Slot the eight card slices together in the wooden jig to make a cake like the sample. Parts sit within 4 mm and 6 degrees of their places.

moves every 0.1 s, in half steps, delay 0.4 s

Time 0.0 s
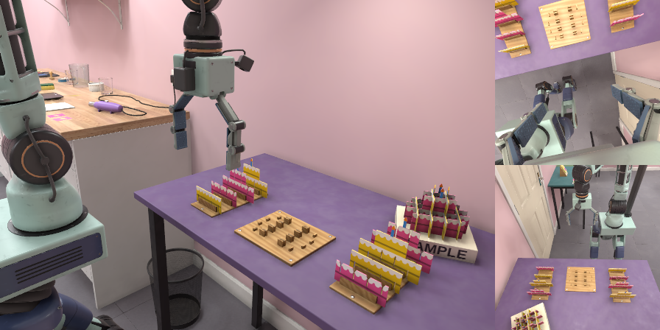C521 R485558409499600500572501430138e399470408

hold
B500499500
B499495500
B498490499
B497485498
B496481498
B494477498
B494474497
B493470497
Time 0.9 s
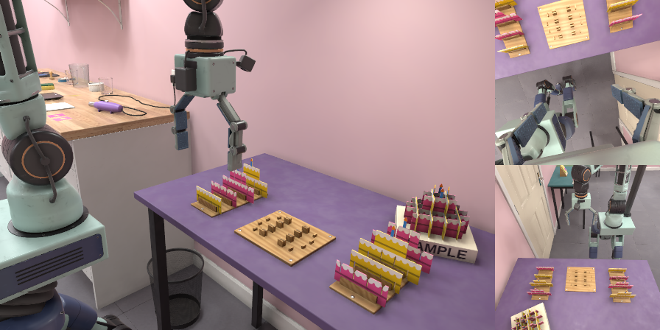C521 R487558406499600500572501430138e401470405

B493467496
B492464496
B492464496
B492463496
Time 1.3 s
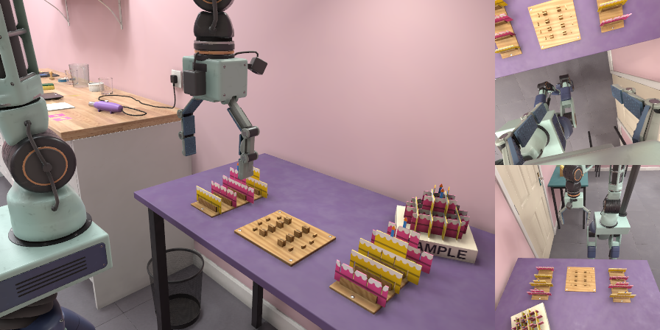C521 R492558396500600500571501430138e407470395

B492462496
B491462496
B491464497
B492466497
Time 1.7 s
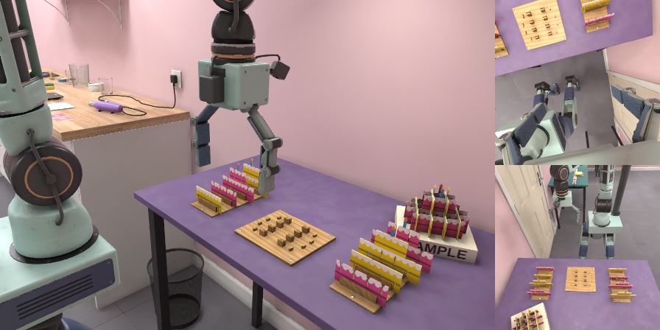C521 R501558382499600500570501429138e416470382

B494469497
B494471497
B494474497
B495478497
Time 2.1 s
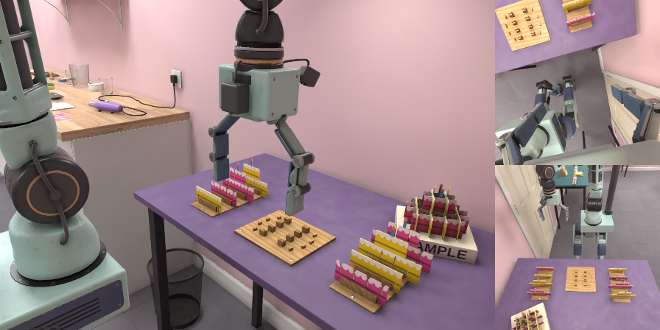C521 R509558367499600500570501428138e424470368

B496482498
B497487499
B498492499
hold
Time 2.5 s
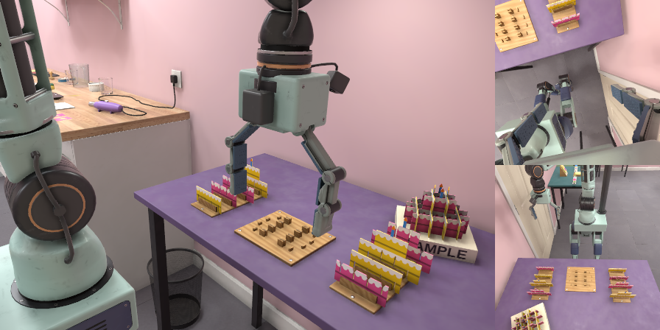C521 R516558356499600500569501428138e430470358

hold
hold
hold
hold
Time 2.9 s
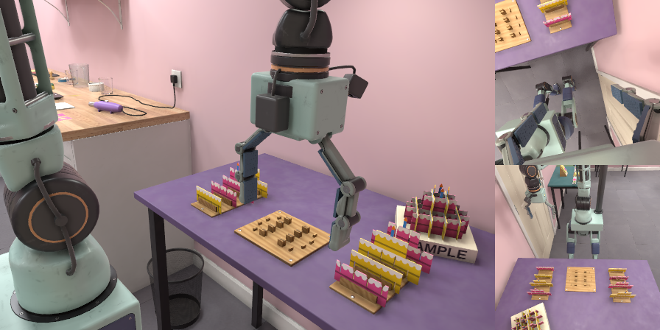C521 R518558351499600501569501427138e432470354

R503486505500516500460
R510474512500532500460
R524478528500538500460
R540490543500538500460
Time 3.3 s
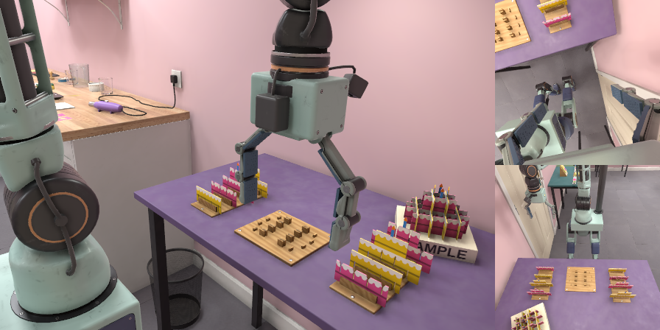C521 R518558351499600500569501427138e432470354

R552508555500538500460
R555524559500536500460
R555534561500536498460
R553538561500536498460
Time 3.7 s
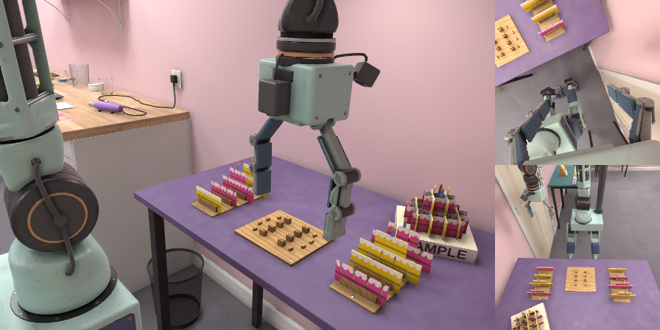C521 R522554355500600500550501414114e437470358

R553544561502538498467
R553548559502538498500
R550550555500538498500
R548554554500538498500
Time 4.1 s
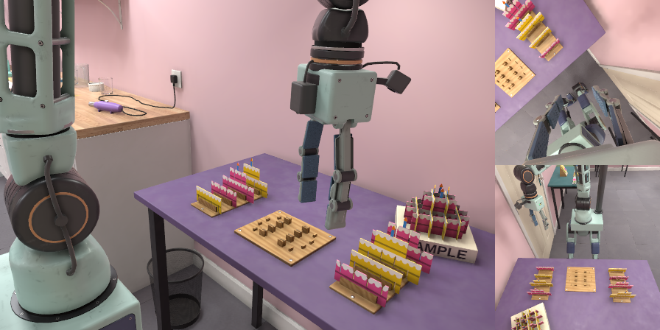C521 R533559368499600500525500403056e449471368

R548558552501538496500
R545560550500538498500
R539562545502536498500
R538568542502536498500
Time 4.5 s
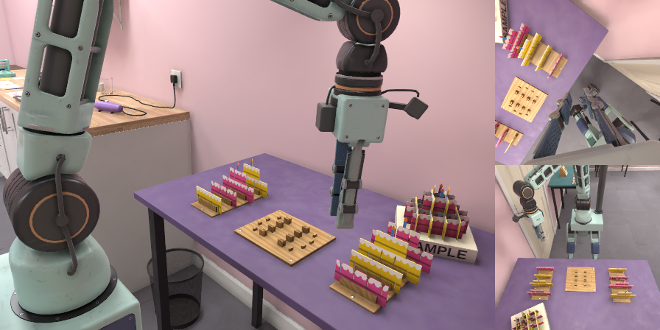C521 R544570380499600500496500400030e462475379

R533566536500536498500
R526566530500538498500
R519558519501538496500
R510552512500538498500
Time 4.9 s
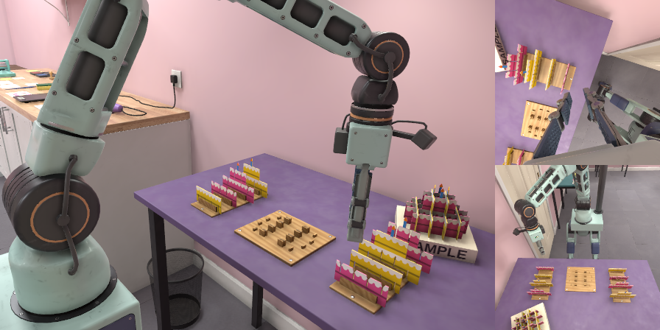C521 R554584391500600500468500405030e473482389

R505542507502538498500e512520526
R502532502502534498500
R500516500500522498500
hold
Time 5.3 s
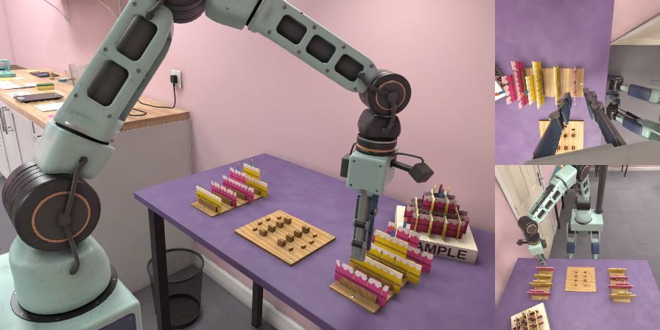C521 R559597396500600500443500418030e480488396

hold
hold
R502522498500500502494
R505540497500500502484
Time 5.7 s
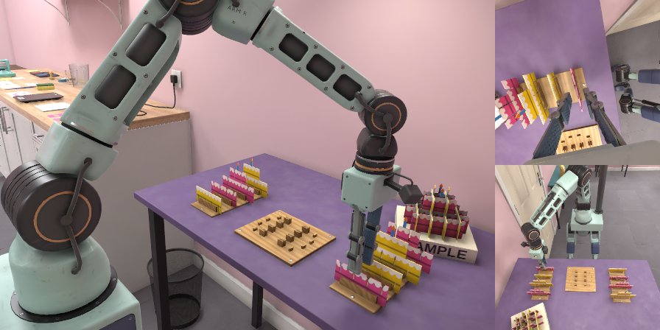C521 R559603397501600500427501432030e481490399

R505536497
R502518498
hold
hold
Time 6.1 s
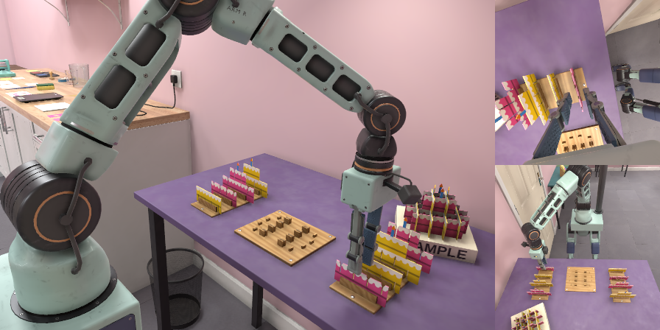C521 R559606397500600500427500432028e483492400

R500500500500500500486
hold
hold
hold
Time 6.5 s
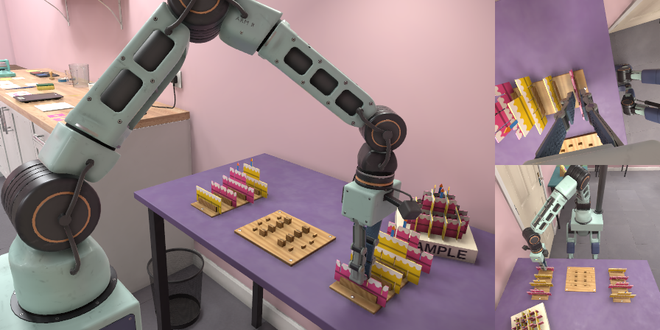C521 R560610396500600500427500432014e485493400

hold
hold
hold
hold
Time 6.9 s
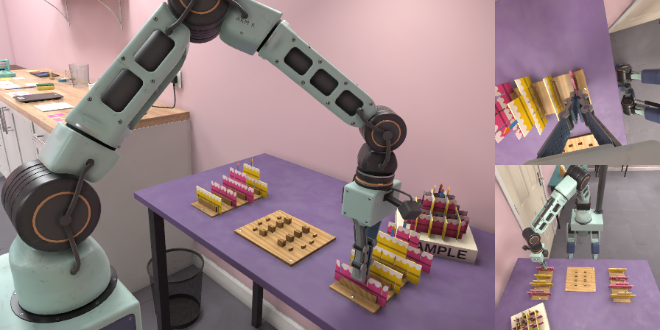C521 R560610396500600500427500432001e485493400

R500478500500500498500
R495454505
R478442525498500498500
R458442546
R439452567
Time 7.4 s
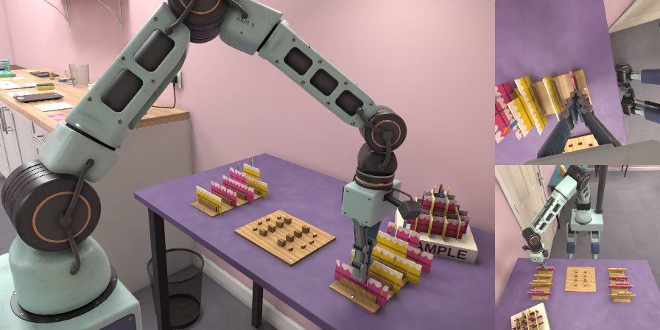C521 R560608396501600500427500431001e484492400

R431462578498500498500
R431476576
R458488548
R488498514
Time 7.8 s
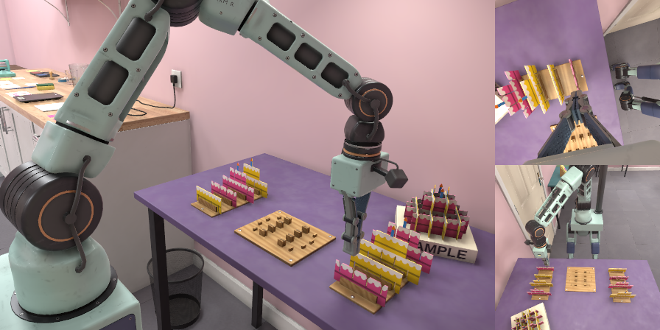C521 R552596405502600499427501431000e472485400

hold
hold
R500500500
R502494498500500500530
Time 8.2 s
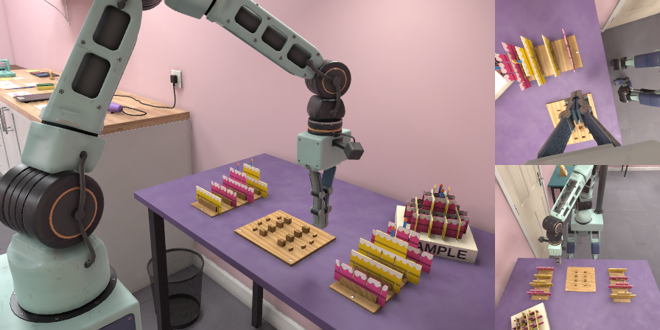C521 R542593416504600498427501431000e463482400

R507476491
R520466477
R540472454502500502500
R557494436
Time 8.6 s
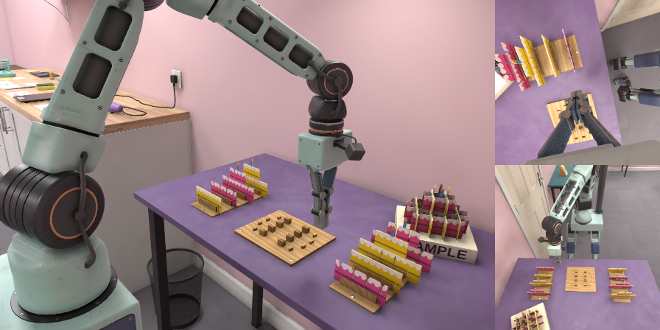C521 R543592416503600498427501431000e464482400

R562524431
R556548438
R539560460502500500500
R522560475502500500500
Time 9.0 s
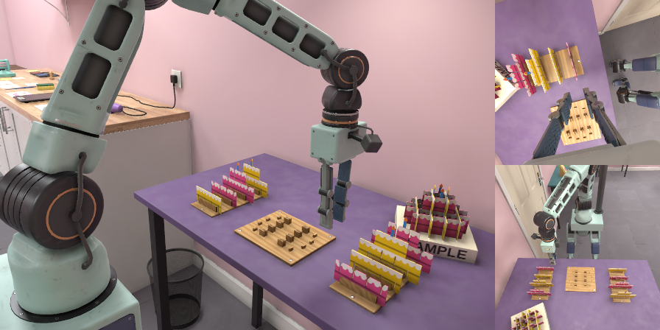C521 R550587407502600499427501431030e468483398

R510552487
R505538497500500500500
R500518500
hold
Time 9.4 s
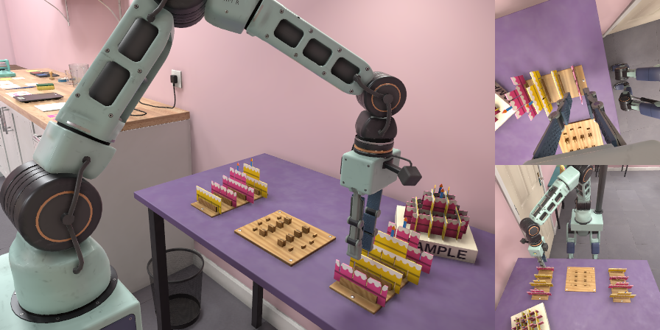C521 R559599397501600500427501431030e480489398

hold
hold
R500516500500500500494
R500530502500500500484
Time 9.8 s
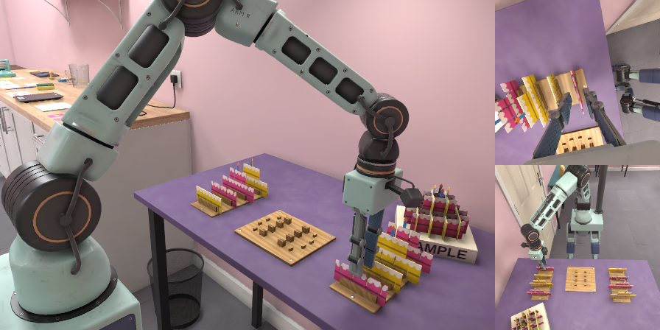C521 R560604396501600500427501432030e482491399

R502530502
R500516500
hold
R500502500
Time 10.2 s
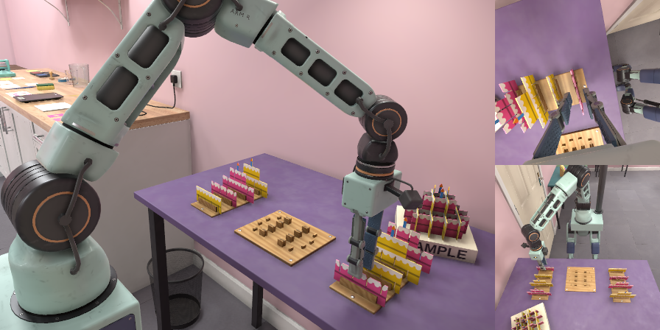C521 R560607397501600500427501432021e483492400

hold
R500500500500498500486
hold
R500500500
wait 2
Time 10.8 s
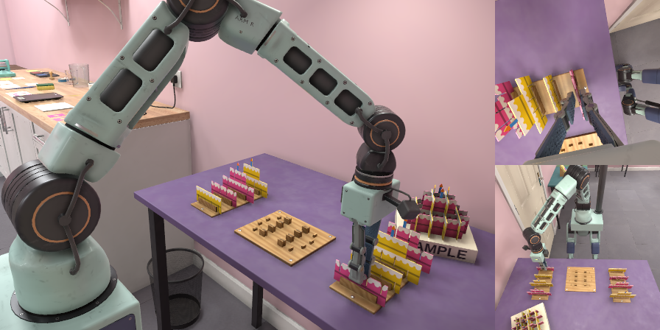C521 R560609397501600500427501431014e484493400

hold
hold
hold
R500478500500500498500
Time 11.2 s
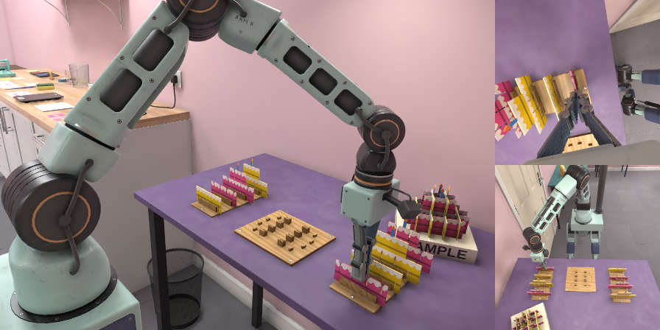C521 R560609397501600500428501431001e484493400

R497456504498500498500
R478442525498500498500
R458444548
R439450565498500500500
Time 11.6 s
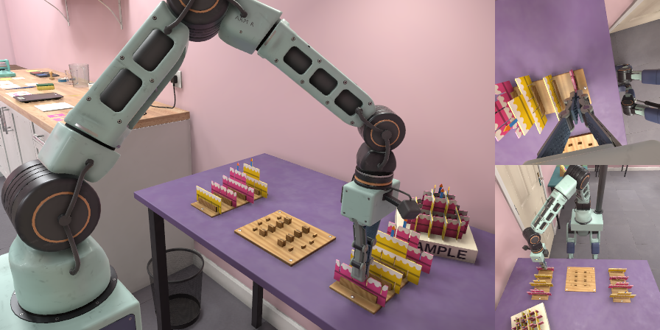C521 R560608397501600500428501431001e483492400

R431462576498500500500
R426474583
R426482583498502500500
R426490585e445488514
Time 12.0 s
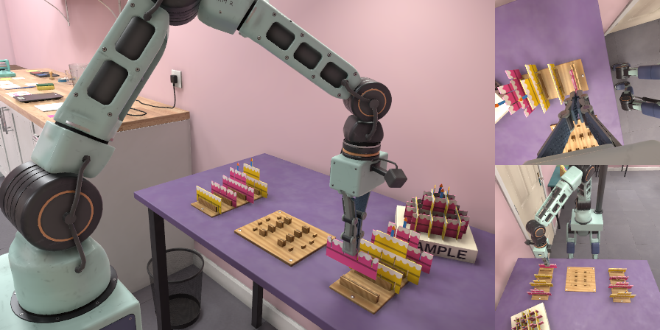C521 R552596405503600499428501431001e472485399

R426496585500500500500
R426508581500500500500
R431520578498500500500
R448536561
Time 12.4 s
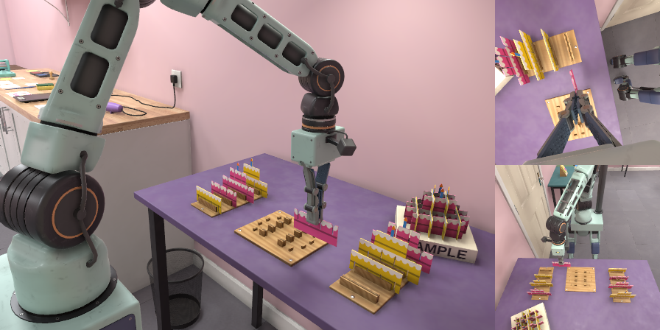C521 R536591424504600497427501432001e459481401

R463546543
R480544521500500498500
R495536507
R500522502
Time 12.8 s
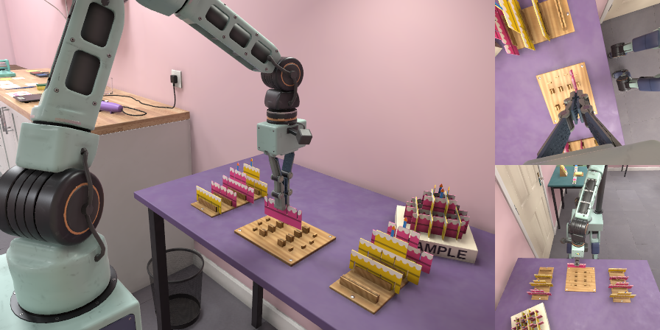C521 R521596440505600496427500432001e452481406

hold
hold
R501498494500498500500
R502500490
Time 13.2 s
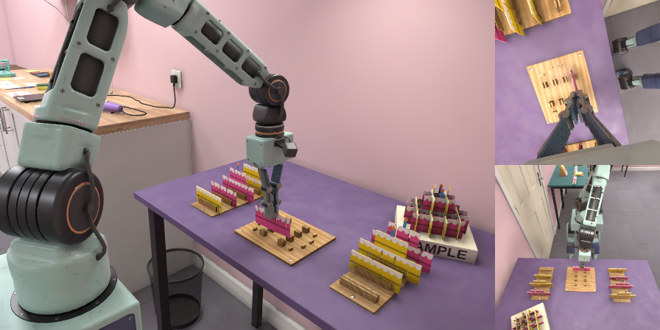C521 R519603442506600496427501432001e452483409

R502500490
hold
hold
hold
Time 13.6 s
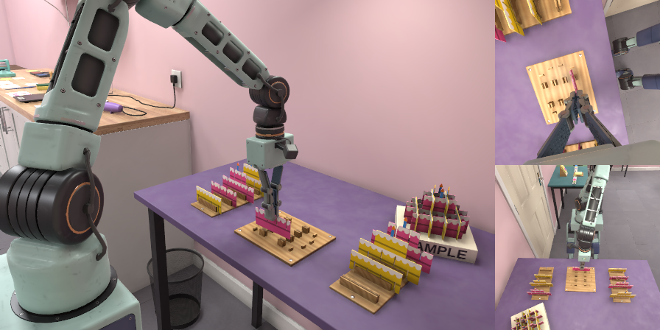C521 R519603441506600496428501431001e452483409

R502504500498500500500
R502510500
R500518502
R500522500
R498518502
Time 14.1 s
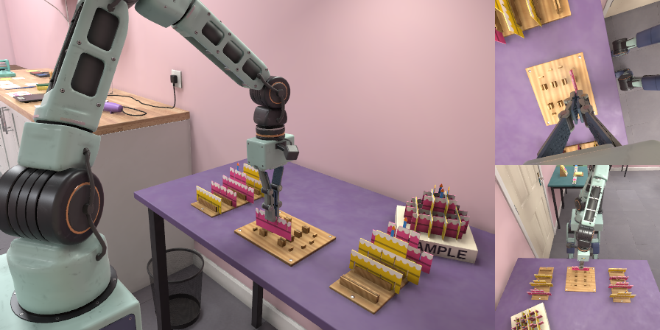C521 R519603441506600495428501431001e452483409

R495510505502500502500
R498510502505500505500
R503516496511500510500
R503512496
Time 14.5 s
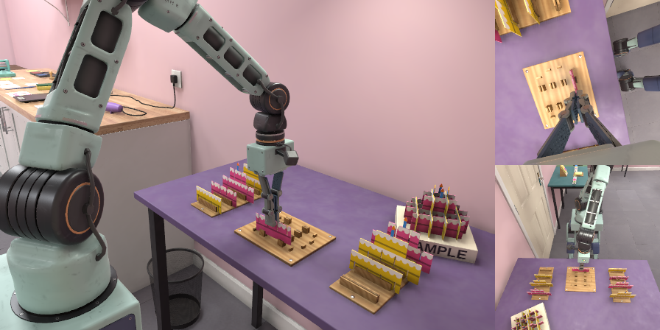C521 R519607441506600495428501431001e453485411

R500508500502500502500
R500508500
hold
R500508500500500500510
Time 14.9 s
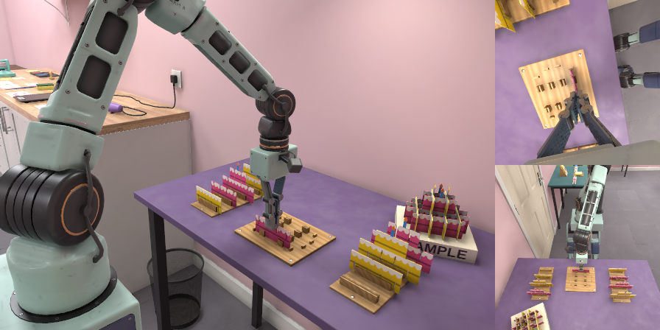C521 R520609441501600501427501431001e457485410

R498508500500500500503
R498504500
R500480500
R497458504
R483446528
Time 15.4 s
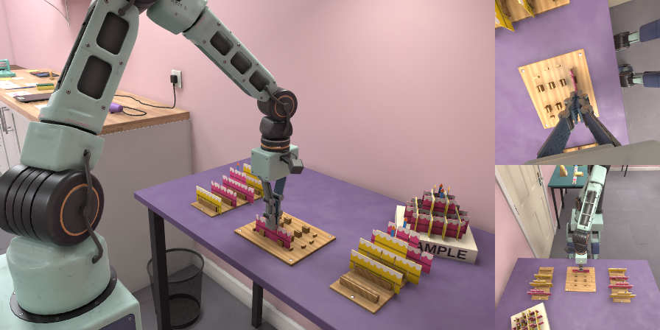C521 R520609441501600501427501431006e457485410

R467444554500500500522
R456452576
R448464587
R443476592
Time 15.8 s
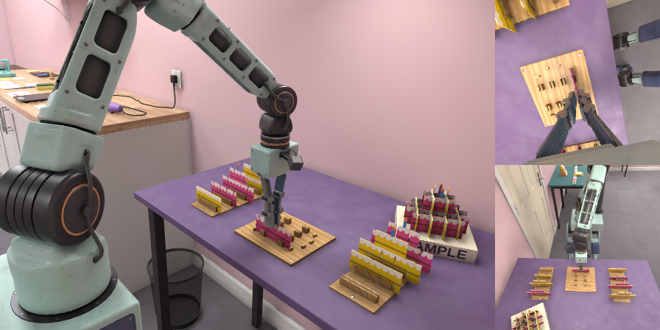C521 R519604442501600501427501431008e454483407

R441484594
R442490594
R442496598
R443508592e478532547
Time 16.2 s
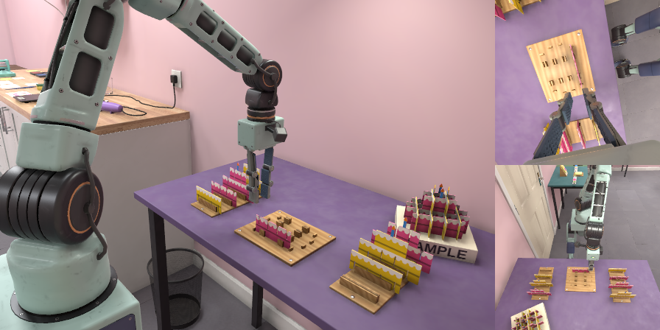C521 R509594458501600500428501431030e447483410

R445518589e478536549
R454530574
R469540554
R483542530
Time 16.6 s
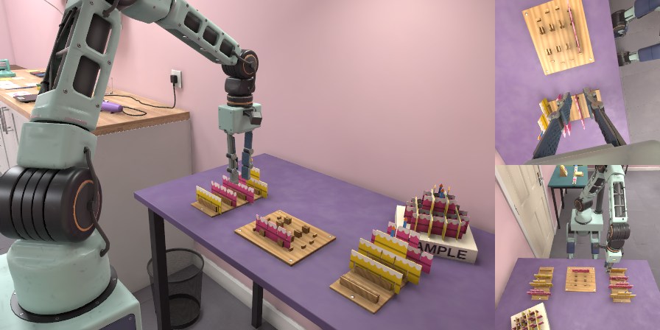C521 R496593479501600500427501431030e443488419

R494536513
R497522504
R500508500502500500500
hold
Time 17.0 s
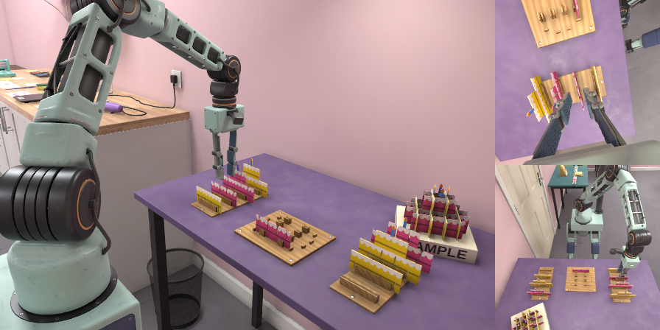C521 R488600493501600500427500431030e441495427

hold
R501518494500500502494
R502532488500502502484
R504530490
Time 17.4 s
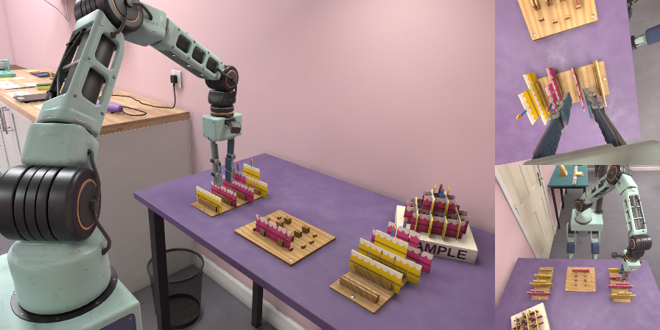C521 R487604494501600501427501431030e441496428

R502516498
R500506500
R500502500
hold
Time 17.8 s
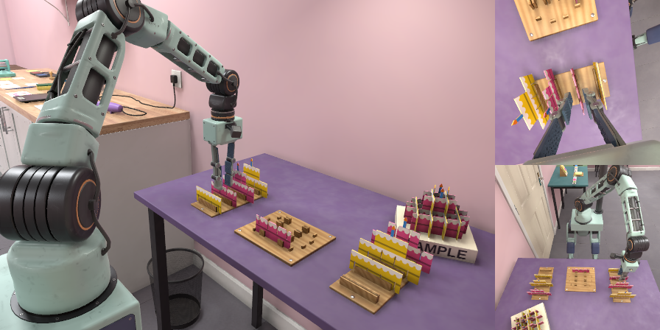C521 R487608492500600500427500432016e442497429

R500500500500500500486
hold
hold
hold
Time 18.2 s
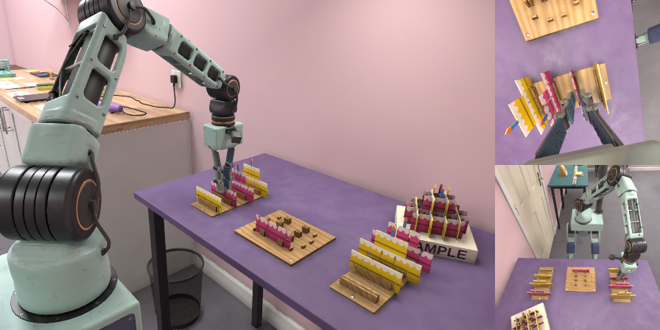C521 R487610492500600501427500432014e442497429

hold
hold
hold
hold
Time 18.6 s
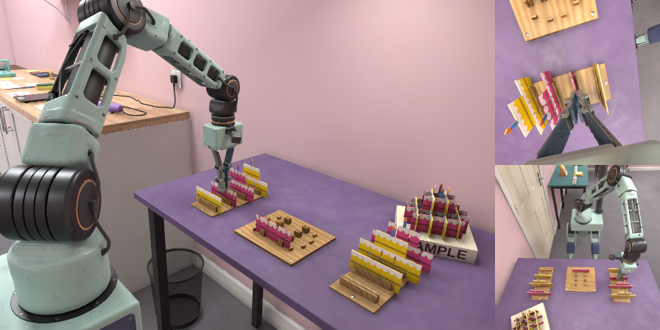C521 R487610492500600500427500432001e442497429

R502478500500500498500
R507454497
R525440482500500498500
R549442461498500498500
R570452444
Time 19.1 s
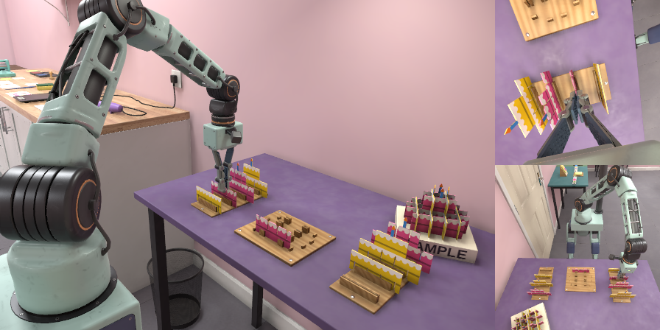C521 R487608492500600500427500432001e441497429

R583462438496500499500
R590472433
R590480433496500497500
R588490431
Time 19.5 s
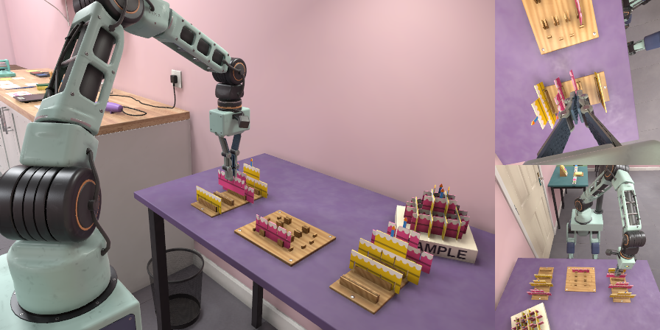C521 R497596485501600500427501432001e444491422

R588498433498500498500
R587508437498500498500
R580520442497500495500
R562534453
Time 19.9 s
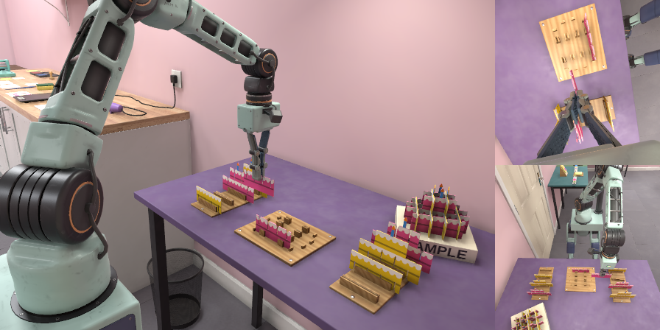C521 R516592470502600498427500432001e452489418

R542544468e522520516
R523546483498500498500e511520518
R509538495496500497500
R500520500
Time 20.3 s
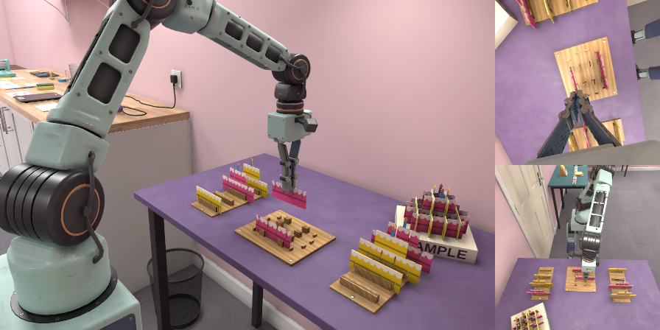C521 R533596458504600497427501432001e461492417

hold
hold
hold
R500502502
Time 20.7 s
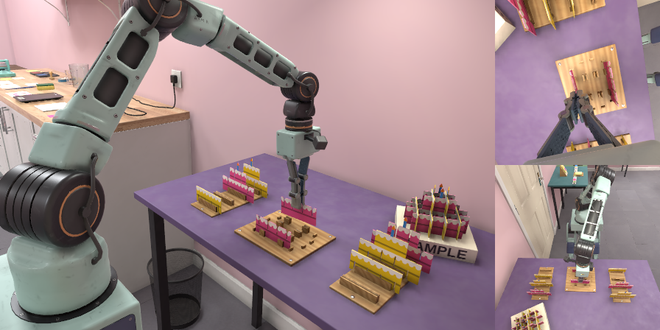C521 R536603456505600495427500431001e463495421

R499508504502500498500
R501516504
R500522502
R497518504
R495510505
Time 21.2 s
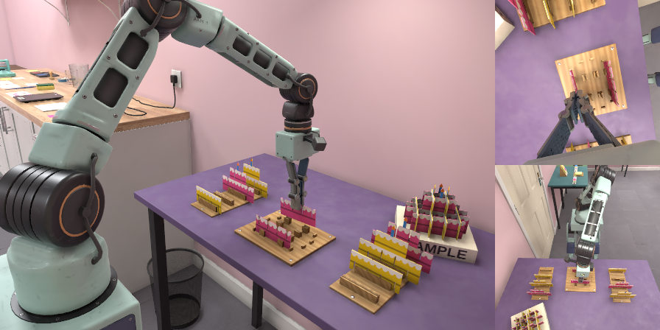C521 R536604456505600495427501432001e463495421

R498510502505498505500
R503516496511498510500
R503514496509500509500
R500506500
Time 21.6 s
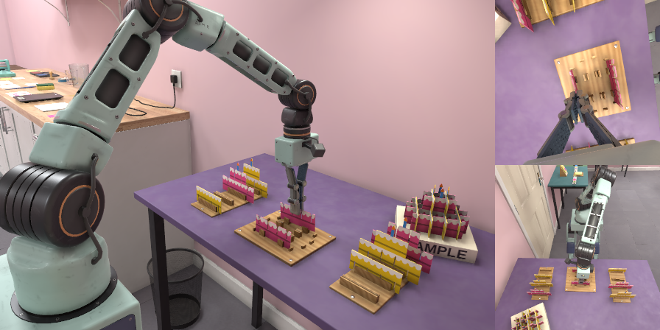C521 R536607457506600496427501431001e463496422

hold
hold
R498506502500500500510
R498506502500500500503
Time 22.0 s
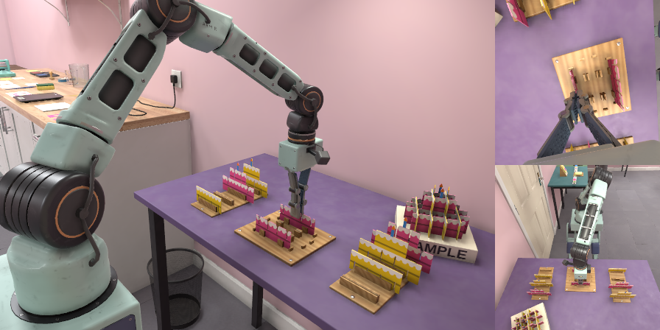C521 R536609456501600502427502431001e467496420

R500498500
R500476500
R497456504
R480442521
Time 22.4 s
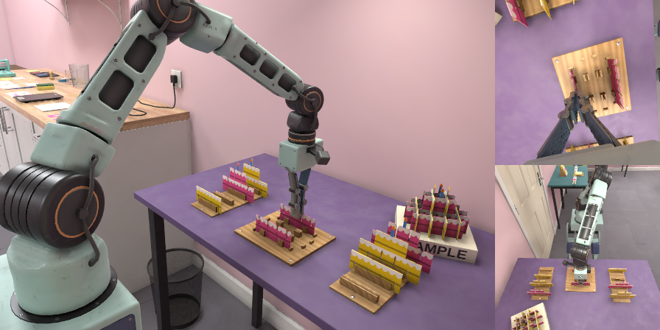C521 R536610456500600501427501431012e467496420

R463436545500500500522
R445442566
R437452575
R433460580
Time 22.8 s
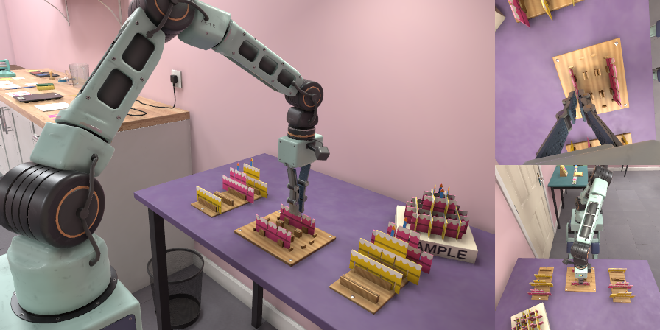C521 R535604457501600501427502431008e464494418

R431466580
R428470584
R426476585
R428486586
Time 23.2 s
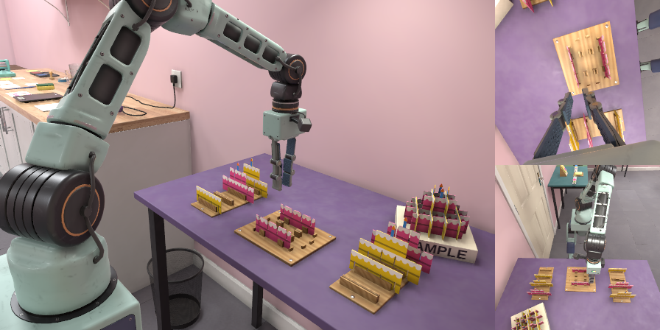C521 R523592472501600501427502431030e456492420

R434498581
R447520564
R465542539
R485546520
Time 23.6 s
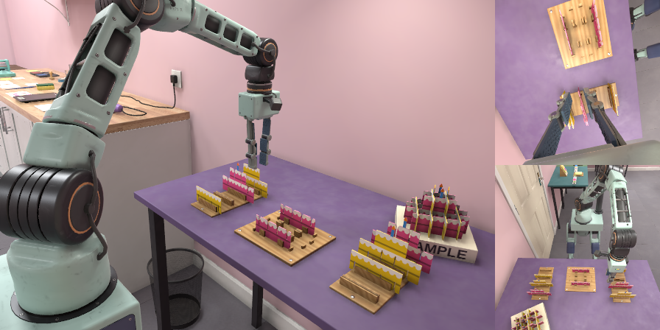C521 R508586489501600501427501431030e450495425

R495540505
R502524500
hold
R500500500
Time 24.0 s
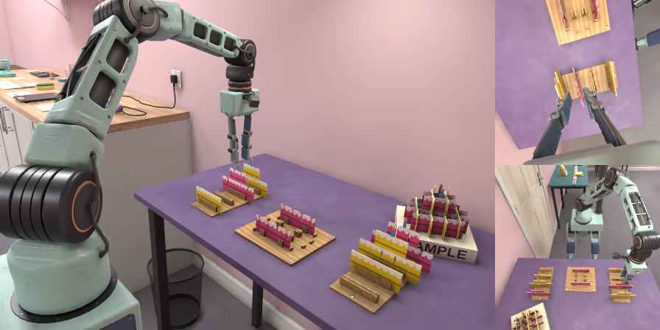C521 R497591501501600501427501431030e448501431

hold
R500502500500500500494
R500514500
R498526500498500502485
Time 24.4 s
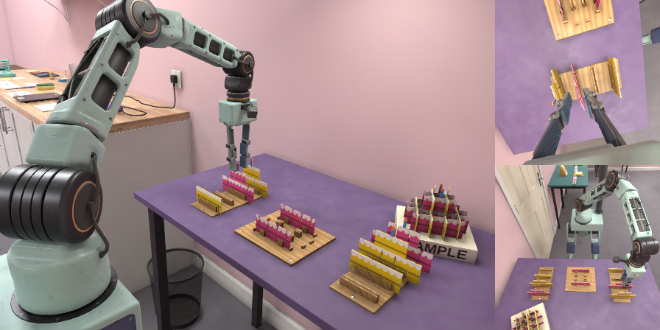C521 R498595502501600501427501431030e448501432

R498524500
R500516500
hold
hold
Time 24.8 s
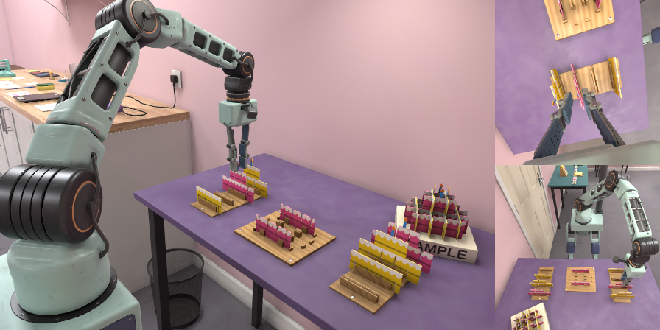C521 R497597501500600501427501431022e448502432

hold
R500500500500500500487
hold
hold
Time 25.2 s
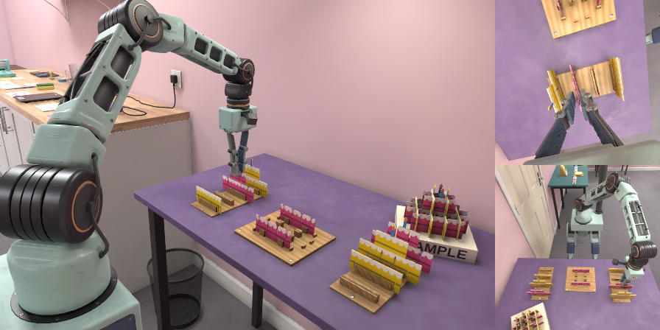C521 R497600501500600500427500431014e448503433

hold
hold
hold
hold
hold
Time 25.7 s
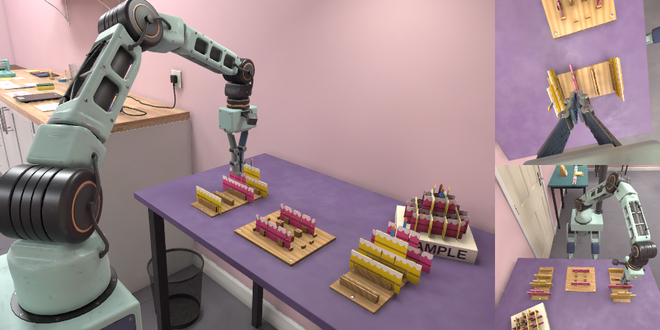C521 R497600501500600500427500431002e448503433

R500480500
R503458494500500498500
R515444470
R527446444498500498500
R541458419e499458457
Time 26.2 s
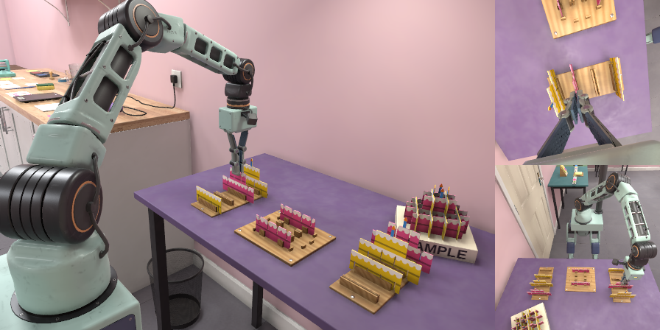C521 R497600501500600500427500431001e448503433

R547470406e501458454
R548480400496502499500
R548488400
R548494400
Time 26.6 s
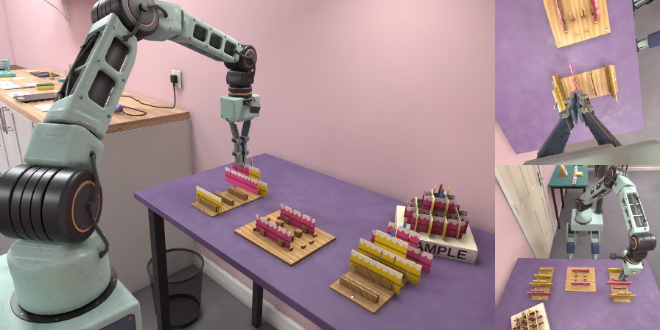C521 R501589493502600500428501431001e448494425

R548498400498500498500
R548506402496500497500
R545514408
R538524427
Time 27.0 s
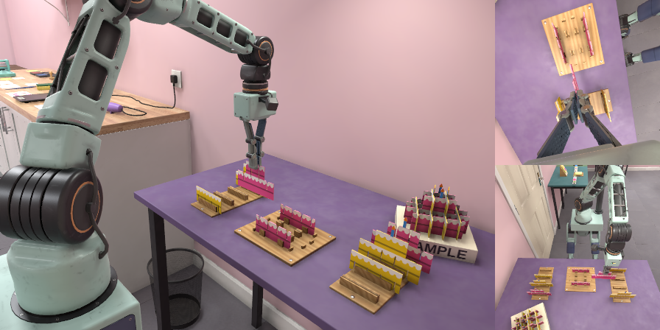C521 R512585472502600499427501432001e449486414

R529530446498500498500
R515534468
R506534487496500497500
R500520500
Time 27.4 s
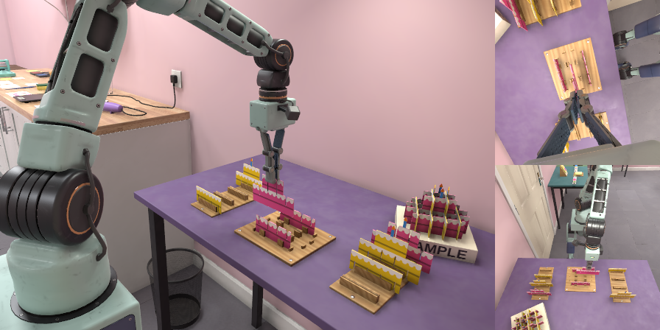C521 R522587452503600498427501432001e453483407

R498506502
R500500500
hold
hold
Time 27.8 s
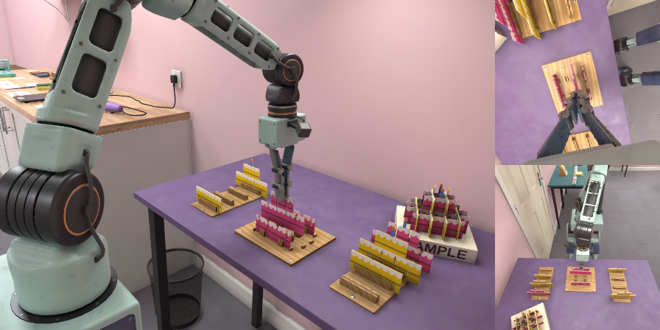C521 R525594446504600496427500432001e454484409

hold
R500504500500498500500
R500510502
R500518502
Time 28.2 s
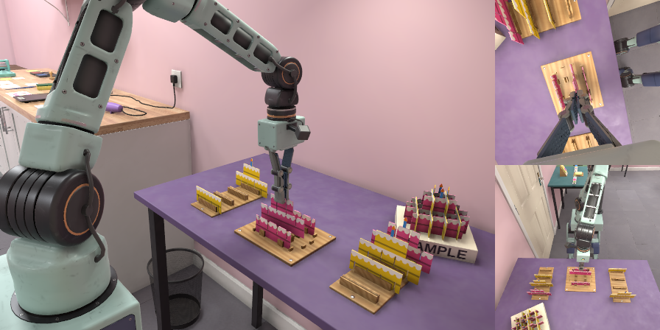C521 R525594446504600496427501432001e454484409

R500522502
R495516503502500500500
R495508505
R500510500505500505500
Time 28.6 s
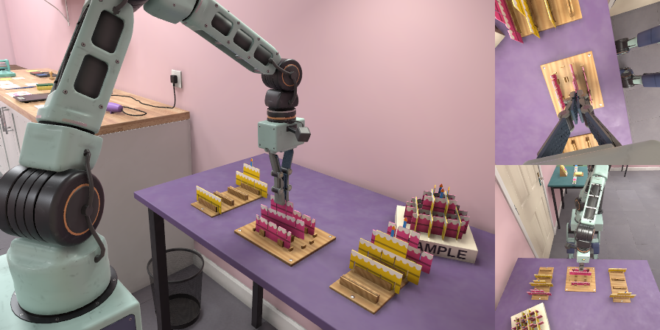C521 R525596446504600496428501431001e455484410

R505516495509500509500
R505516497
R500510500
hold
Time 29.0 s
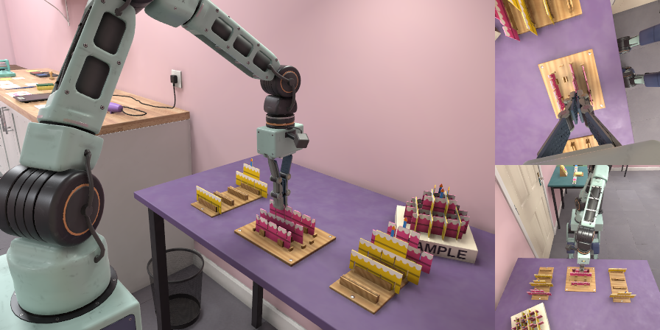C521 R525599446504600498428501431001e456485410

hold
R498510502500500500510
R498510502500500500503
R498496500
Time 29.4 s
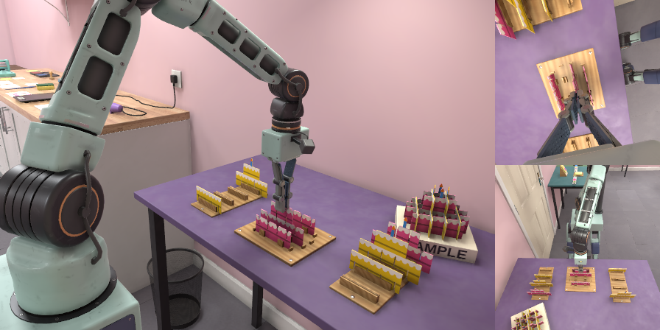C521 R525600446500600501427501431001e458485409

R500466498
R505440497
R511420498
R528412490498500500522
R554420480
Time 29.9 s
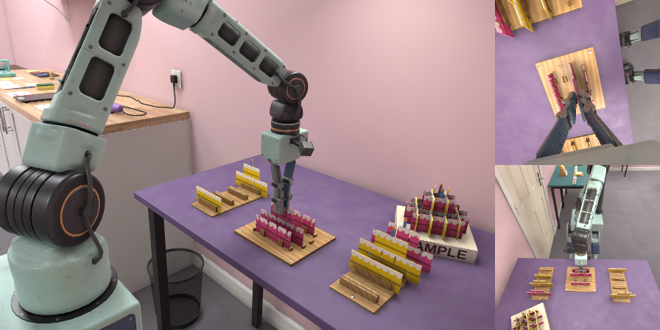C521 R525599446500600501427501431008e457484408

R579434474
R594450468
R601468465
R607480464
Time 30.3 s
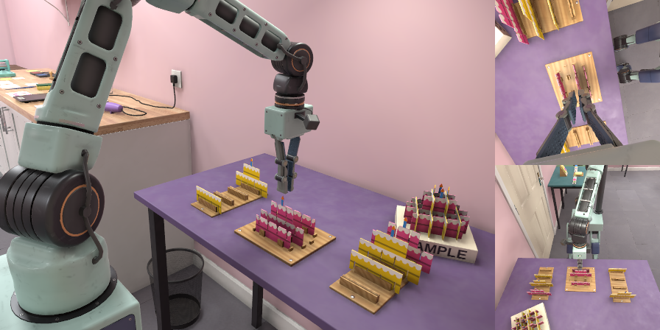C521 R529582445501600501428501431011e457482404

R609492465
R609500465
R607512464
R602524468
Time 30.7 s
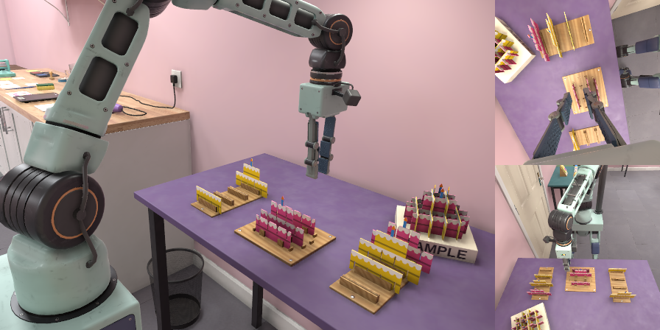C521 R549572438500600501428501431030e470488406

R596540471
R585556473
R566568480
R536572490
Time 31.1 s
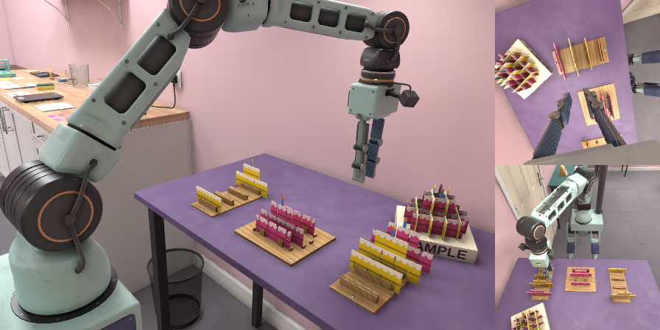C521 R573573430500600501428500431030e490502406

R515564496
R504552501498500498500
R502534502
R500514502
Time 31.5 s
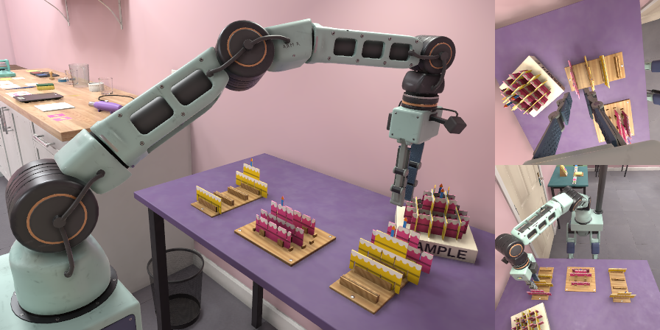C521 R589586425499600501427500431030e504515404

R500502500
hold
hold
R500514500500500500494
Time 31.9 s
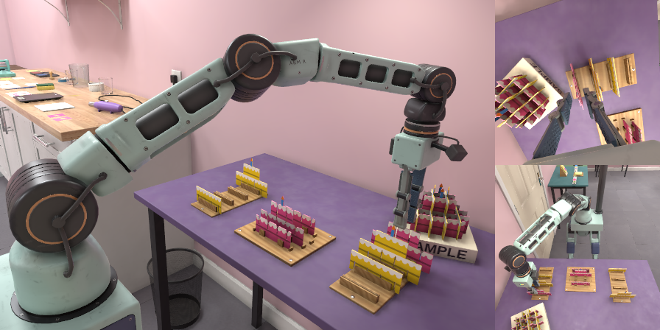C521 R590596425500600500427500431030e504517405

R502526498500500500484
R502526498e500510510
R502514498
hold
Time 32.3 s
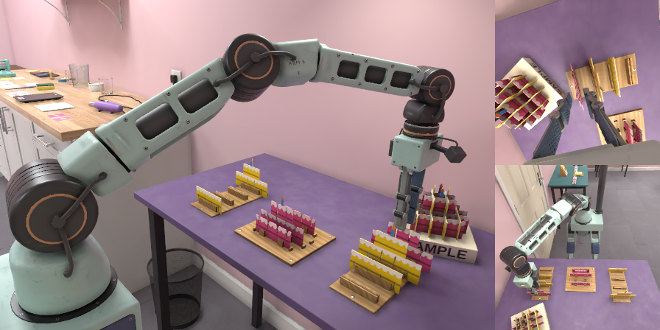C521 R590597425501600500427501431030e504517405

R500502500
R500500500500502498486
hold
R500500500500500500500
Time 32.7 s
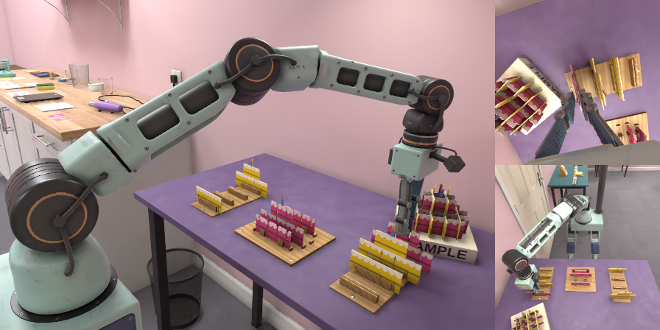C521 R590600425500600500427501431014e504519407

R500500500
hold
hold
hold
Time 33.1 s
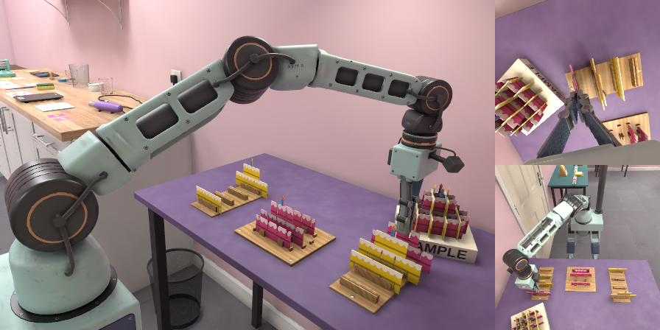C521 R590600425501600500427501432002e504518407

hold
R500480500
R496460501
R476446510
R452446523498500498500
R428450533
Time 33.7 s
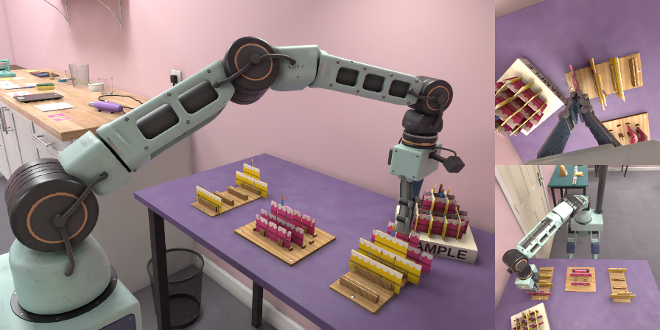C521 R590600425501600500427501431001e504518407

R413460539
R409472538
R407480540498500502500
R404486541
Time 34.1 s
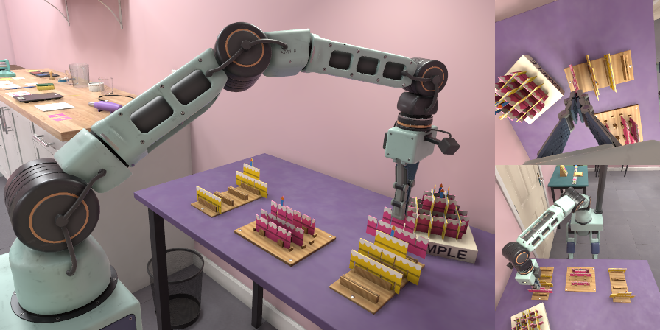C521 R583589428502600500427502431001e494507409

R406490544498500500500
R404496543
R406502544
R413514541498500500500
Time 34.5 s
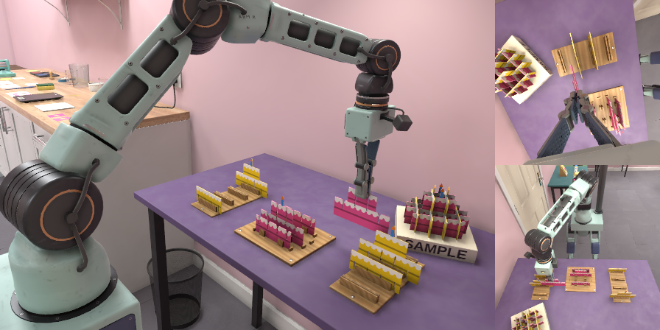C521 R563583436503600499427501431001e477495411

R417524537
R437534528
R458542520
R480542511500500500500
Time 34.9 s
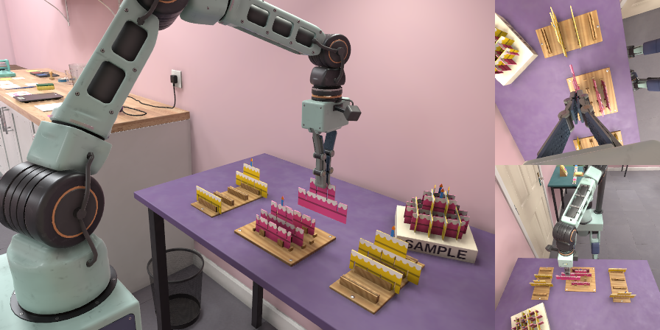C521 R543583446504600498427501431001e462487411

R495534503498500500500
R500518500
hold
R500500500
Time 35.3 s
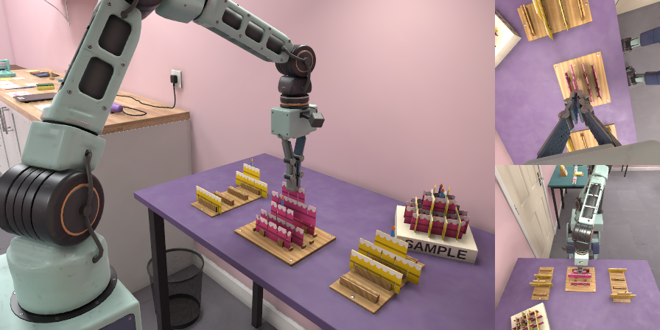C521 R530591451504600497427501431001e457487413

R500500500
hold
R500504500
R498510500
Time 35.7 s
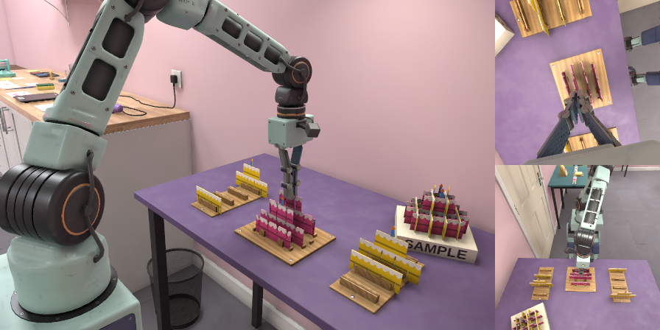C521 R530594451504600496427500431001e458488414

R498518500
R500522500
R497518504e496508512
R495510505502498500500
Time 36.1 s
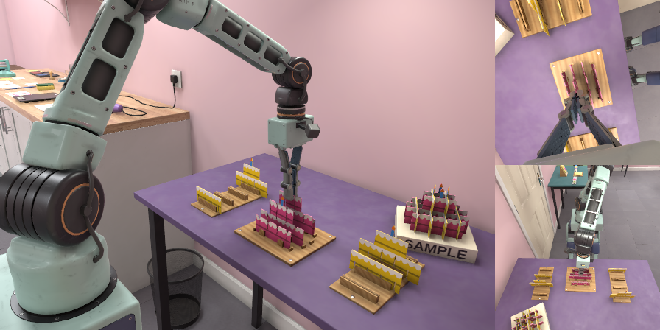C521 R530595451504600496427500431001e458488414

R500510500505498505500
R505516495509500507500
R505514497507500507500
hold
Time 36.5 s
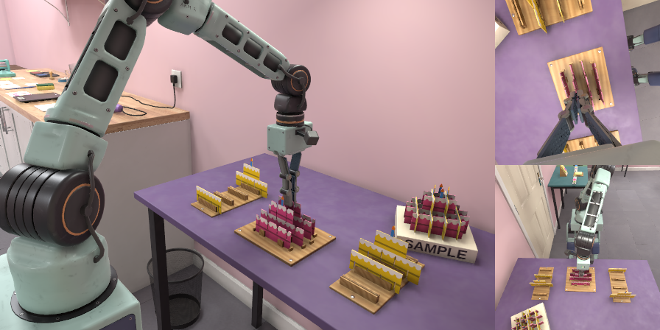C521 R530599452504600496428501431001e458489416

hold
R498510500500500500510
R498510500500500500503
R498506500
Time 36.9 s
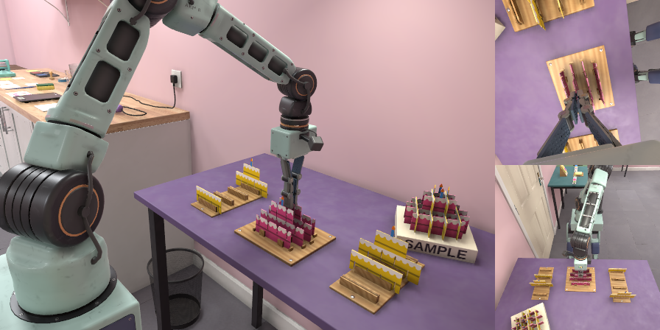C521 R531600451501600501428501431001e461489415

R502478498
R503452496
R510432487
R522428475500500500522
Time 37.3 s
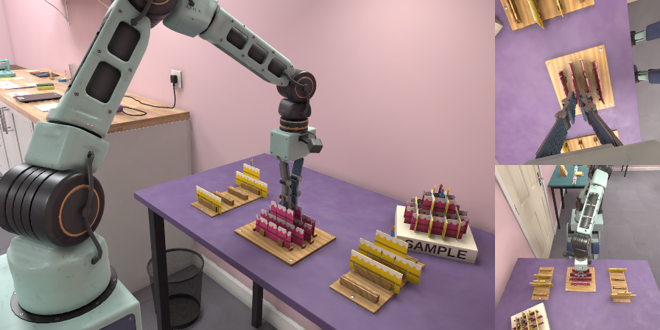C521 R530601451500600501428501431008e461489415

R545448448
R565478425
R574506417500502502500
R574520417
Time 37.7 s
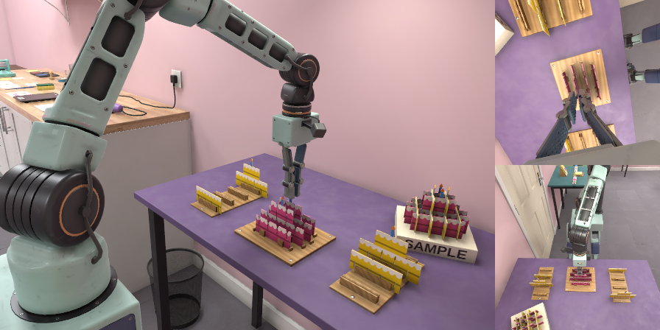C521 R533588448501600501428501431008e459486410

R572528418498500500500
R572532418
R569536422
R567540424
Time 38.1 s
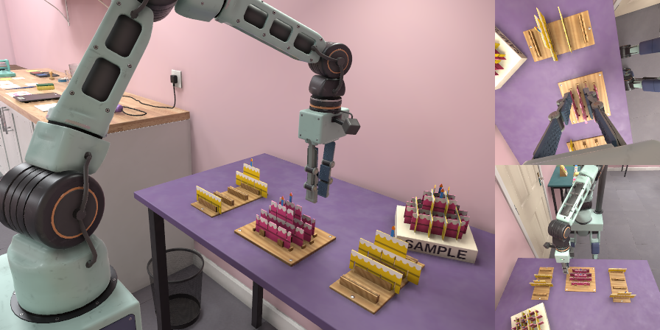C521 R548587432500600501427501431030e468487406

R557542434
R547540447
R530536466
R515534482
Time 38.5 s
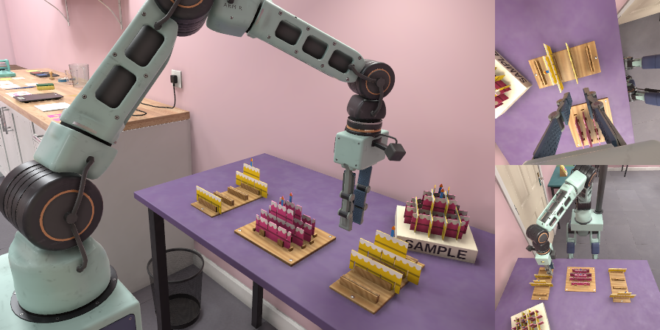C521 R563595414500600501427500431030e481493404

R505520495
hold
R500500500
R500500500
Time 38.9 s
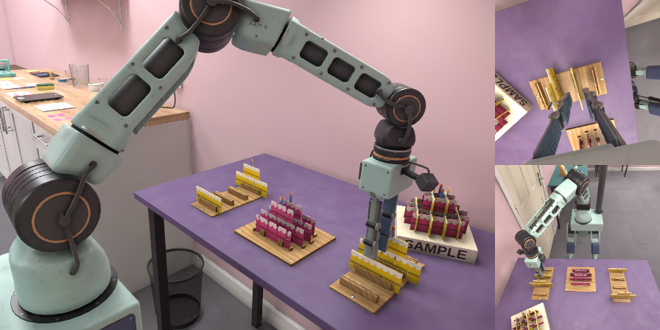C521 R570603406500600501427501431030e489498402

R500504500500500500494
R500516500
R500530500498500500484
R500528500
R500516500500500500500e503508509
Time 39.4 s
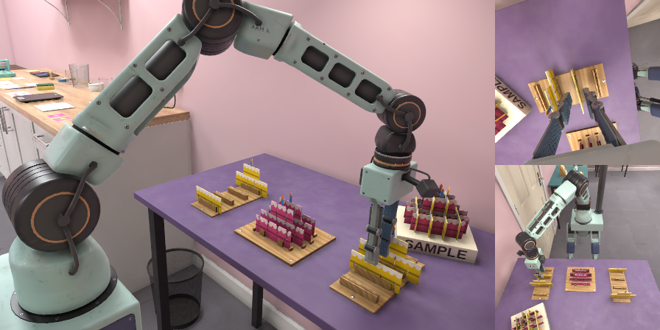C521 R570604406500600501427501431030e489498402

hold
hold
hold
R500500500500500500486
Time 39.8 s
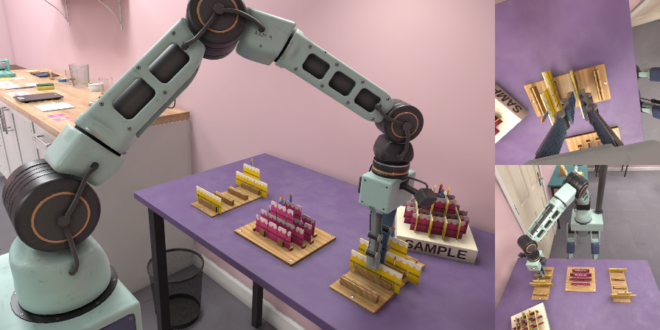C521 R570609406500600500427500431014e491500404

hold
hold
hold
hold
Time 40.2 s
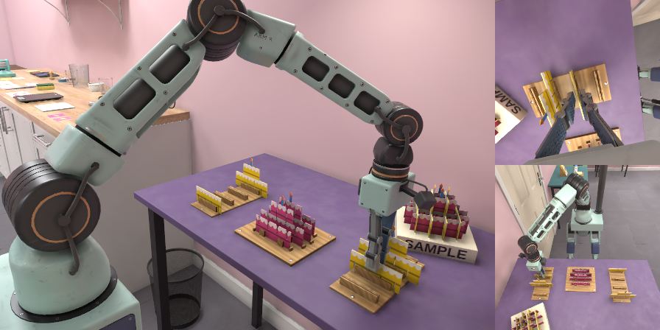C521 R570609406500600500427500431013e491500404

hold
R500490500
R500478500500498500500
R498466502500484500500
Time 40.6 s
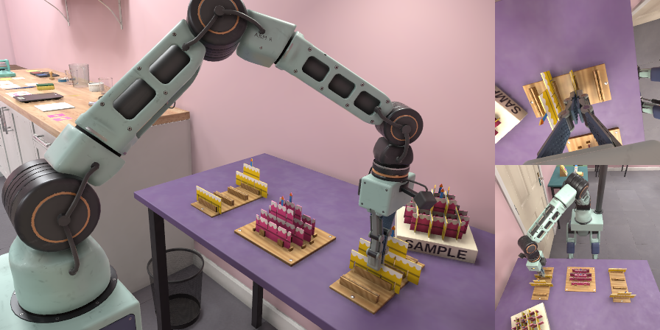C521 R570610406500600500427500431001e491500404

R495460505500470500500
R485452516500460500500
R474456524500460500500
R466462533500462500500
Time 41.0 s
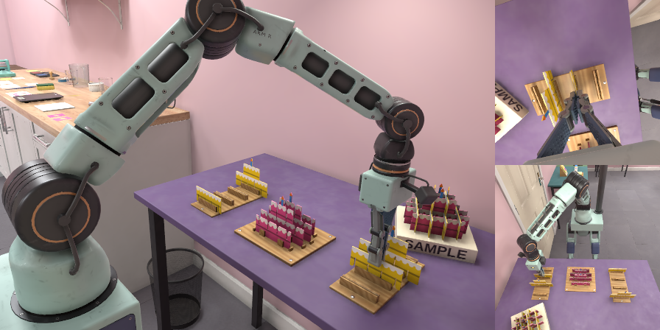C521 R570606406500600500430500429002e489499403

R461464538500462500500
R459468540500464502500
R457472544500464502500
R456476546500462502500
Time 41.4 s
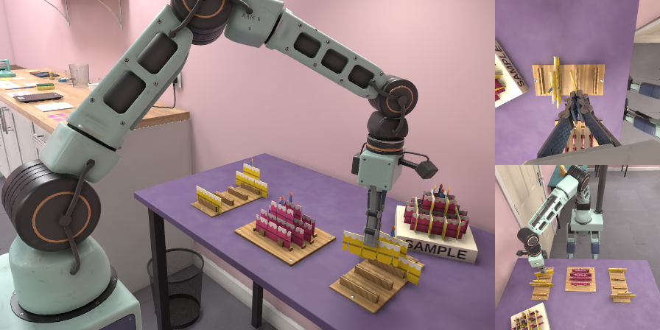C521 R565596411501600501454501411001e483492401

R454478545500462500500
R454482545500462500500
R452486547500462502500
R454492547500462502500
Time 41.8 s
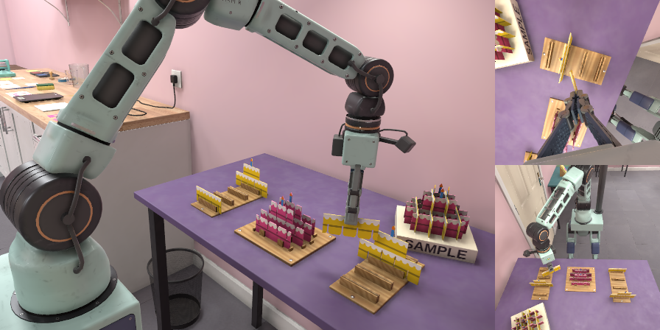C521 R556590420500600501480501402001e476487400

R454496547500462500500
R457504544500462500500
R461510538500464500500
R471522530500464502500
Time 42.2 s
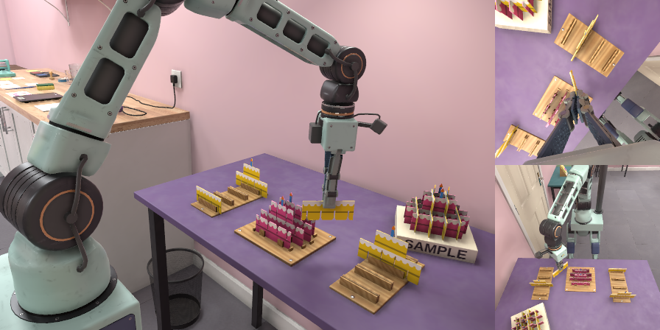C521 R546587430500600501509501400001e470484399

R478528523500462502500
R488532512500462500500
R495530505500462498500
R500524500500464500500
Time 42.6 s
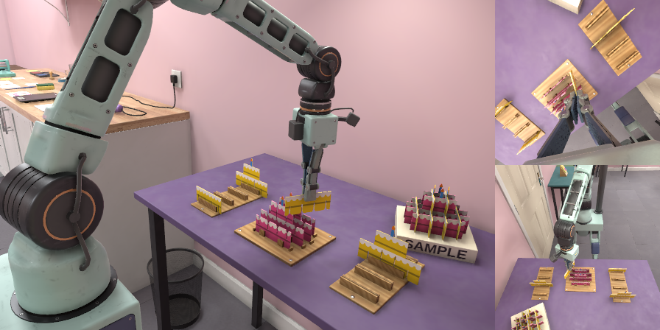C521 R537589438500600500537500407001e467483399

R500518500500466500500
R502510500500478500500
hold
hold
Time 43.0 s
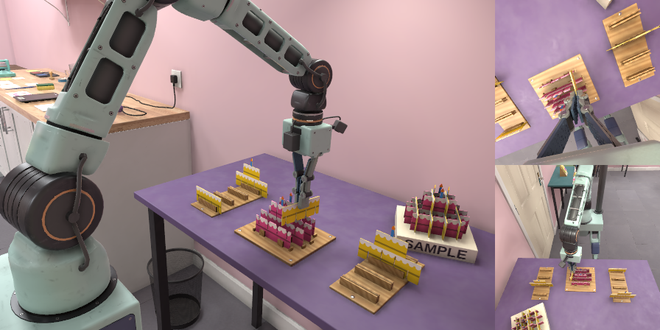C521 R536595440500600500561500421001e468484400

hold
R498504502
R497508504
R497518504
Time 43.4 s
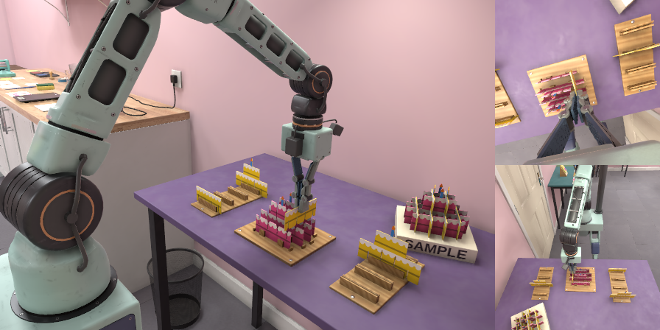C521 R536596440500600500569500427001e469484400

R500524502
R500530500
R500532500
R500532500
R500530500
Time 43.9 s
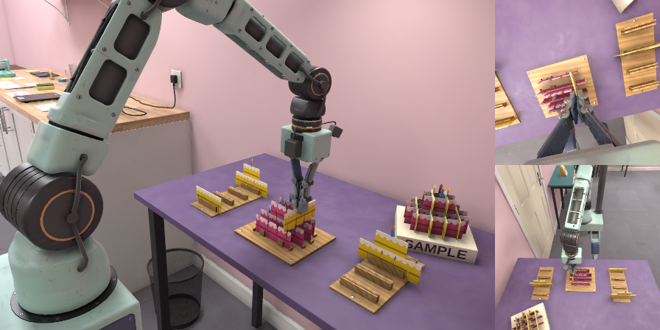C521 R535599441500600500569500427001e470485401

R500530502
R500524502e504508511
R498514500e501504508
Re497502504
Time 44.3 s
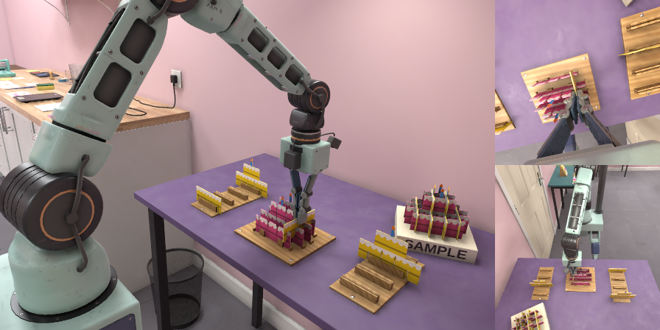C521 R536606440500600500569500427001e472487403

R498508500502500500500
hold
hold
R498508500500500500510
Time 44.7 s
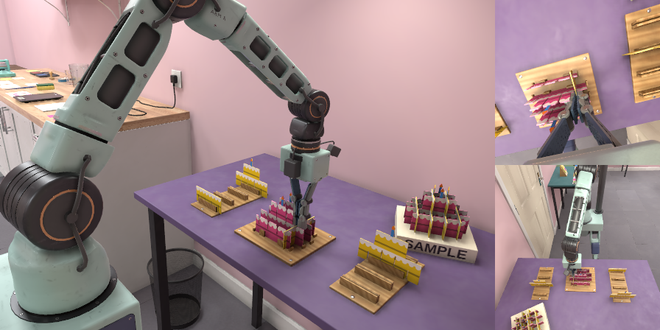C521 R536609440500600500569500427001e473488405

R498508500500500500503
R500502500
R500480500
R500462500500502498500
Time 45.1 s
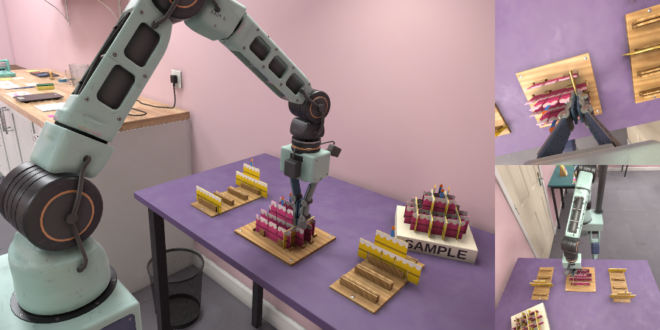C521 R536609440500600500569501427001e473489405

R500442500500516498500
R498426500500530500500
R493414505500538502500
R486412510500538500522
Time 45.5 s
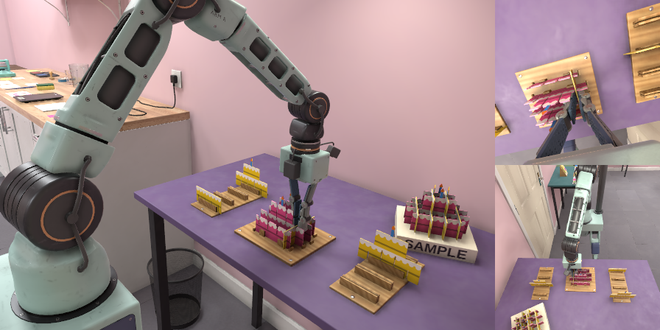C521 R535607441500600500569501427008e472487403

R468418521500538500500
R450428535500538500500
R436454546500538502500
R428476555500538502500
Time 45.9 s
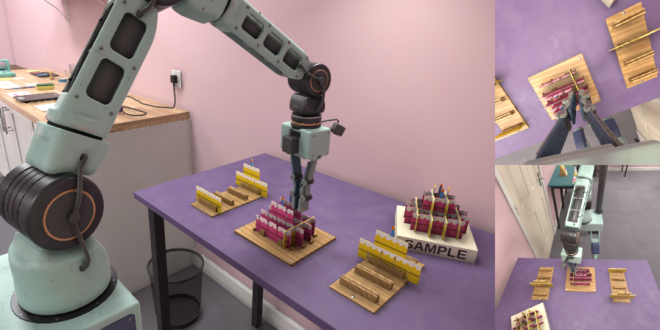C521 R534591441500600500551500414008e465482400

R424494557500538500500
R422506558502538500500
R422518556502538502500
R426524555500538502500
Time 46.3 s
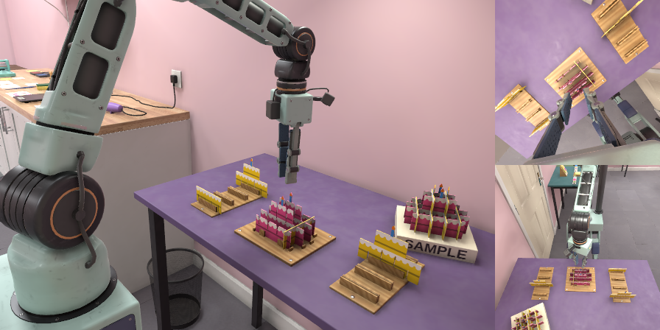C521 R523578449500600500525500403030e456479398

R426530555500538500500
R424536555502538500500
R429540551502538502500
R431544550502538502500
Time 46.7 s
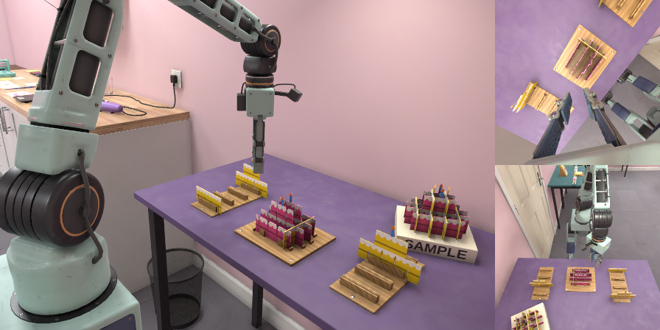C521 R507580461500600500497500400030e450479401

R436548548502538500500e469518540
R440548543502538500500
R454546535502538500500
R468544525502538500500
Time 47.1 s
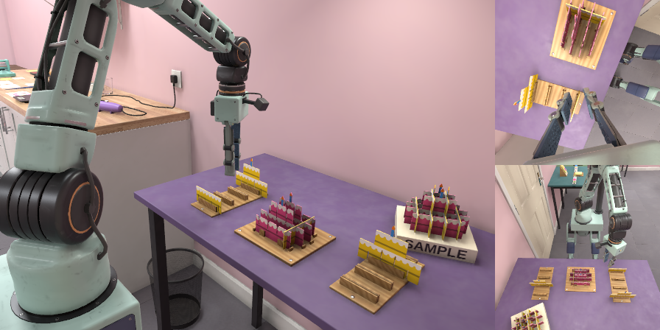C521 R491588473500600500468500405030e445481408

R479538515502538500500
R491530507500534500500
R498518502500522502500
hold
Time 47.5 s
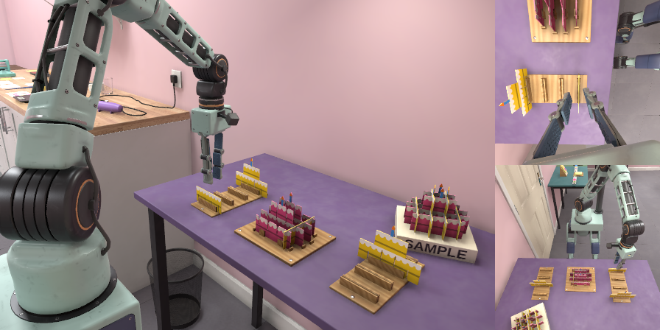C521 R479598481500600500442500418030e439486416

hold
hold
R500516500502498498494
R500532498502498498484
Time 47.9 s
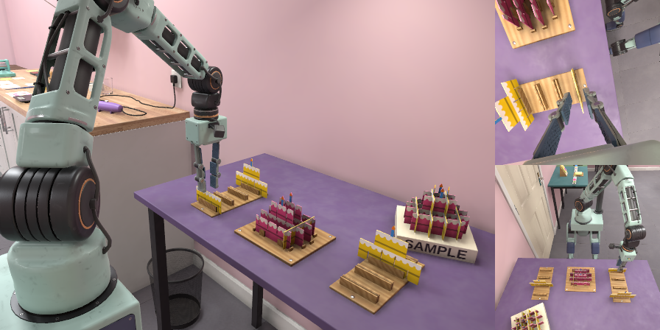C521 R477604483500600500427500432030e438488418

R500530498
R502516500
hold
hold
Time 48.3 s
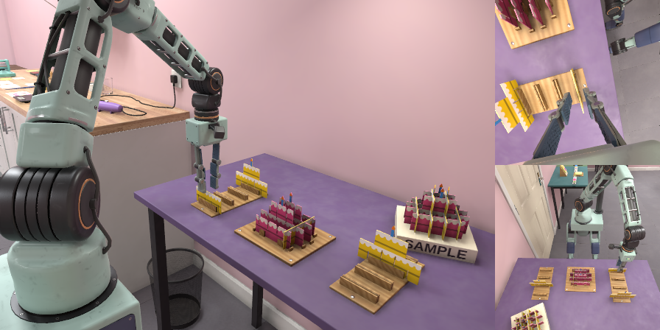C521 R477606483500600501427501431028e438488419

R500500500500500500486
hold
hold
hold
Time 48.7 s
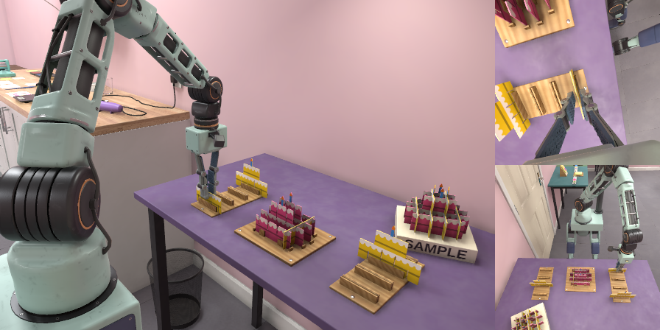C521 R477609482500600501428501431014e439489420

hold
hold
hold
hold
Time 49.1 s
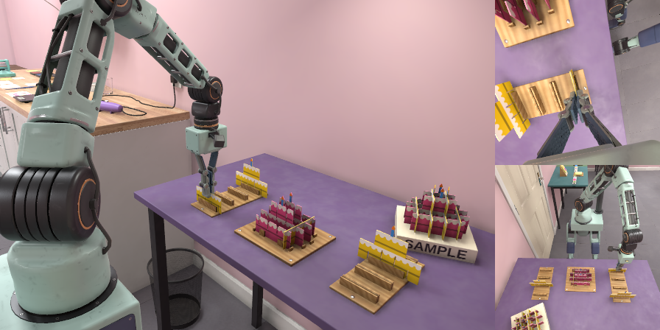C521 R477609482500600501428501431001e439489420

R500490500
R500478500500498500500
R502466498500484500500
R507460495500468498500
R520452489500460498500
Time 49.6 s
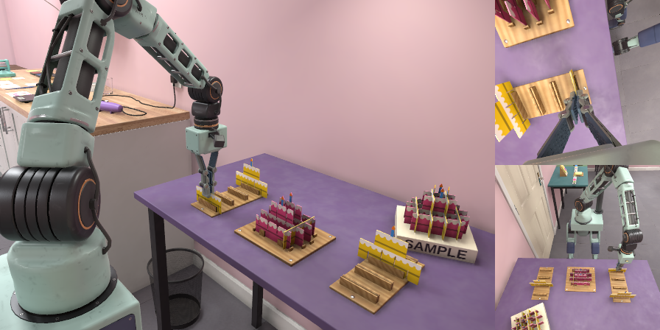C521 R477609482500600501428501431001e439489420

R532456479498460500500
R541460474498462502500
R547464471500462500500
R552468468500462500500
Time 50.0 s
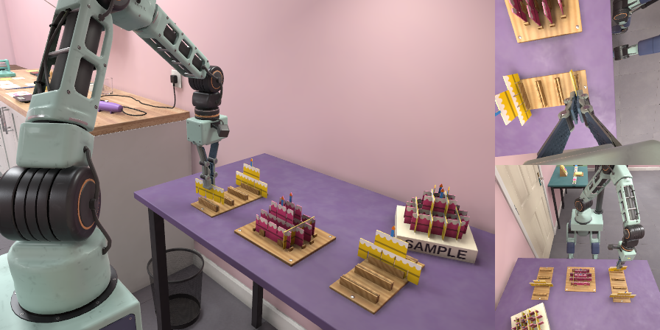C521 R479600481501600501442501419001e440485415

R554472468498462500500
R556476466498464500500
R556478466498464498500
R556482466498462500500
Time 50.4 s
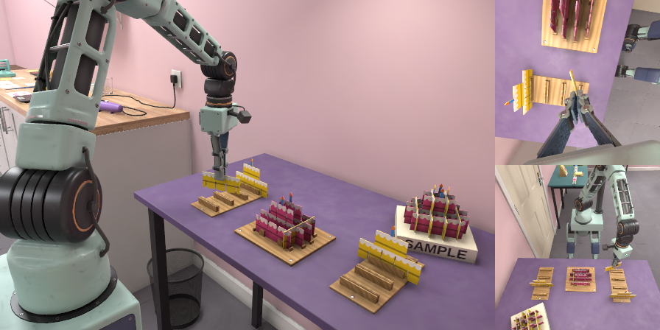C521 R489592475500600501467501405001e445482409

R556486466498462500500
R558492465500464500500
R556496464500462500500
R554502468500462500500
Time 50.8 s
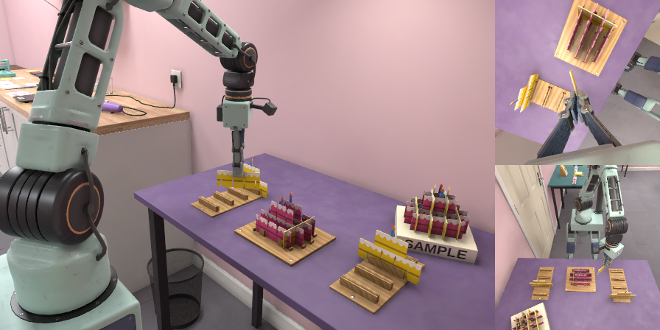C521 R501587468500600500495500400001e450481405

R549510471498462498500
R538522476498462498500
R527530482500462500500
R518532491500462500500
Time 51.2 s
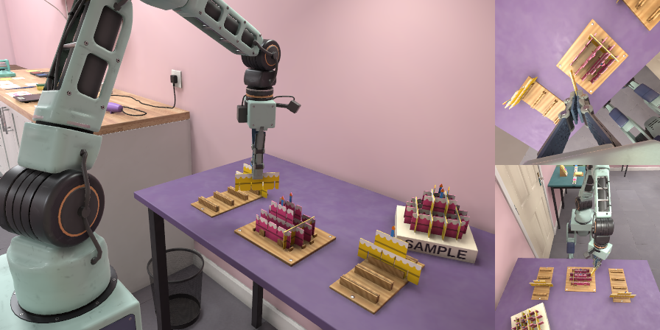C521 R513586461499600501523501403001e456481403

R509528495500462498500
R502524498500462500500
R500518500500464500500
R500510502500478500500
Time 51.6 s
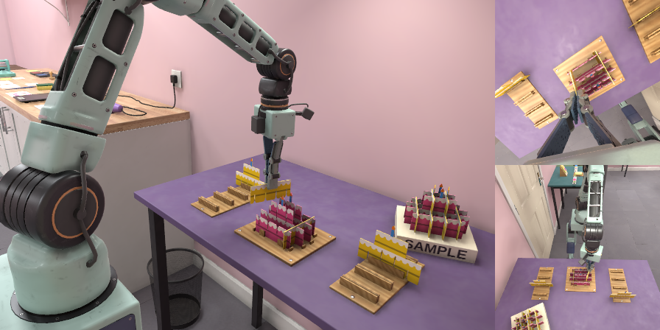C521 R520592457499600500549501413001e461483404

hold
hold
R500500500500500500500
hold
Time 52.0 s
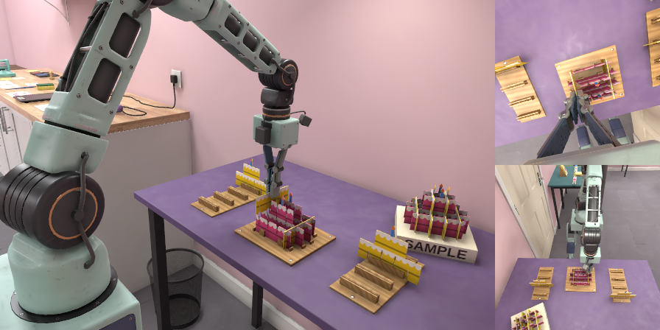C521 R520596457500600501569501427001e463484404

R500506498
R501512496
R500520498
R500524500
R500530502
R500532500
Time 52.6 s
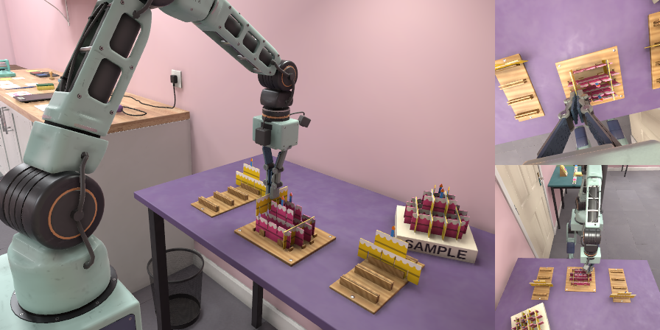C521 R520597456500600500569501428001e463484404

R500532500
R500530500
R498528500
R500524500
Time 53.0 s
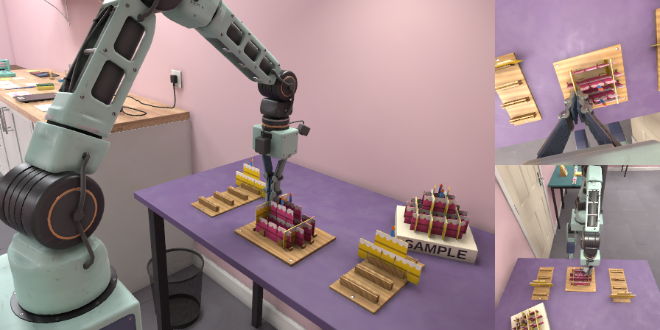C521 R520603457500600500569501428001e465486406

R500514500
hold
hold
R498508500500500500510
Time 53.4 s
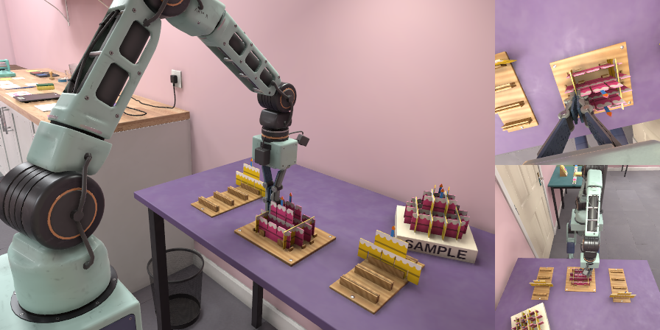C521 R520609456500600501569501428001e467487408

R500508500500500500503
R500500500
R500480500
R500464500500508498500
R500454500500524500500
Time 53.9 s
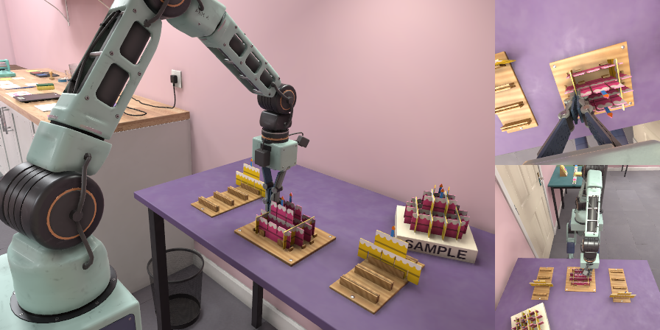C521 R520609456499600500569501428006e467488409

R499446506500534500500
R496440514500538500500
R491446531500538500500
R488458551500538500500
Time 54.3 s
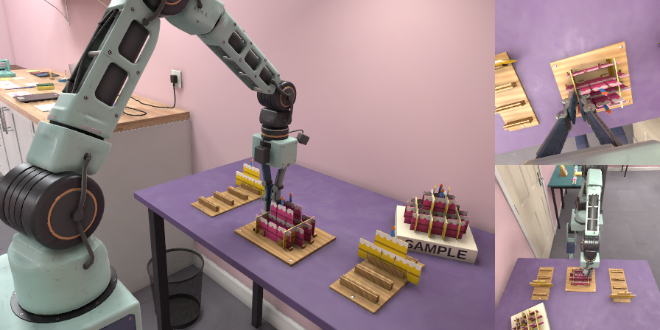C521 R520605456500600500565500424008e464486406

R485472567500538502522
R482478572500538502500
R484480574500538500500
R484482572500538500500
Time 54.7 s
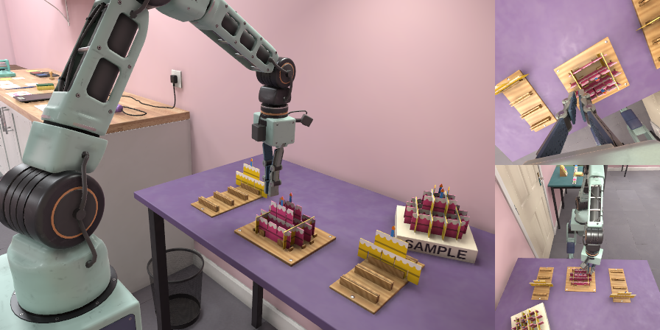C521 R519593461500600501542500409008e460484407

R482484574502538500500e488530547
R482488572502538500500
R482490574500538498500
R482492574500538500500
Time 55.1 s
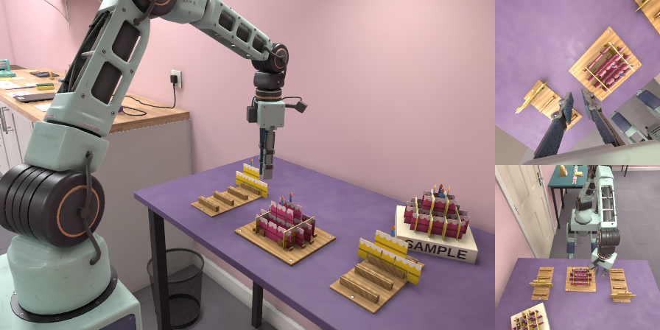C521 R515588477500600500514500401030e460490416

R482496574502538500500
R484502572502538498500
R486512565502536500500
R487522555502538500500
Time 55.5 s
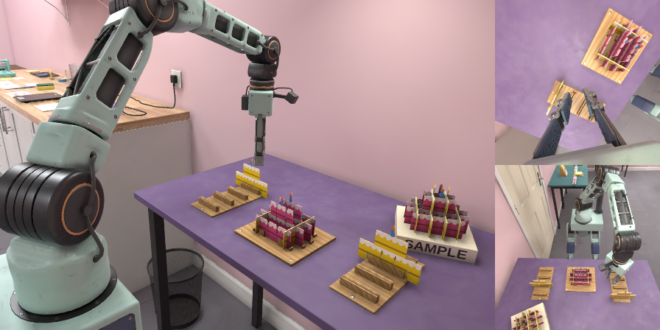C521 R511585493500600499485499401030e458498427

R494532536502538500500
R497538516502538500500
R499536504502538500500
R500528500502536500500
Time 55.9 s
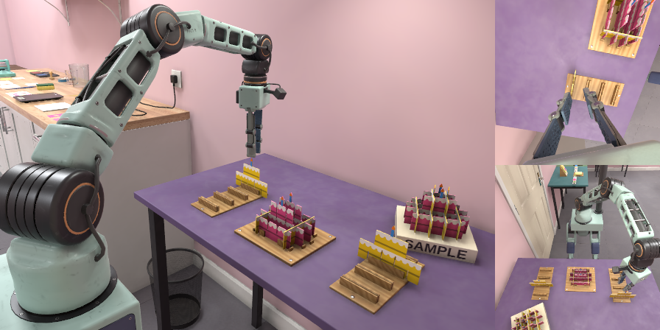C521 R508586507499600500458499409030e459510436

R500518500500528500500
R500508500500514498500
hold
hold
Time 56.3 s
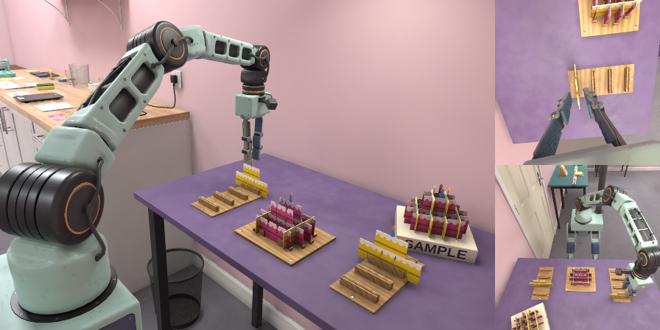C521 R507594511499600500434500425030e459513438

hold
R502514502500498502494
R500524502500498502484
R500524502
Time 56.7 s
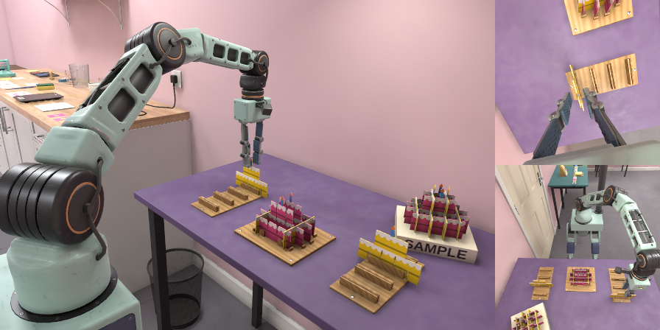C521 R507596511500600500427500432030e458513438

R498516502
hold
hold
hold
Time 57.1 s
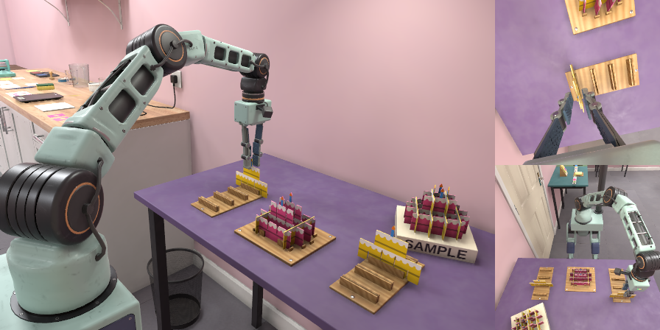C521 R507599511499600500428499431014e459515439

R502500500500500500486
R502500500
hold
hold
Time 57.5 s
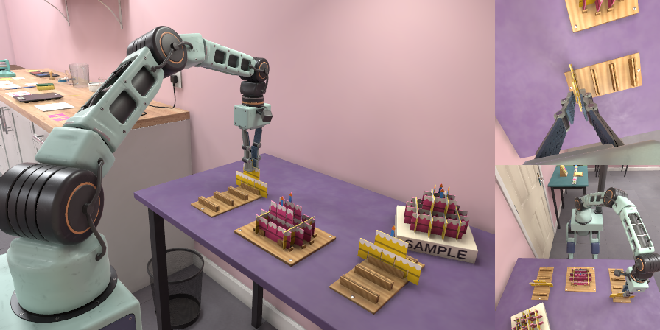C521 R507600511499600500428499431014e459515439

hold
hold
hold
hold
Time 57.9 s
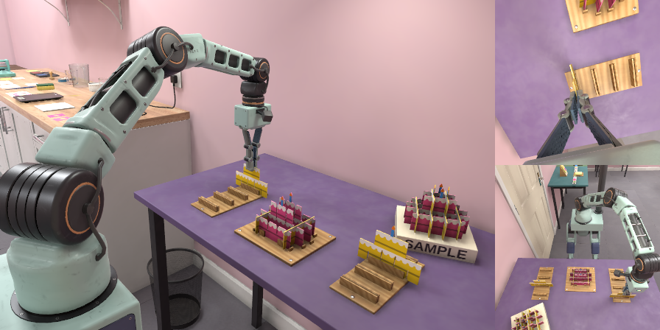C521 R507600511499600500428499431001e459515439

R500486500
R500472498500498500500
R501458494500484500500
R504450486500470500500
R508442473500464500500
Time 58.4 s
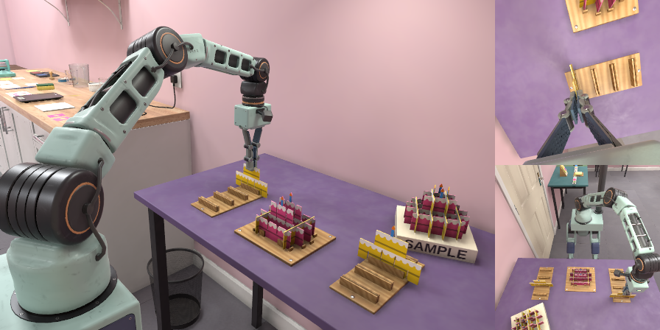C521 R507599511499600500428499431001e459515439

R511442457500462500500
R515448442498462500500
R518454436498462500500
R523460433498462500500
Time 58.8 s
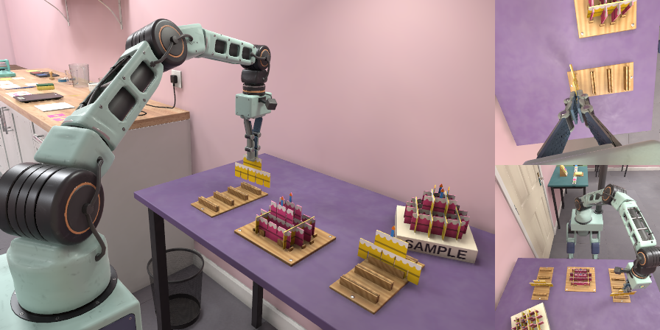C521 R508589508499600500441500419001e459510436

R521464430498462500500
R521468430498464500500
R522472428498464500500
R522474427500462502500
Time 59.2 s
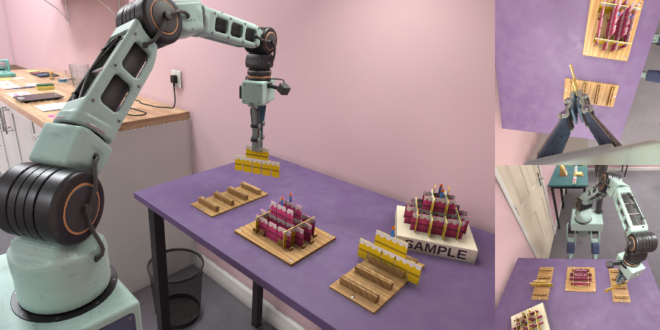C521 R512578495500600501467500406001e458498426

R522478425500462502500
R522484425498462500500
R522488425498462500500
R524494427498462500500
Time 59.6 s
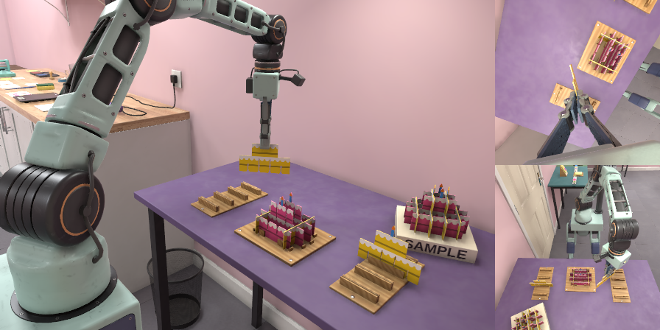C521 R517572479500600501495501400001e459488414

R523500429498462500500
R518512438498464500500
R514520450498464500500
R512530465500462500500
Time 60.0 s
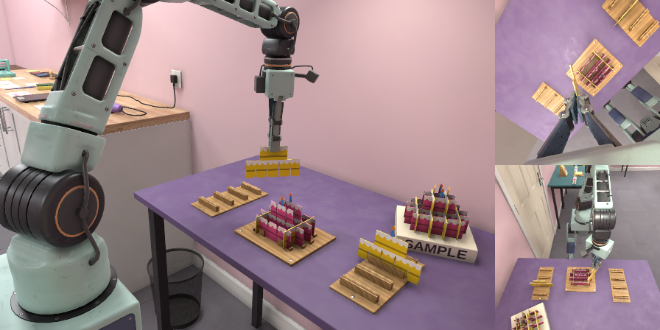C521 R522569463500600501523501403001e459482404

R507534481500462500500
R503530494498462500500
R500522498498464500500
R500512500500478500500
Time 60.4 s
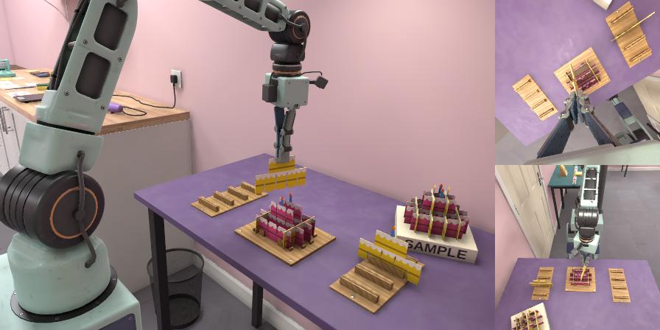C521 R525573452500600501549501413001e460480398

hold
R500500500
hold
hold
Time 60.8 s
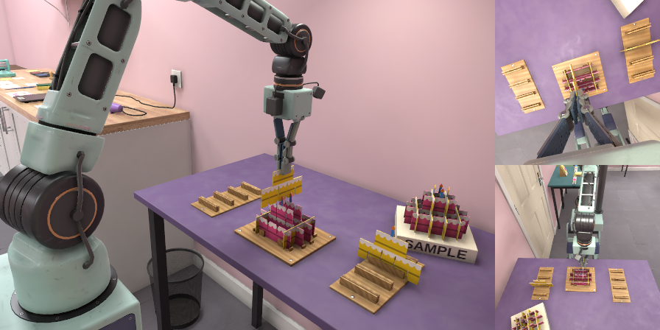C521 R525578451500600500569500427001e461480398

R500506502
R497512504
R497520504
R500528502
R500536500
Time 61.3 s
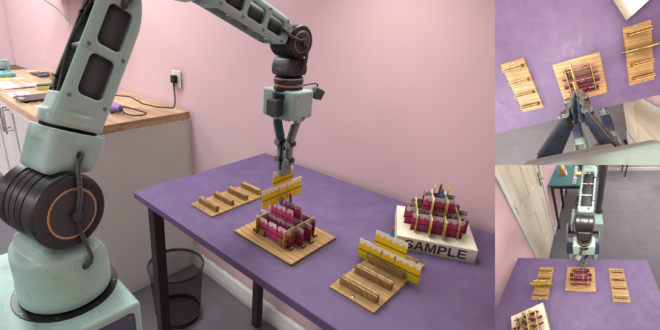C521 R525579451500600500569500428001e461480398

R500540500
R500536500e502508514
R500532502
R500532502
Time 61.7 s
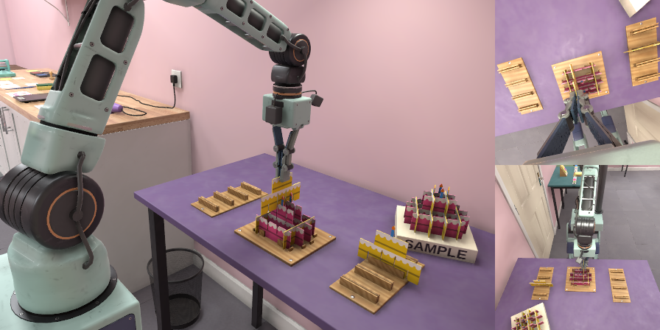C521 R525585452500600500569500427001e462481400

R500536500
R500536500
R500530502
R498528502
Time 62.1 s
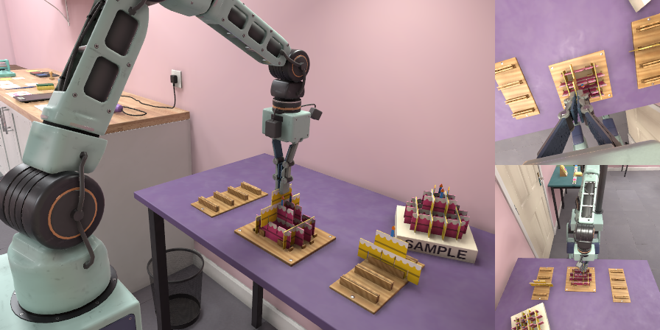C521 R525592452500600500569500427001e463483403

R498524502
R500514502
hold
hold
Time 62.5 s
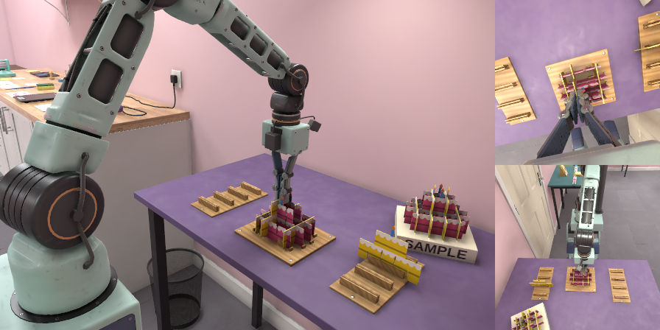C521 R525599452500600500569500427001e465485405

R500508502502500500510
R500508502502500500503
R500500502
R500478498
R500456498500510500500
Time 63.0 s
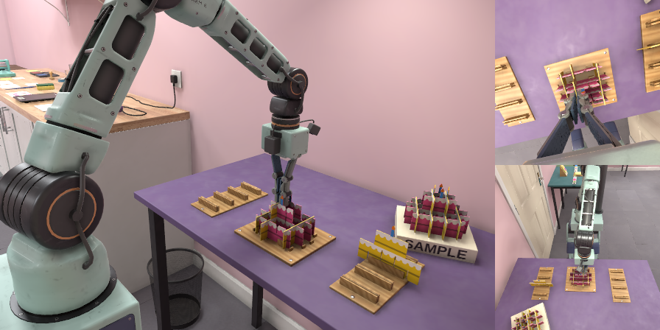C521 R525600451500600500569500427001e465485405

R502442500500524500500
R509432495500534500500
R523426483500538500500
R541432470500540500522
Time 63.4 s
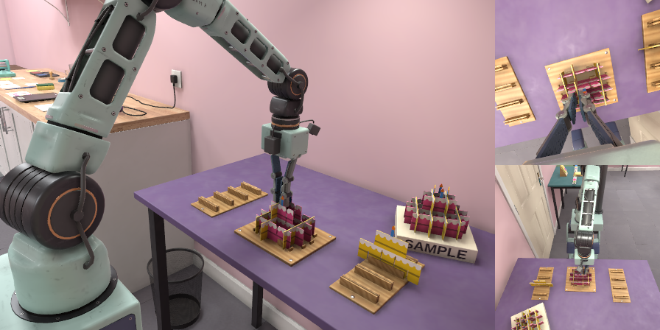C521 R525598452499600501568501427008e464484404

R555448462500538500500
R564462455500538500500
R570476454500538502500
R572484453500538500500
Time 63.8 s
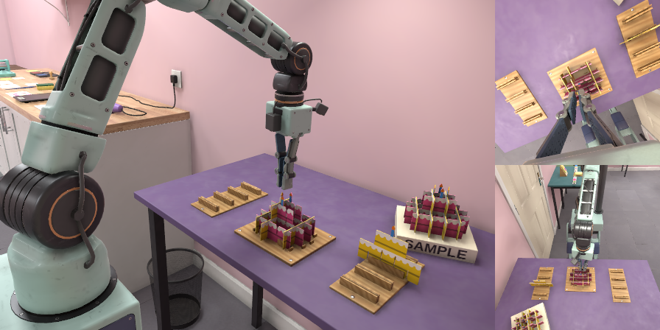C521 R528583449500600501548501412008e462481400

R575492451500538500500
R573496451500536500500
R575504449500538500500
R575510451498538500500
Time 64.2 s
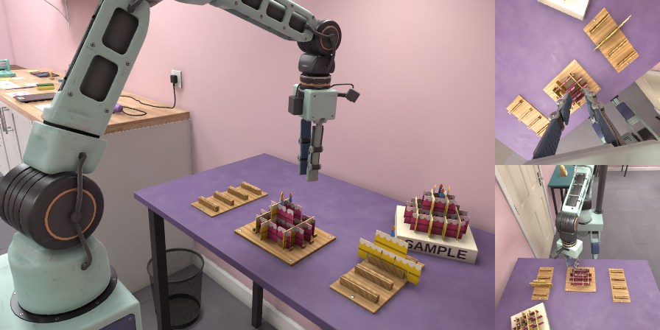C521 R543575440499600501520501402030e468484400

R573514451498538498500
R572522453500538498500
R570530452500538498500
R561540459500536500500
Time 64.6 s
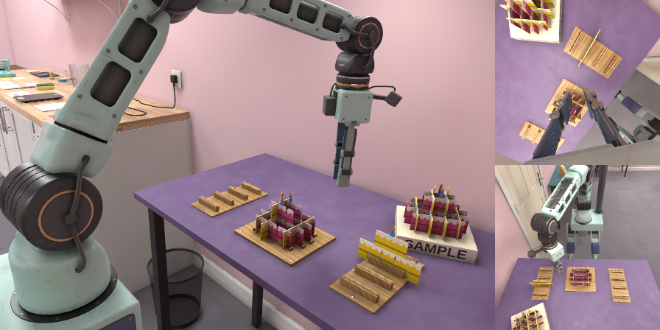C521 R559575429499600501492501400030e479490401

R550548467500538500500
R534552477500538498500
R518552489500538498500e512524516
R507546497500538498500
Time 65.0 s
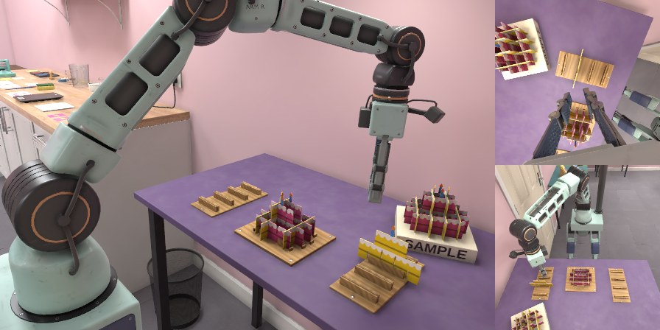C521 R574580419499600500465500406030e490498401

R500538502500536498500
R500524500500528498500
hold
R500502500500504500500
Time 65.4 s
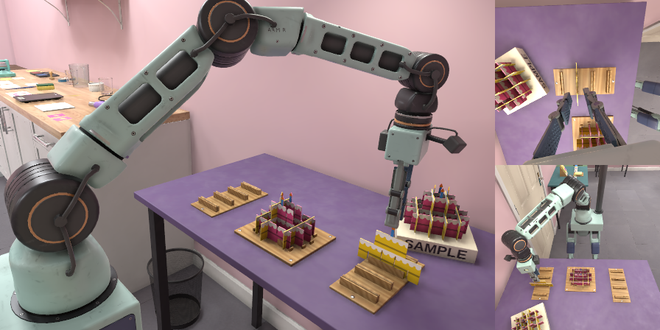C521 R580591415499600501439500421030e495504404

hold
hold
R500514502500500500494
R500526502500500500484
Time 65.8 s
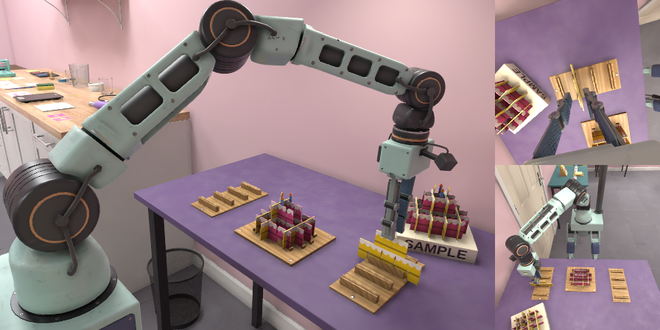C521 R580596415500600501427500432030e495505405

R500526502
R500514500
hold
hold
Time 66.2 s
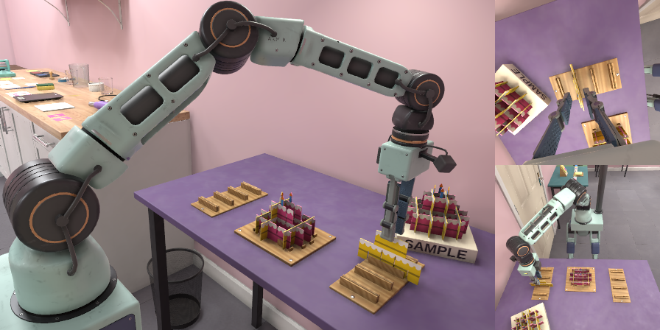C521 R580598415500600501427500432023e495506405

R500500500500500500486
hold
hold
hold
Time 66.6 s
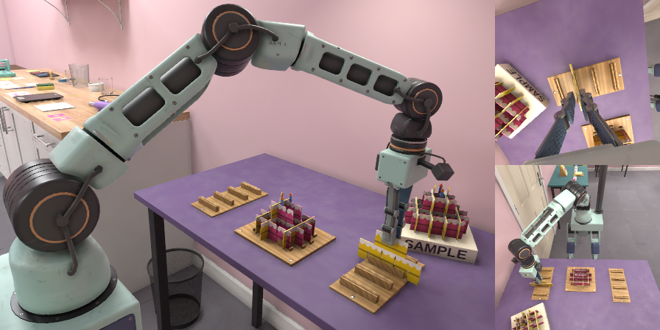C521 R580600415500600501427500432014e496506406

hold
hold
hold
hold
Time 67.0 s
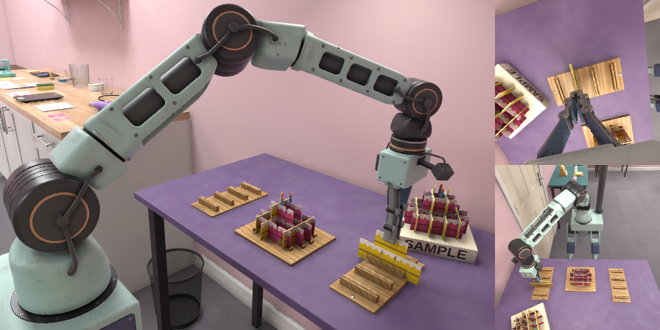C521 R580600415500600501427500432001e496506406

R500488500
R500474500500498500500
R498458502500484500500
R491450505500470500500
R478444513500462500500
R466444521500462500500
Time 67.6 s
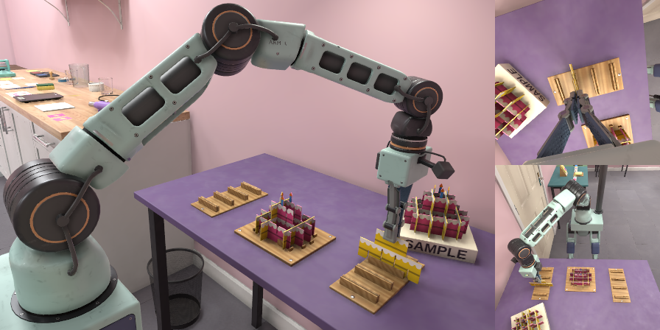C521 R580598415500600500427500431001e495506405

R455448527498462500500
R446452532498462502500
R444458534500462502500
R444464536500462502500
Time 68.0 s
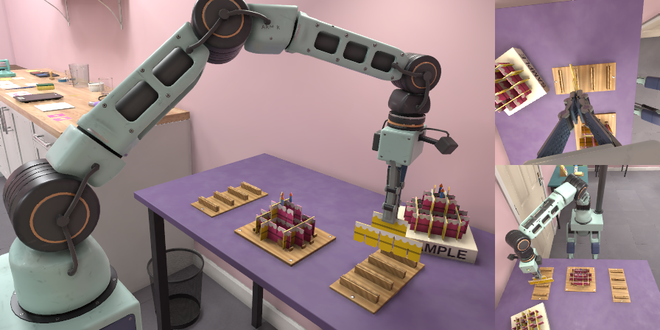C521 R576586418500600501447501415001e490499403

R439468537500462500500
R437470539500462500500
R437472539500462502500
R437478539500462502500
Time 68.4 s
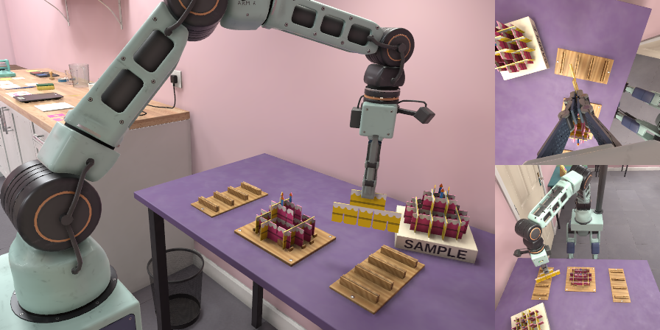C521 R564577425500600500473500404001e480491402

R437484541500464502500
R435486540500462502500
R435494540500462502500
R439502539500462500500
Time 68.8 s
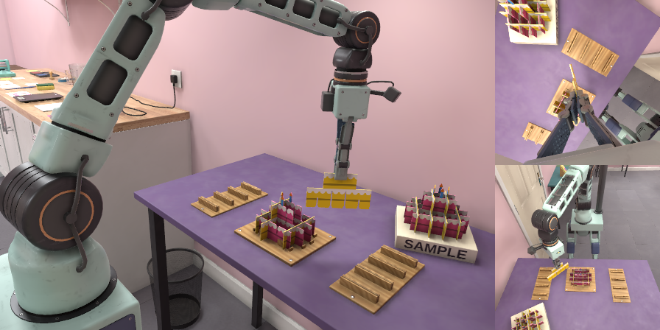C521 R551571433500600500502500400001e471484399

R448512532500462500500
R457522526500462502500
R473532518500462502500
R488534510500462500500
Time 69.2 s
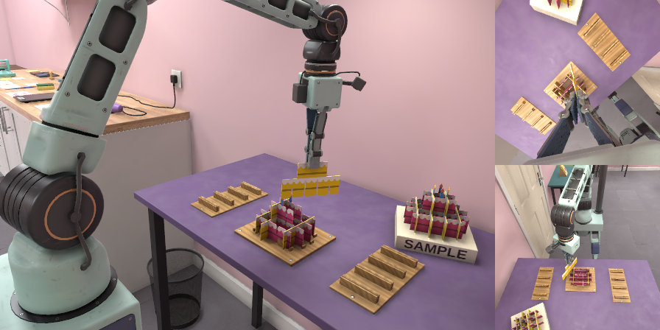C521 R537570442500600500530500404001e463480397

R495528503500462500500
R498522500500466500500
R500512500502478500500
hold
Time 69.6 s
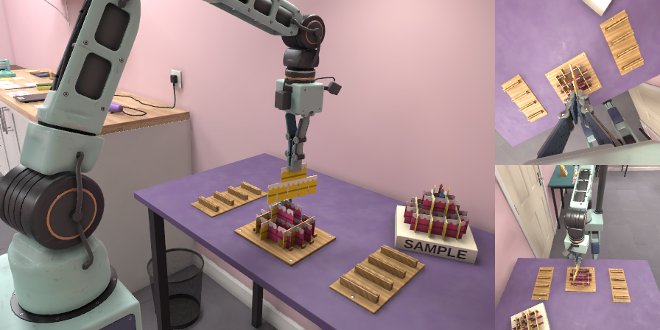C521 R530576446500600500556500417001e462480397

R500500500500500500500
hold
hold
R500504500
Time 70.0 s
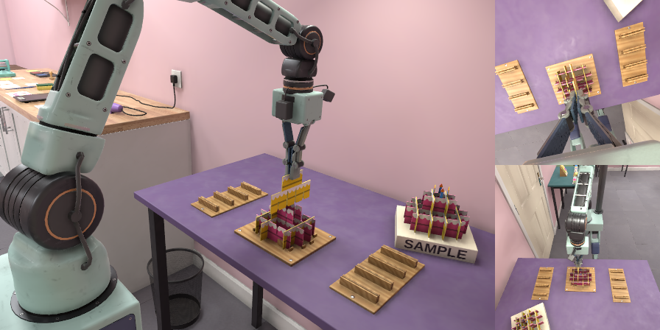C521 R530579446499600501569501427001e463480397

R500510500
R500520500498500500500
R500530500
R500536500
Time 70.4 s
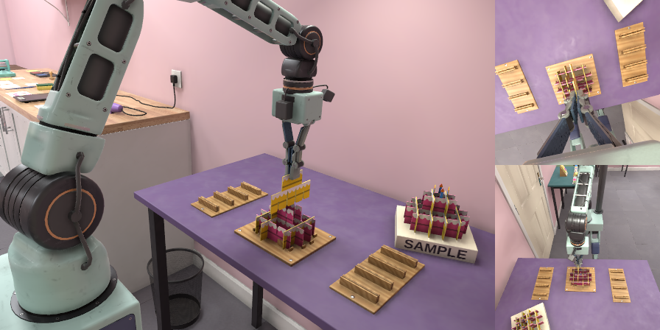C521 R530579446500600500569501427001e463480397

R500538500e504508515
R500536500
R502534502
R500532500
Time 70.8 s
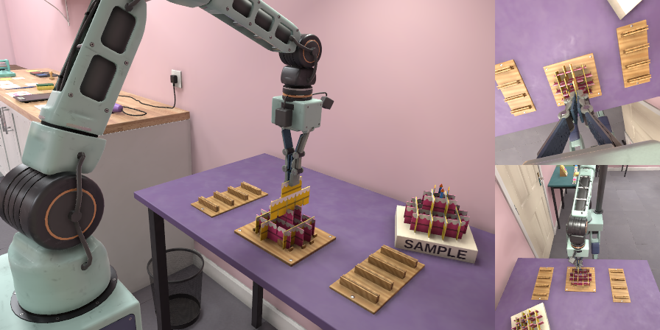C521 R530585446500600499569500427001e464481399

R500536500502500500500
R500534502
R500530502
R498528502
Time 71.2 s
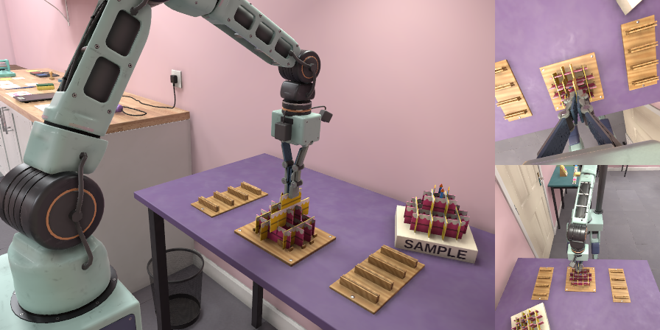C521 R530592446500600499569500427001e465483402

R498524502
R498514502
hold
hold
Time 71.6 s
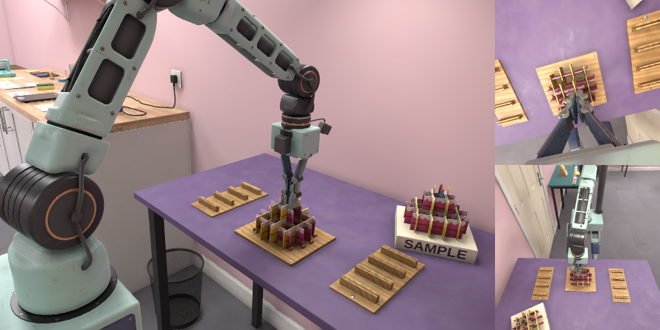C521 R530599446500600500569500427001e467485403

R498510502500500500510
R498510502500500500503
R500498502
R502470500
R500448498
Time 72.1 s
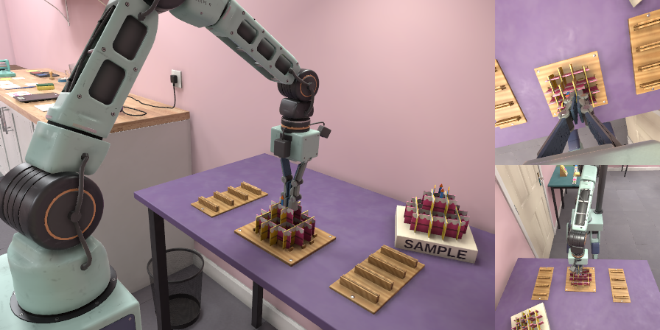C521 R530600446500600500569500427002e467485404

R500434498
R495422495500500500540
R488408488500500500540
R479406480500500500540
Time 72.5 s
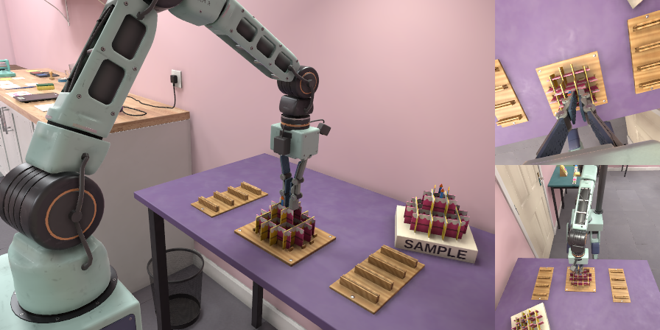C521 R530595446500600500569500427008e466484402

R474418476500500500540
R477442478500500502540
R488474488500500502534
R498496498
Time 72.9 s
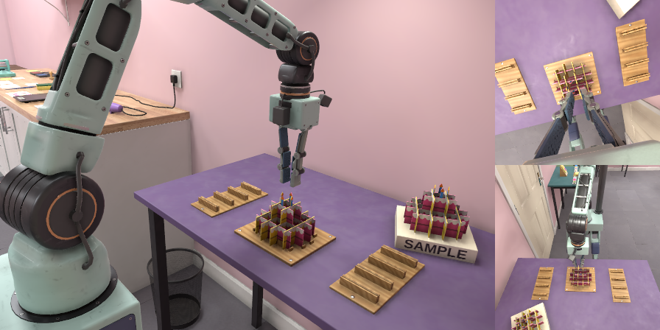C521 R528576444500600500569500427032e460478394

hold
hold
hold
hold
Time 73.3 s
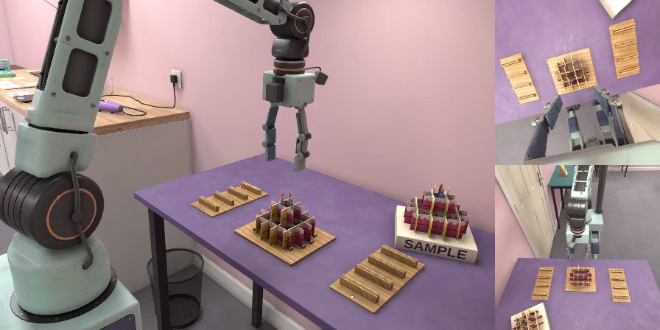C521 R525569441500600500569500427080e456476390

hold
hold
hold
hold
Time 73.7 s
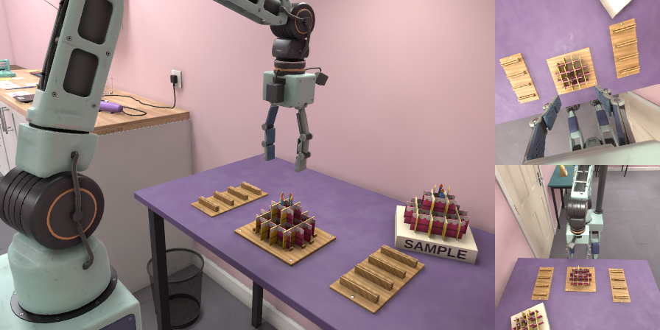C521 R525569441500600500569500427080e456476390

hold
hold
hold
hold
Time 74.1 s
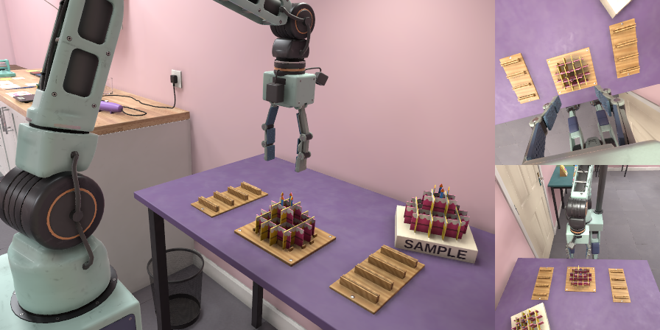C521 R525569441500600500569500427080e456476390

done
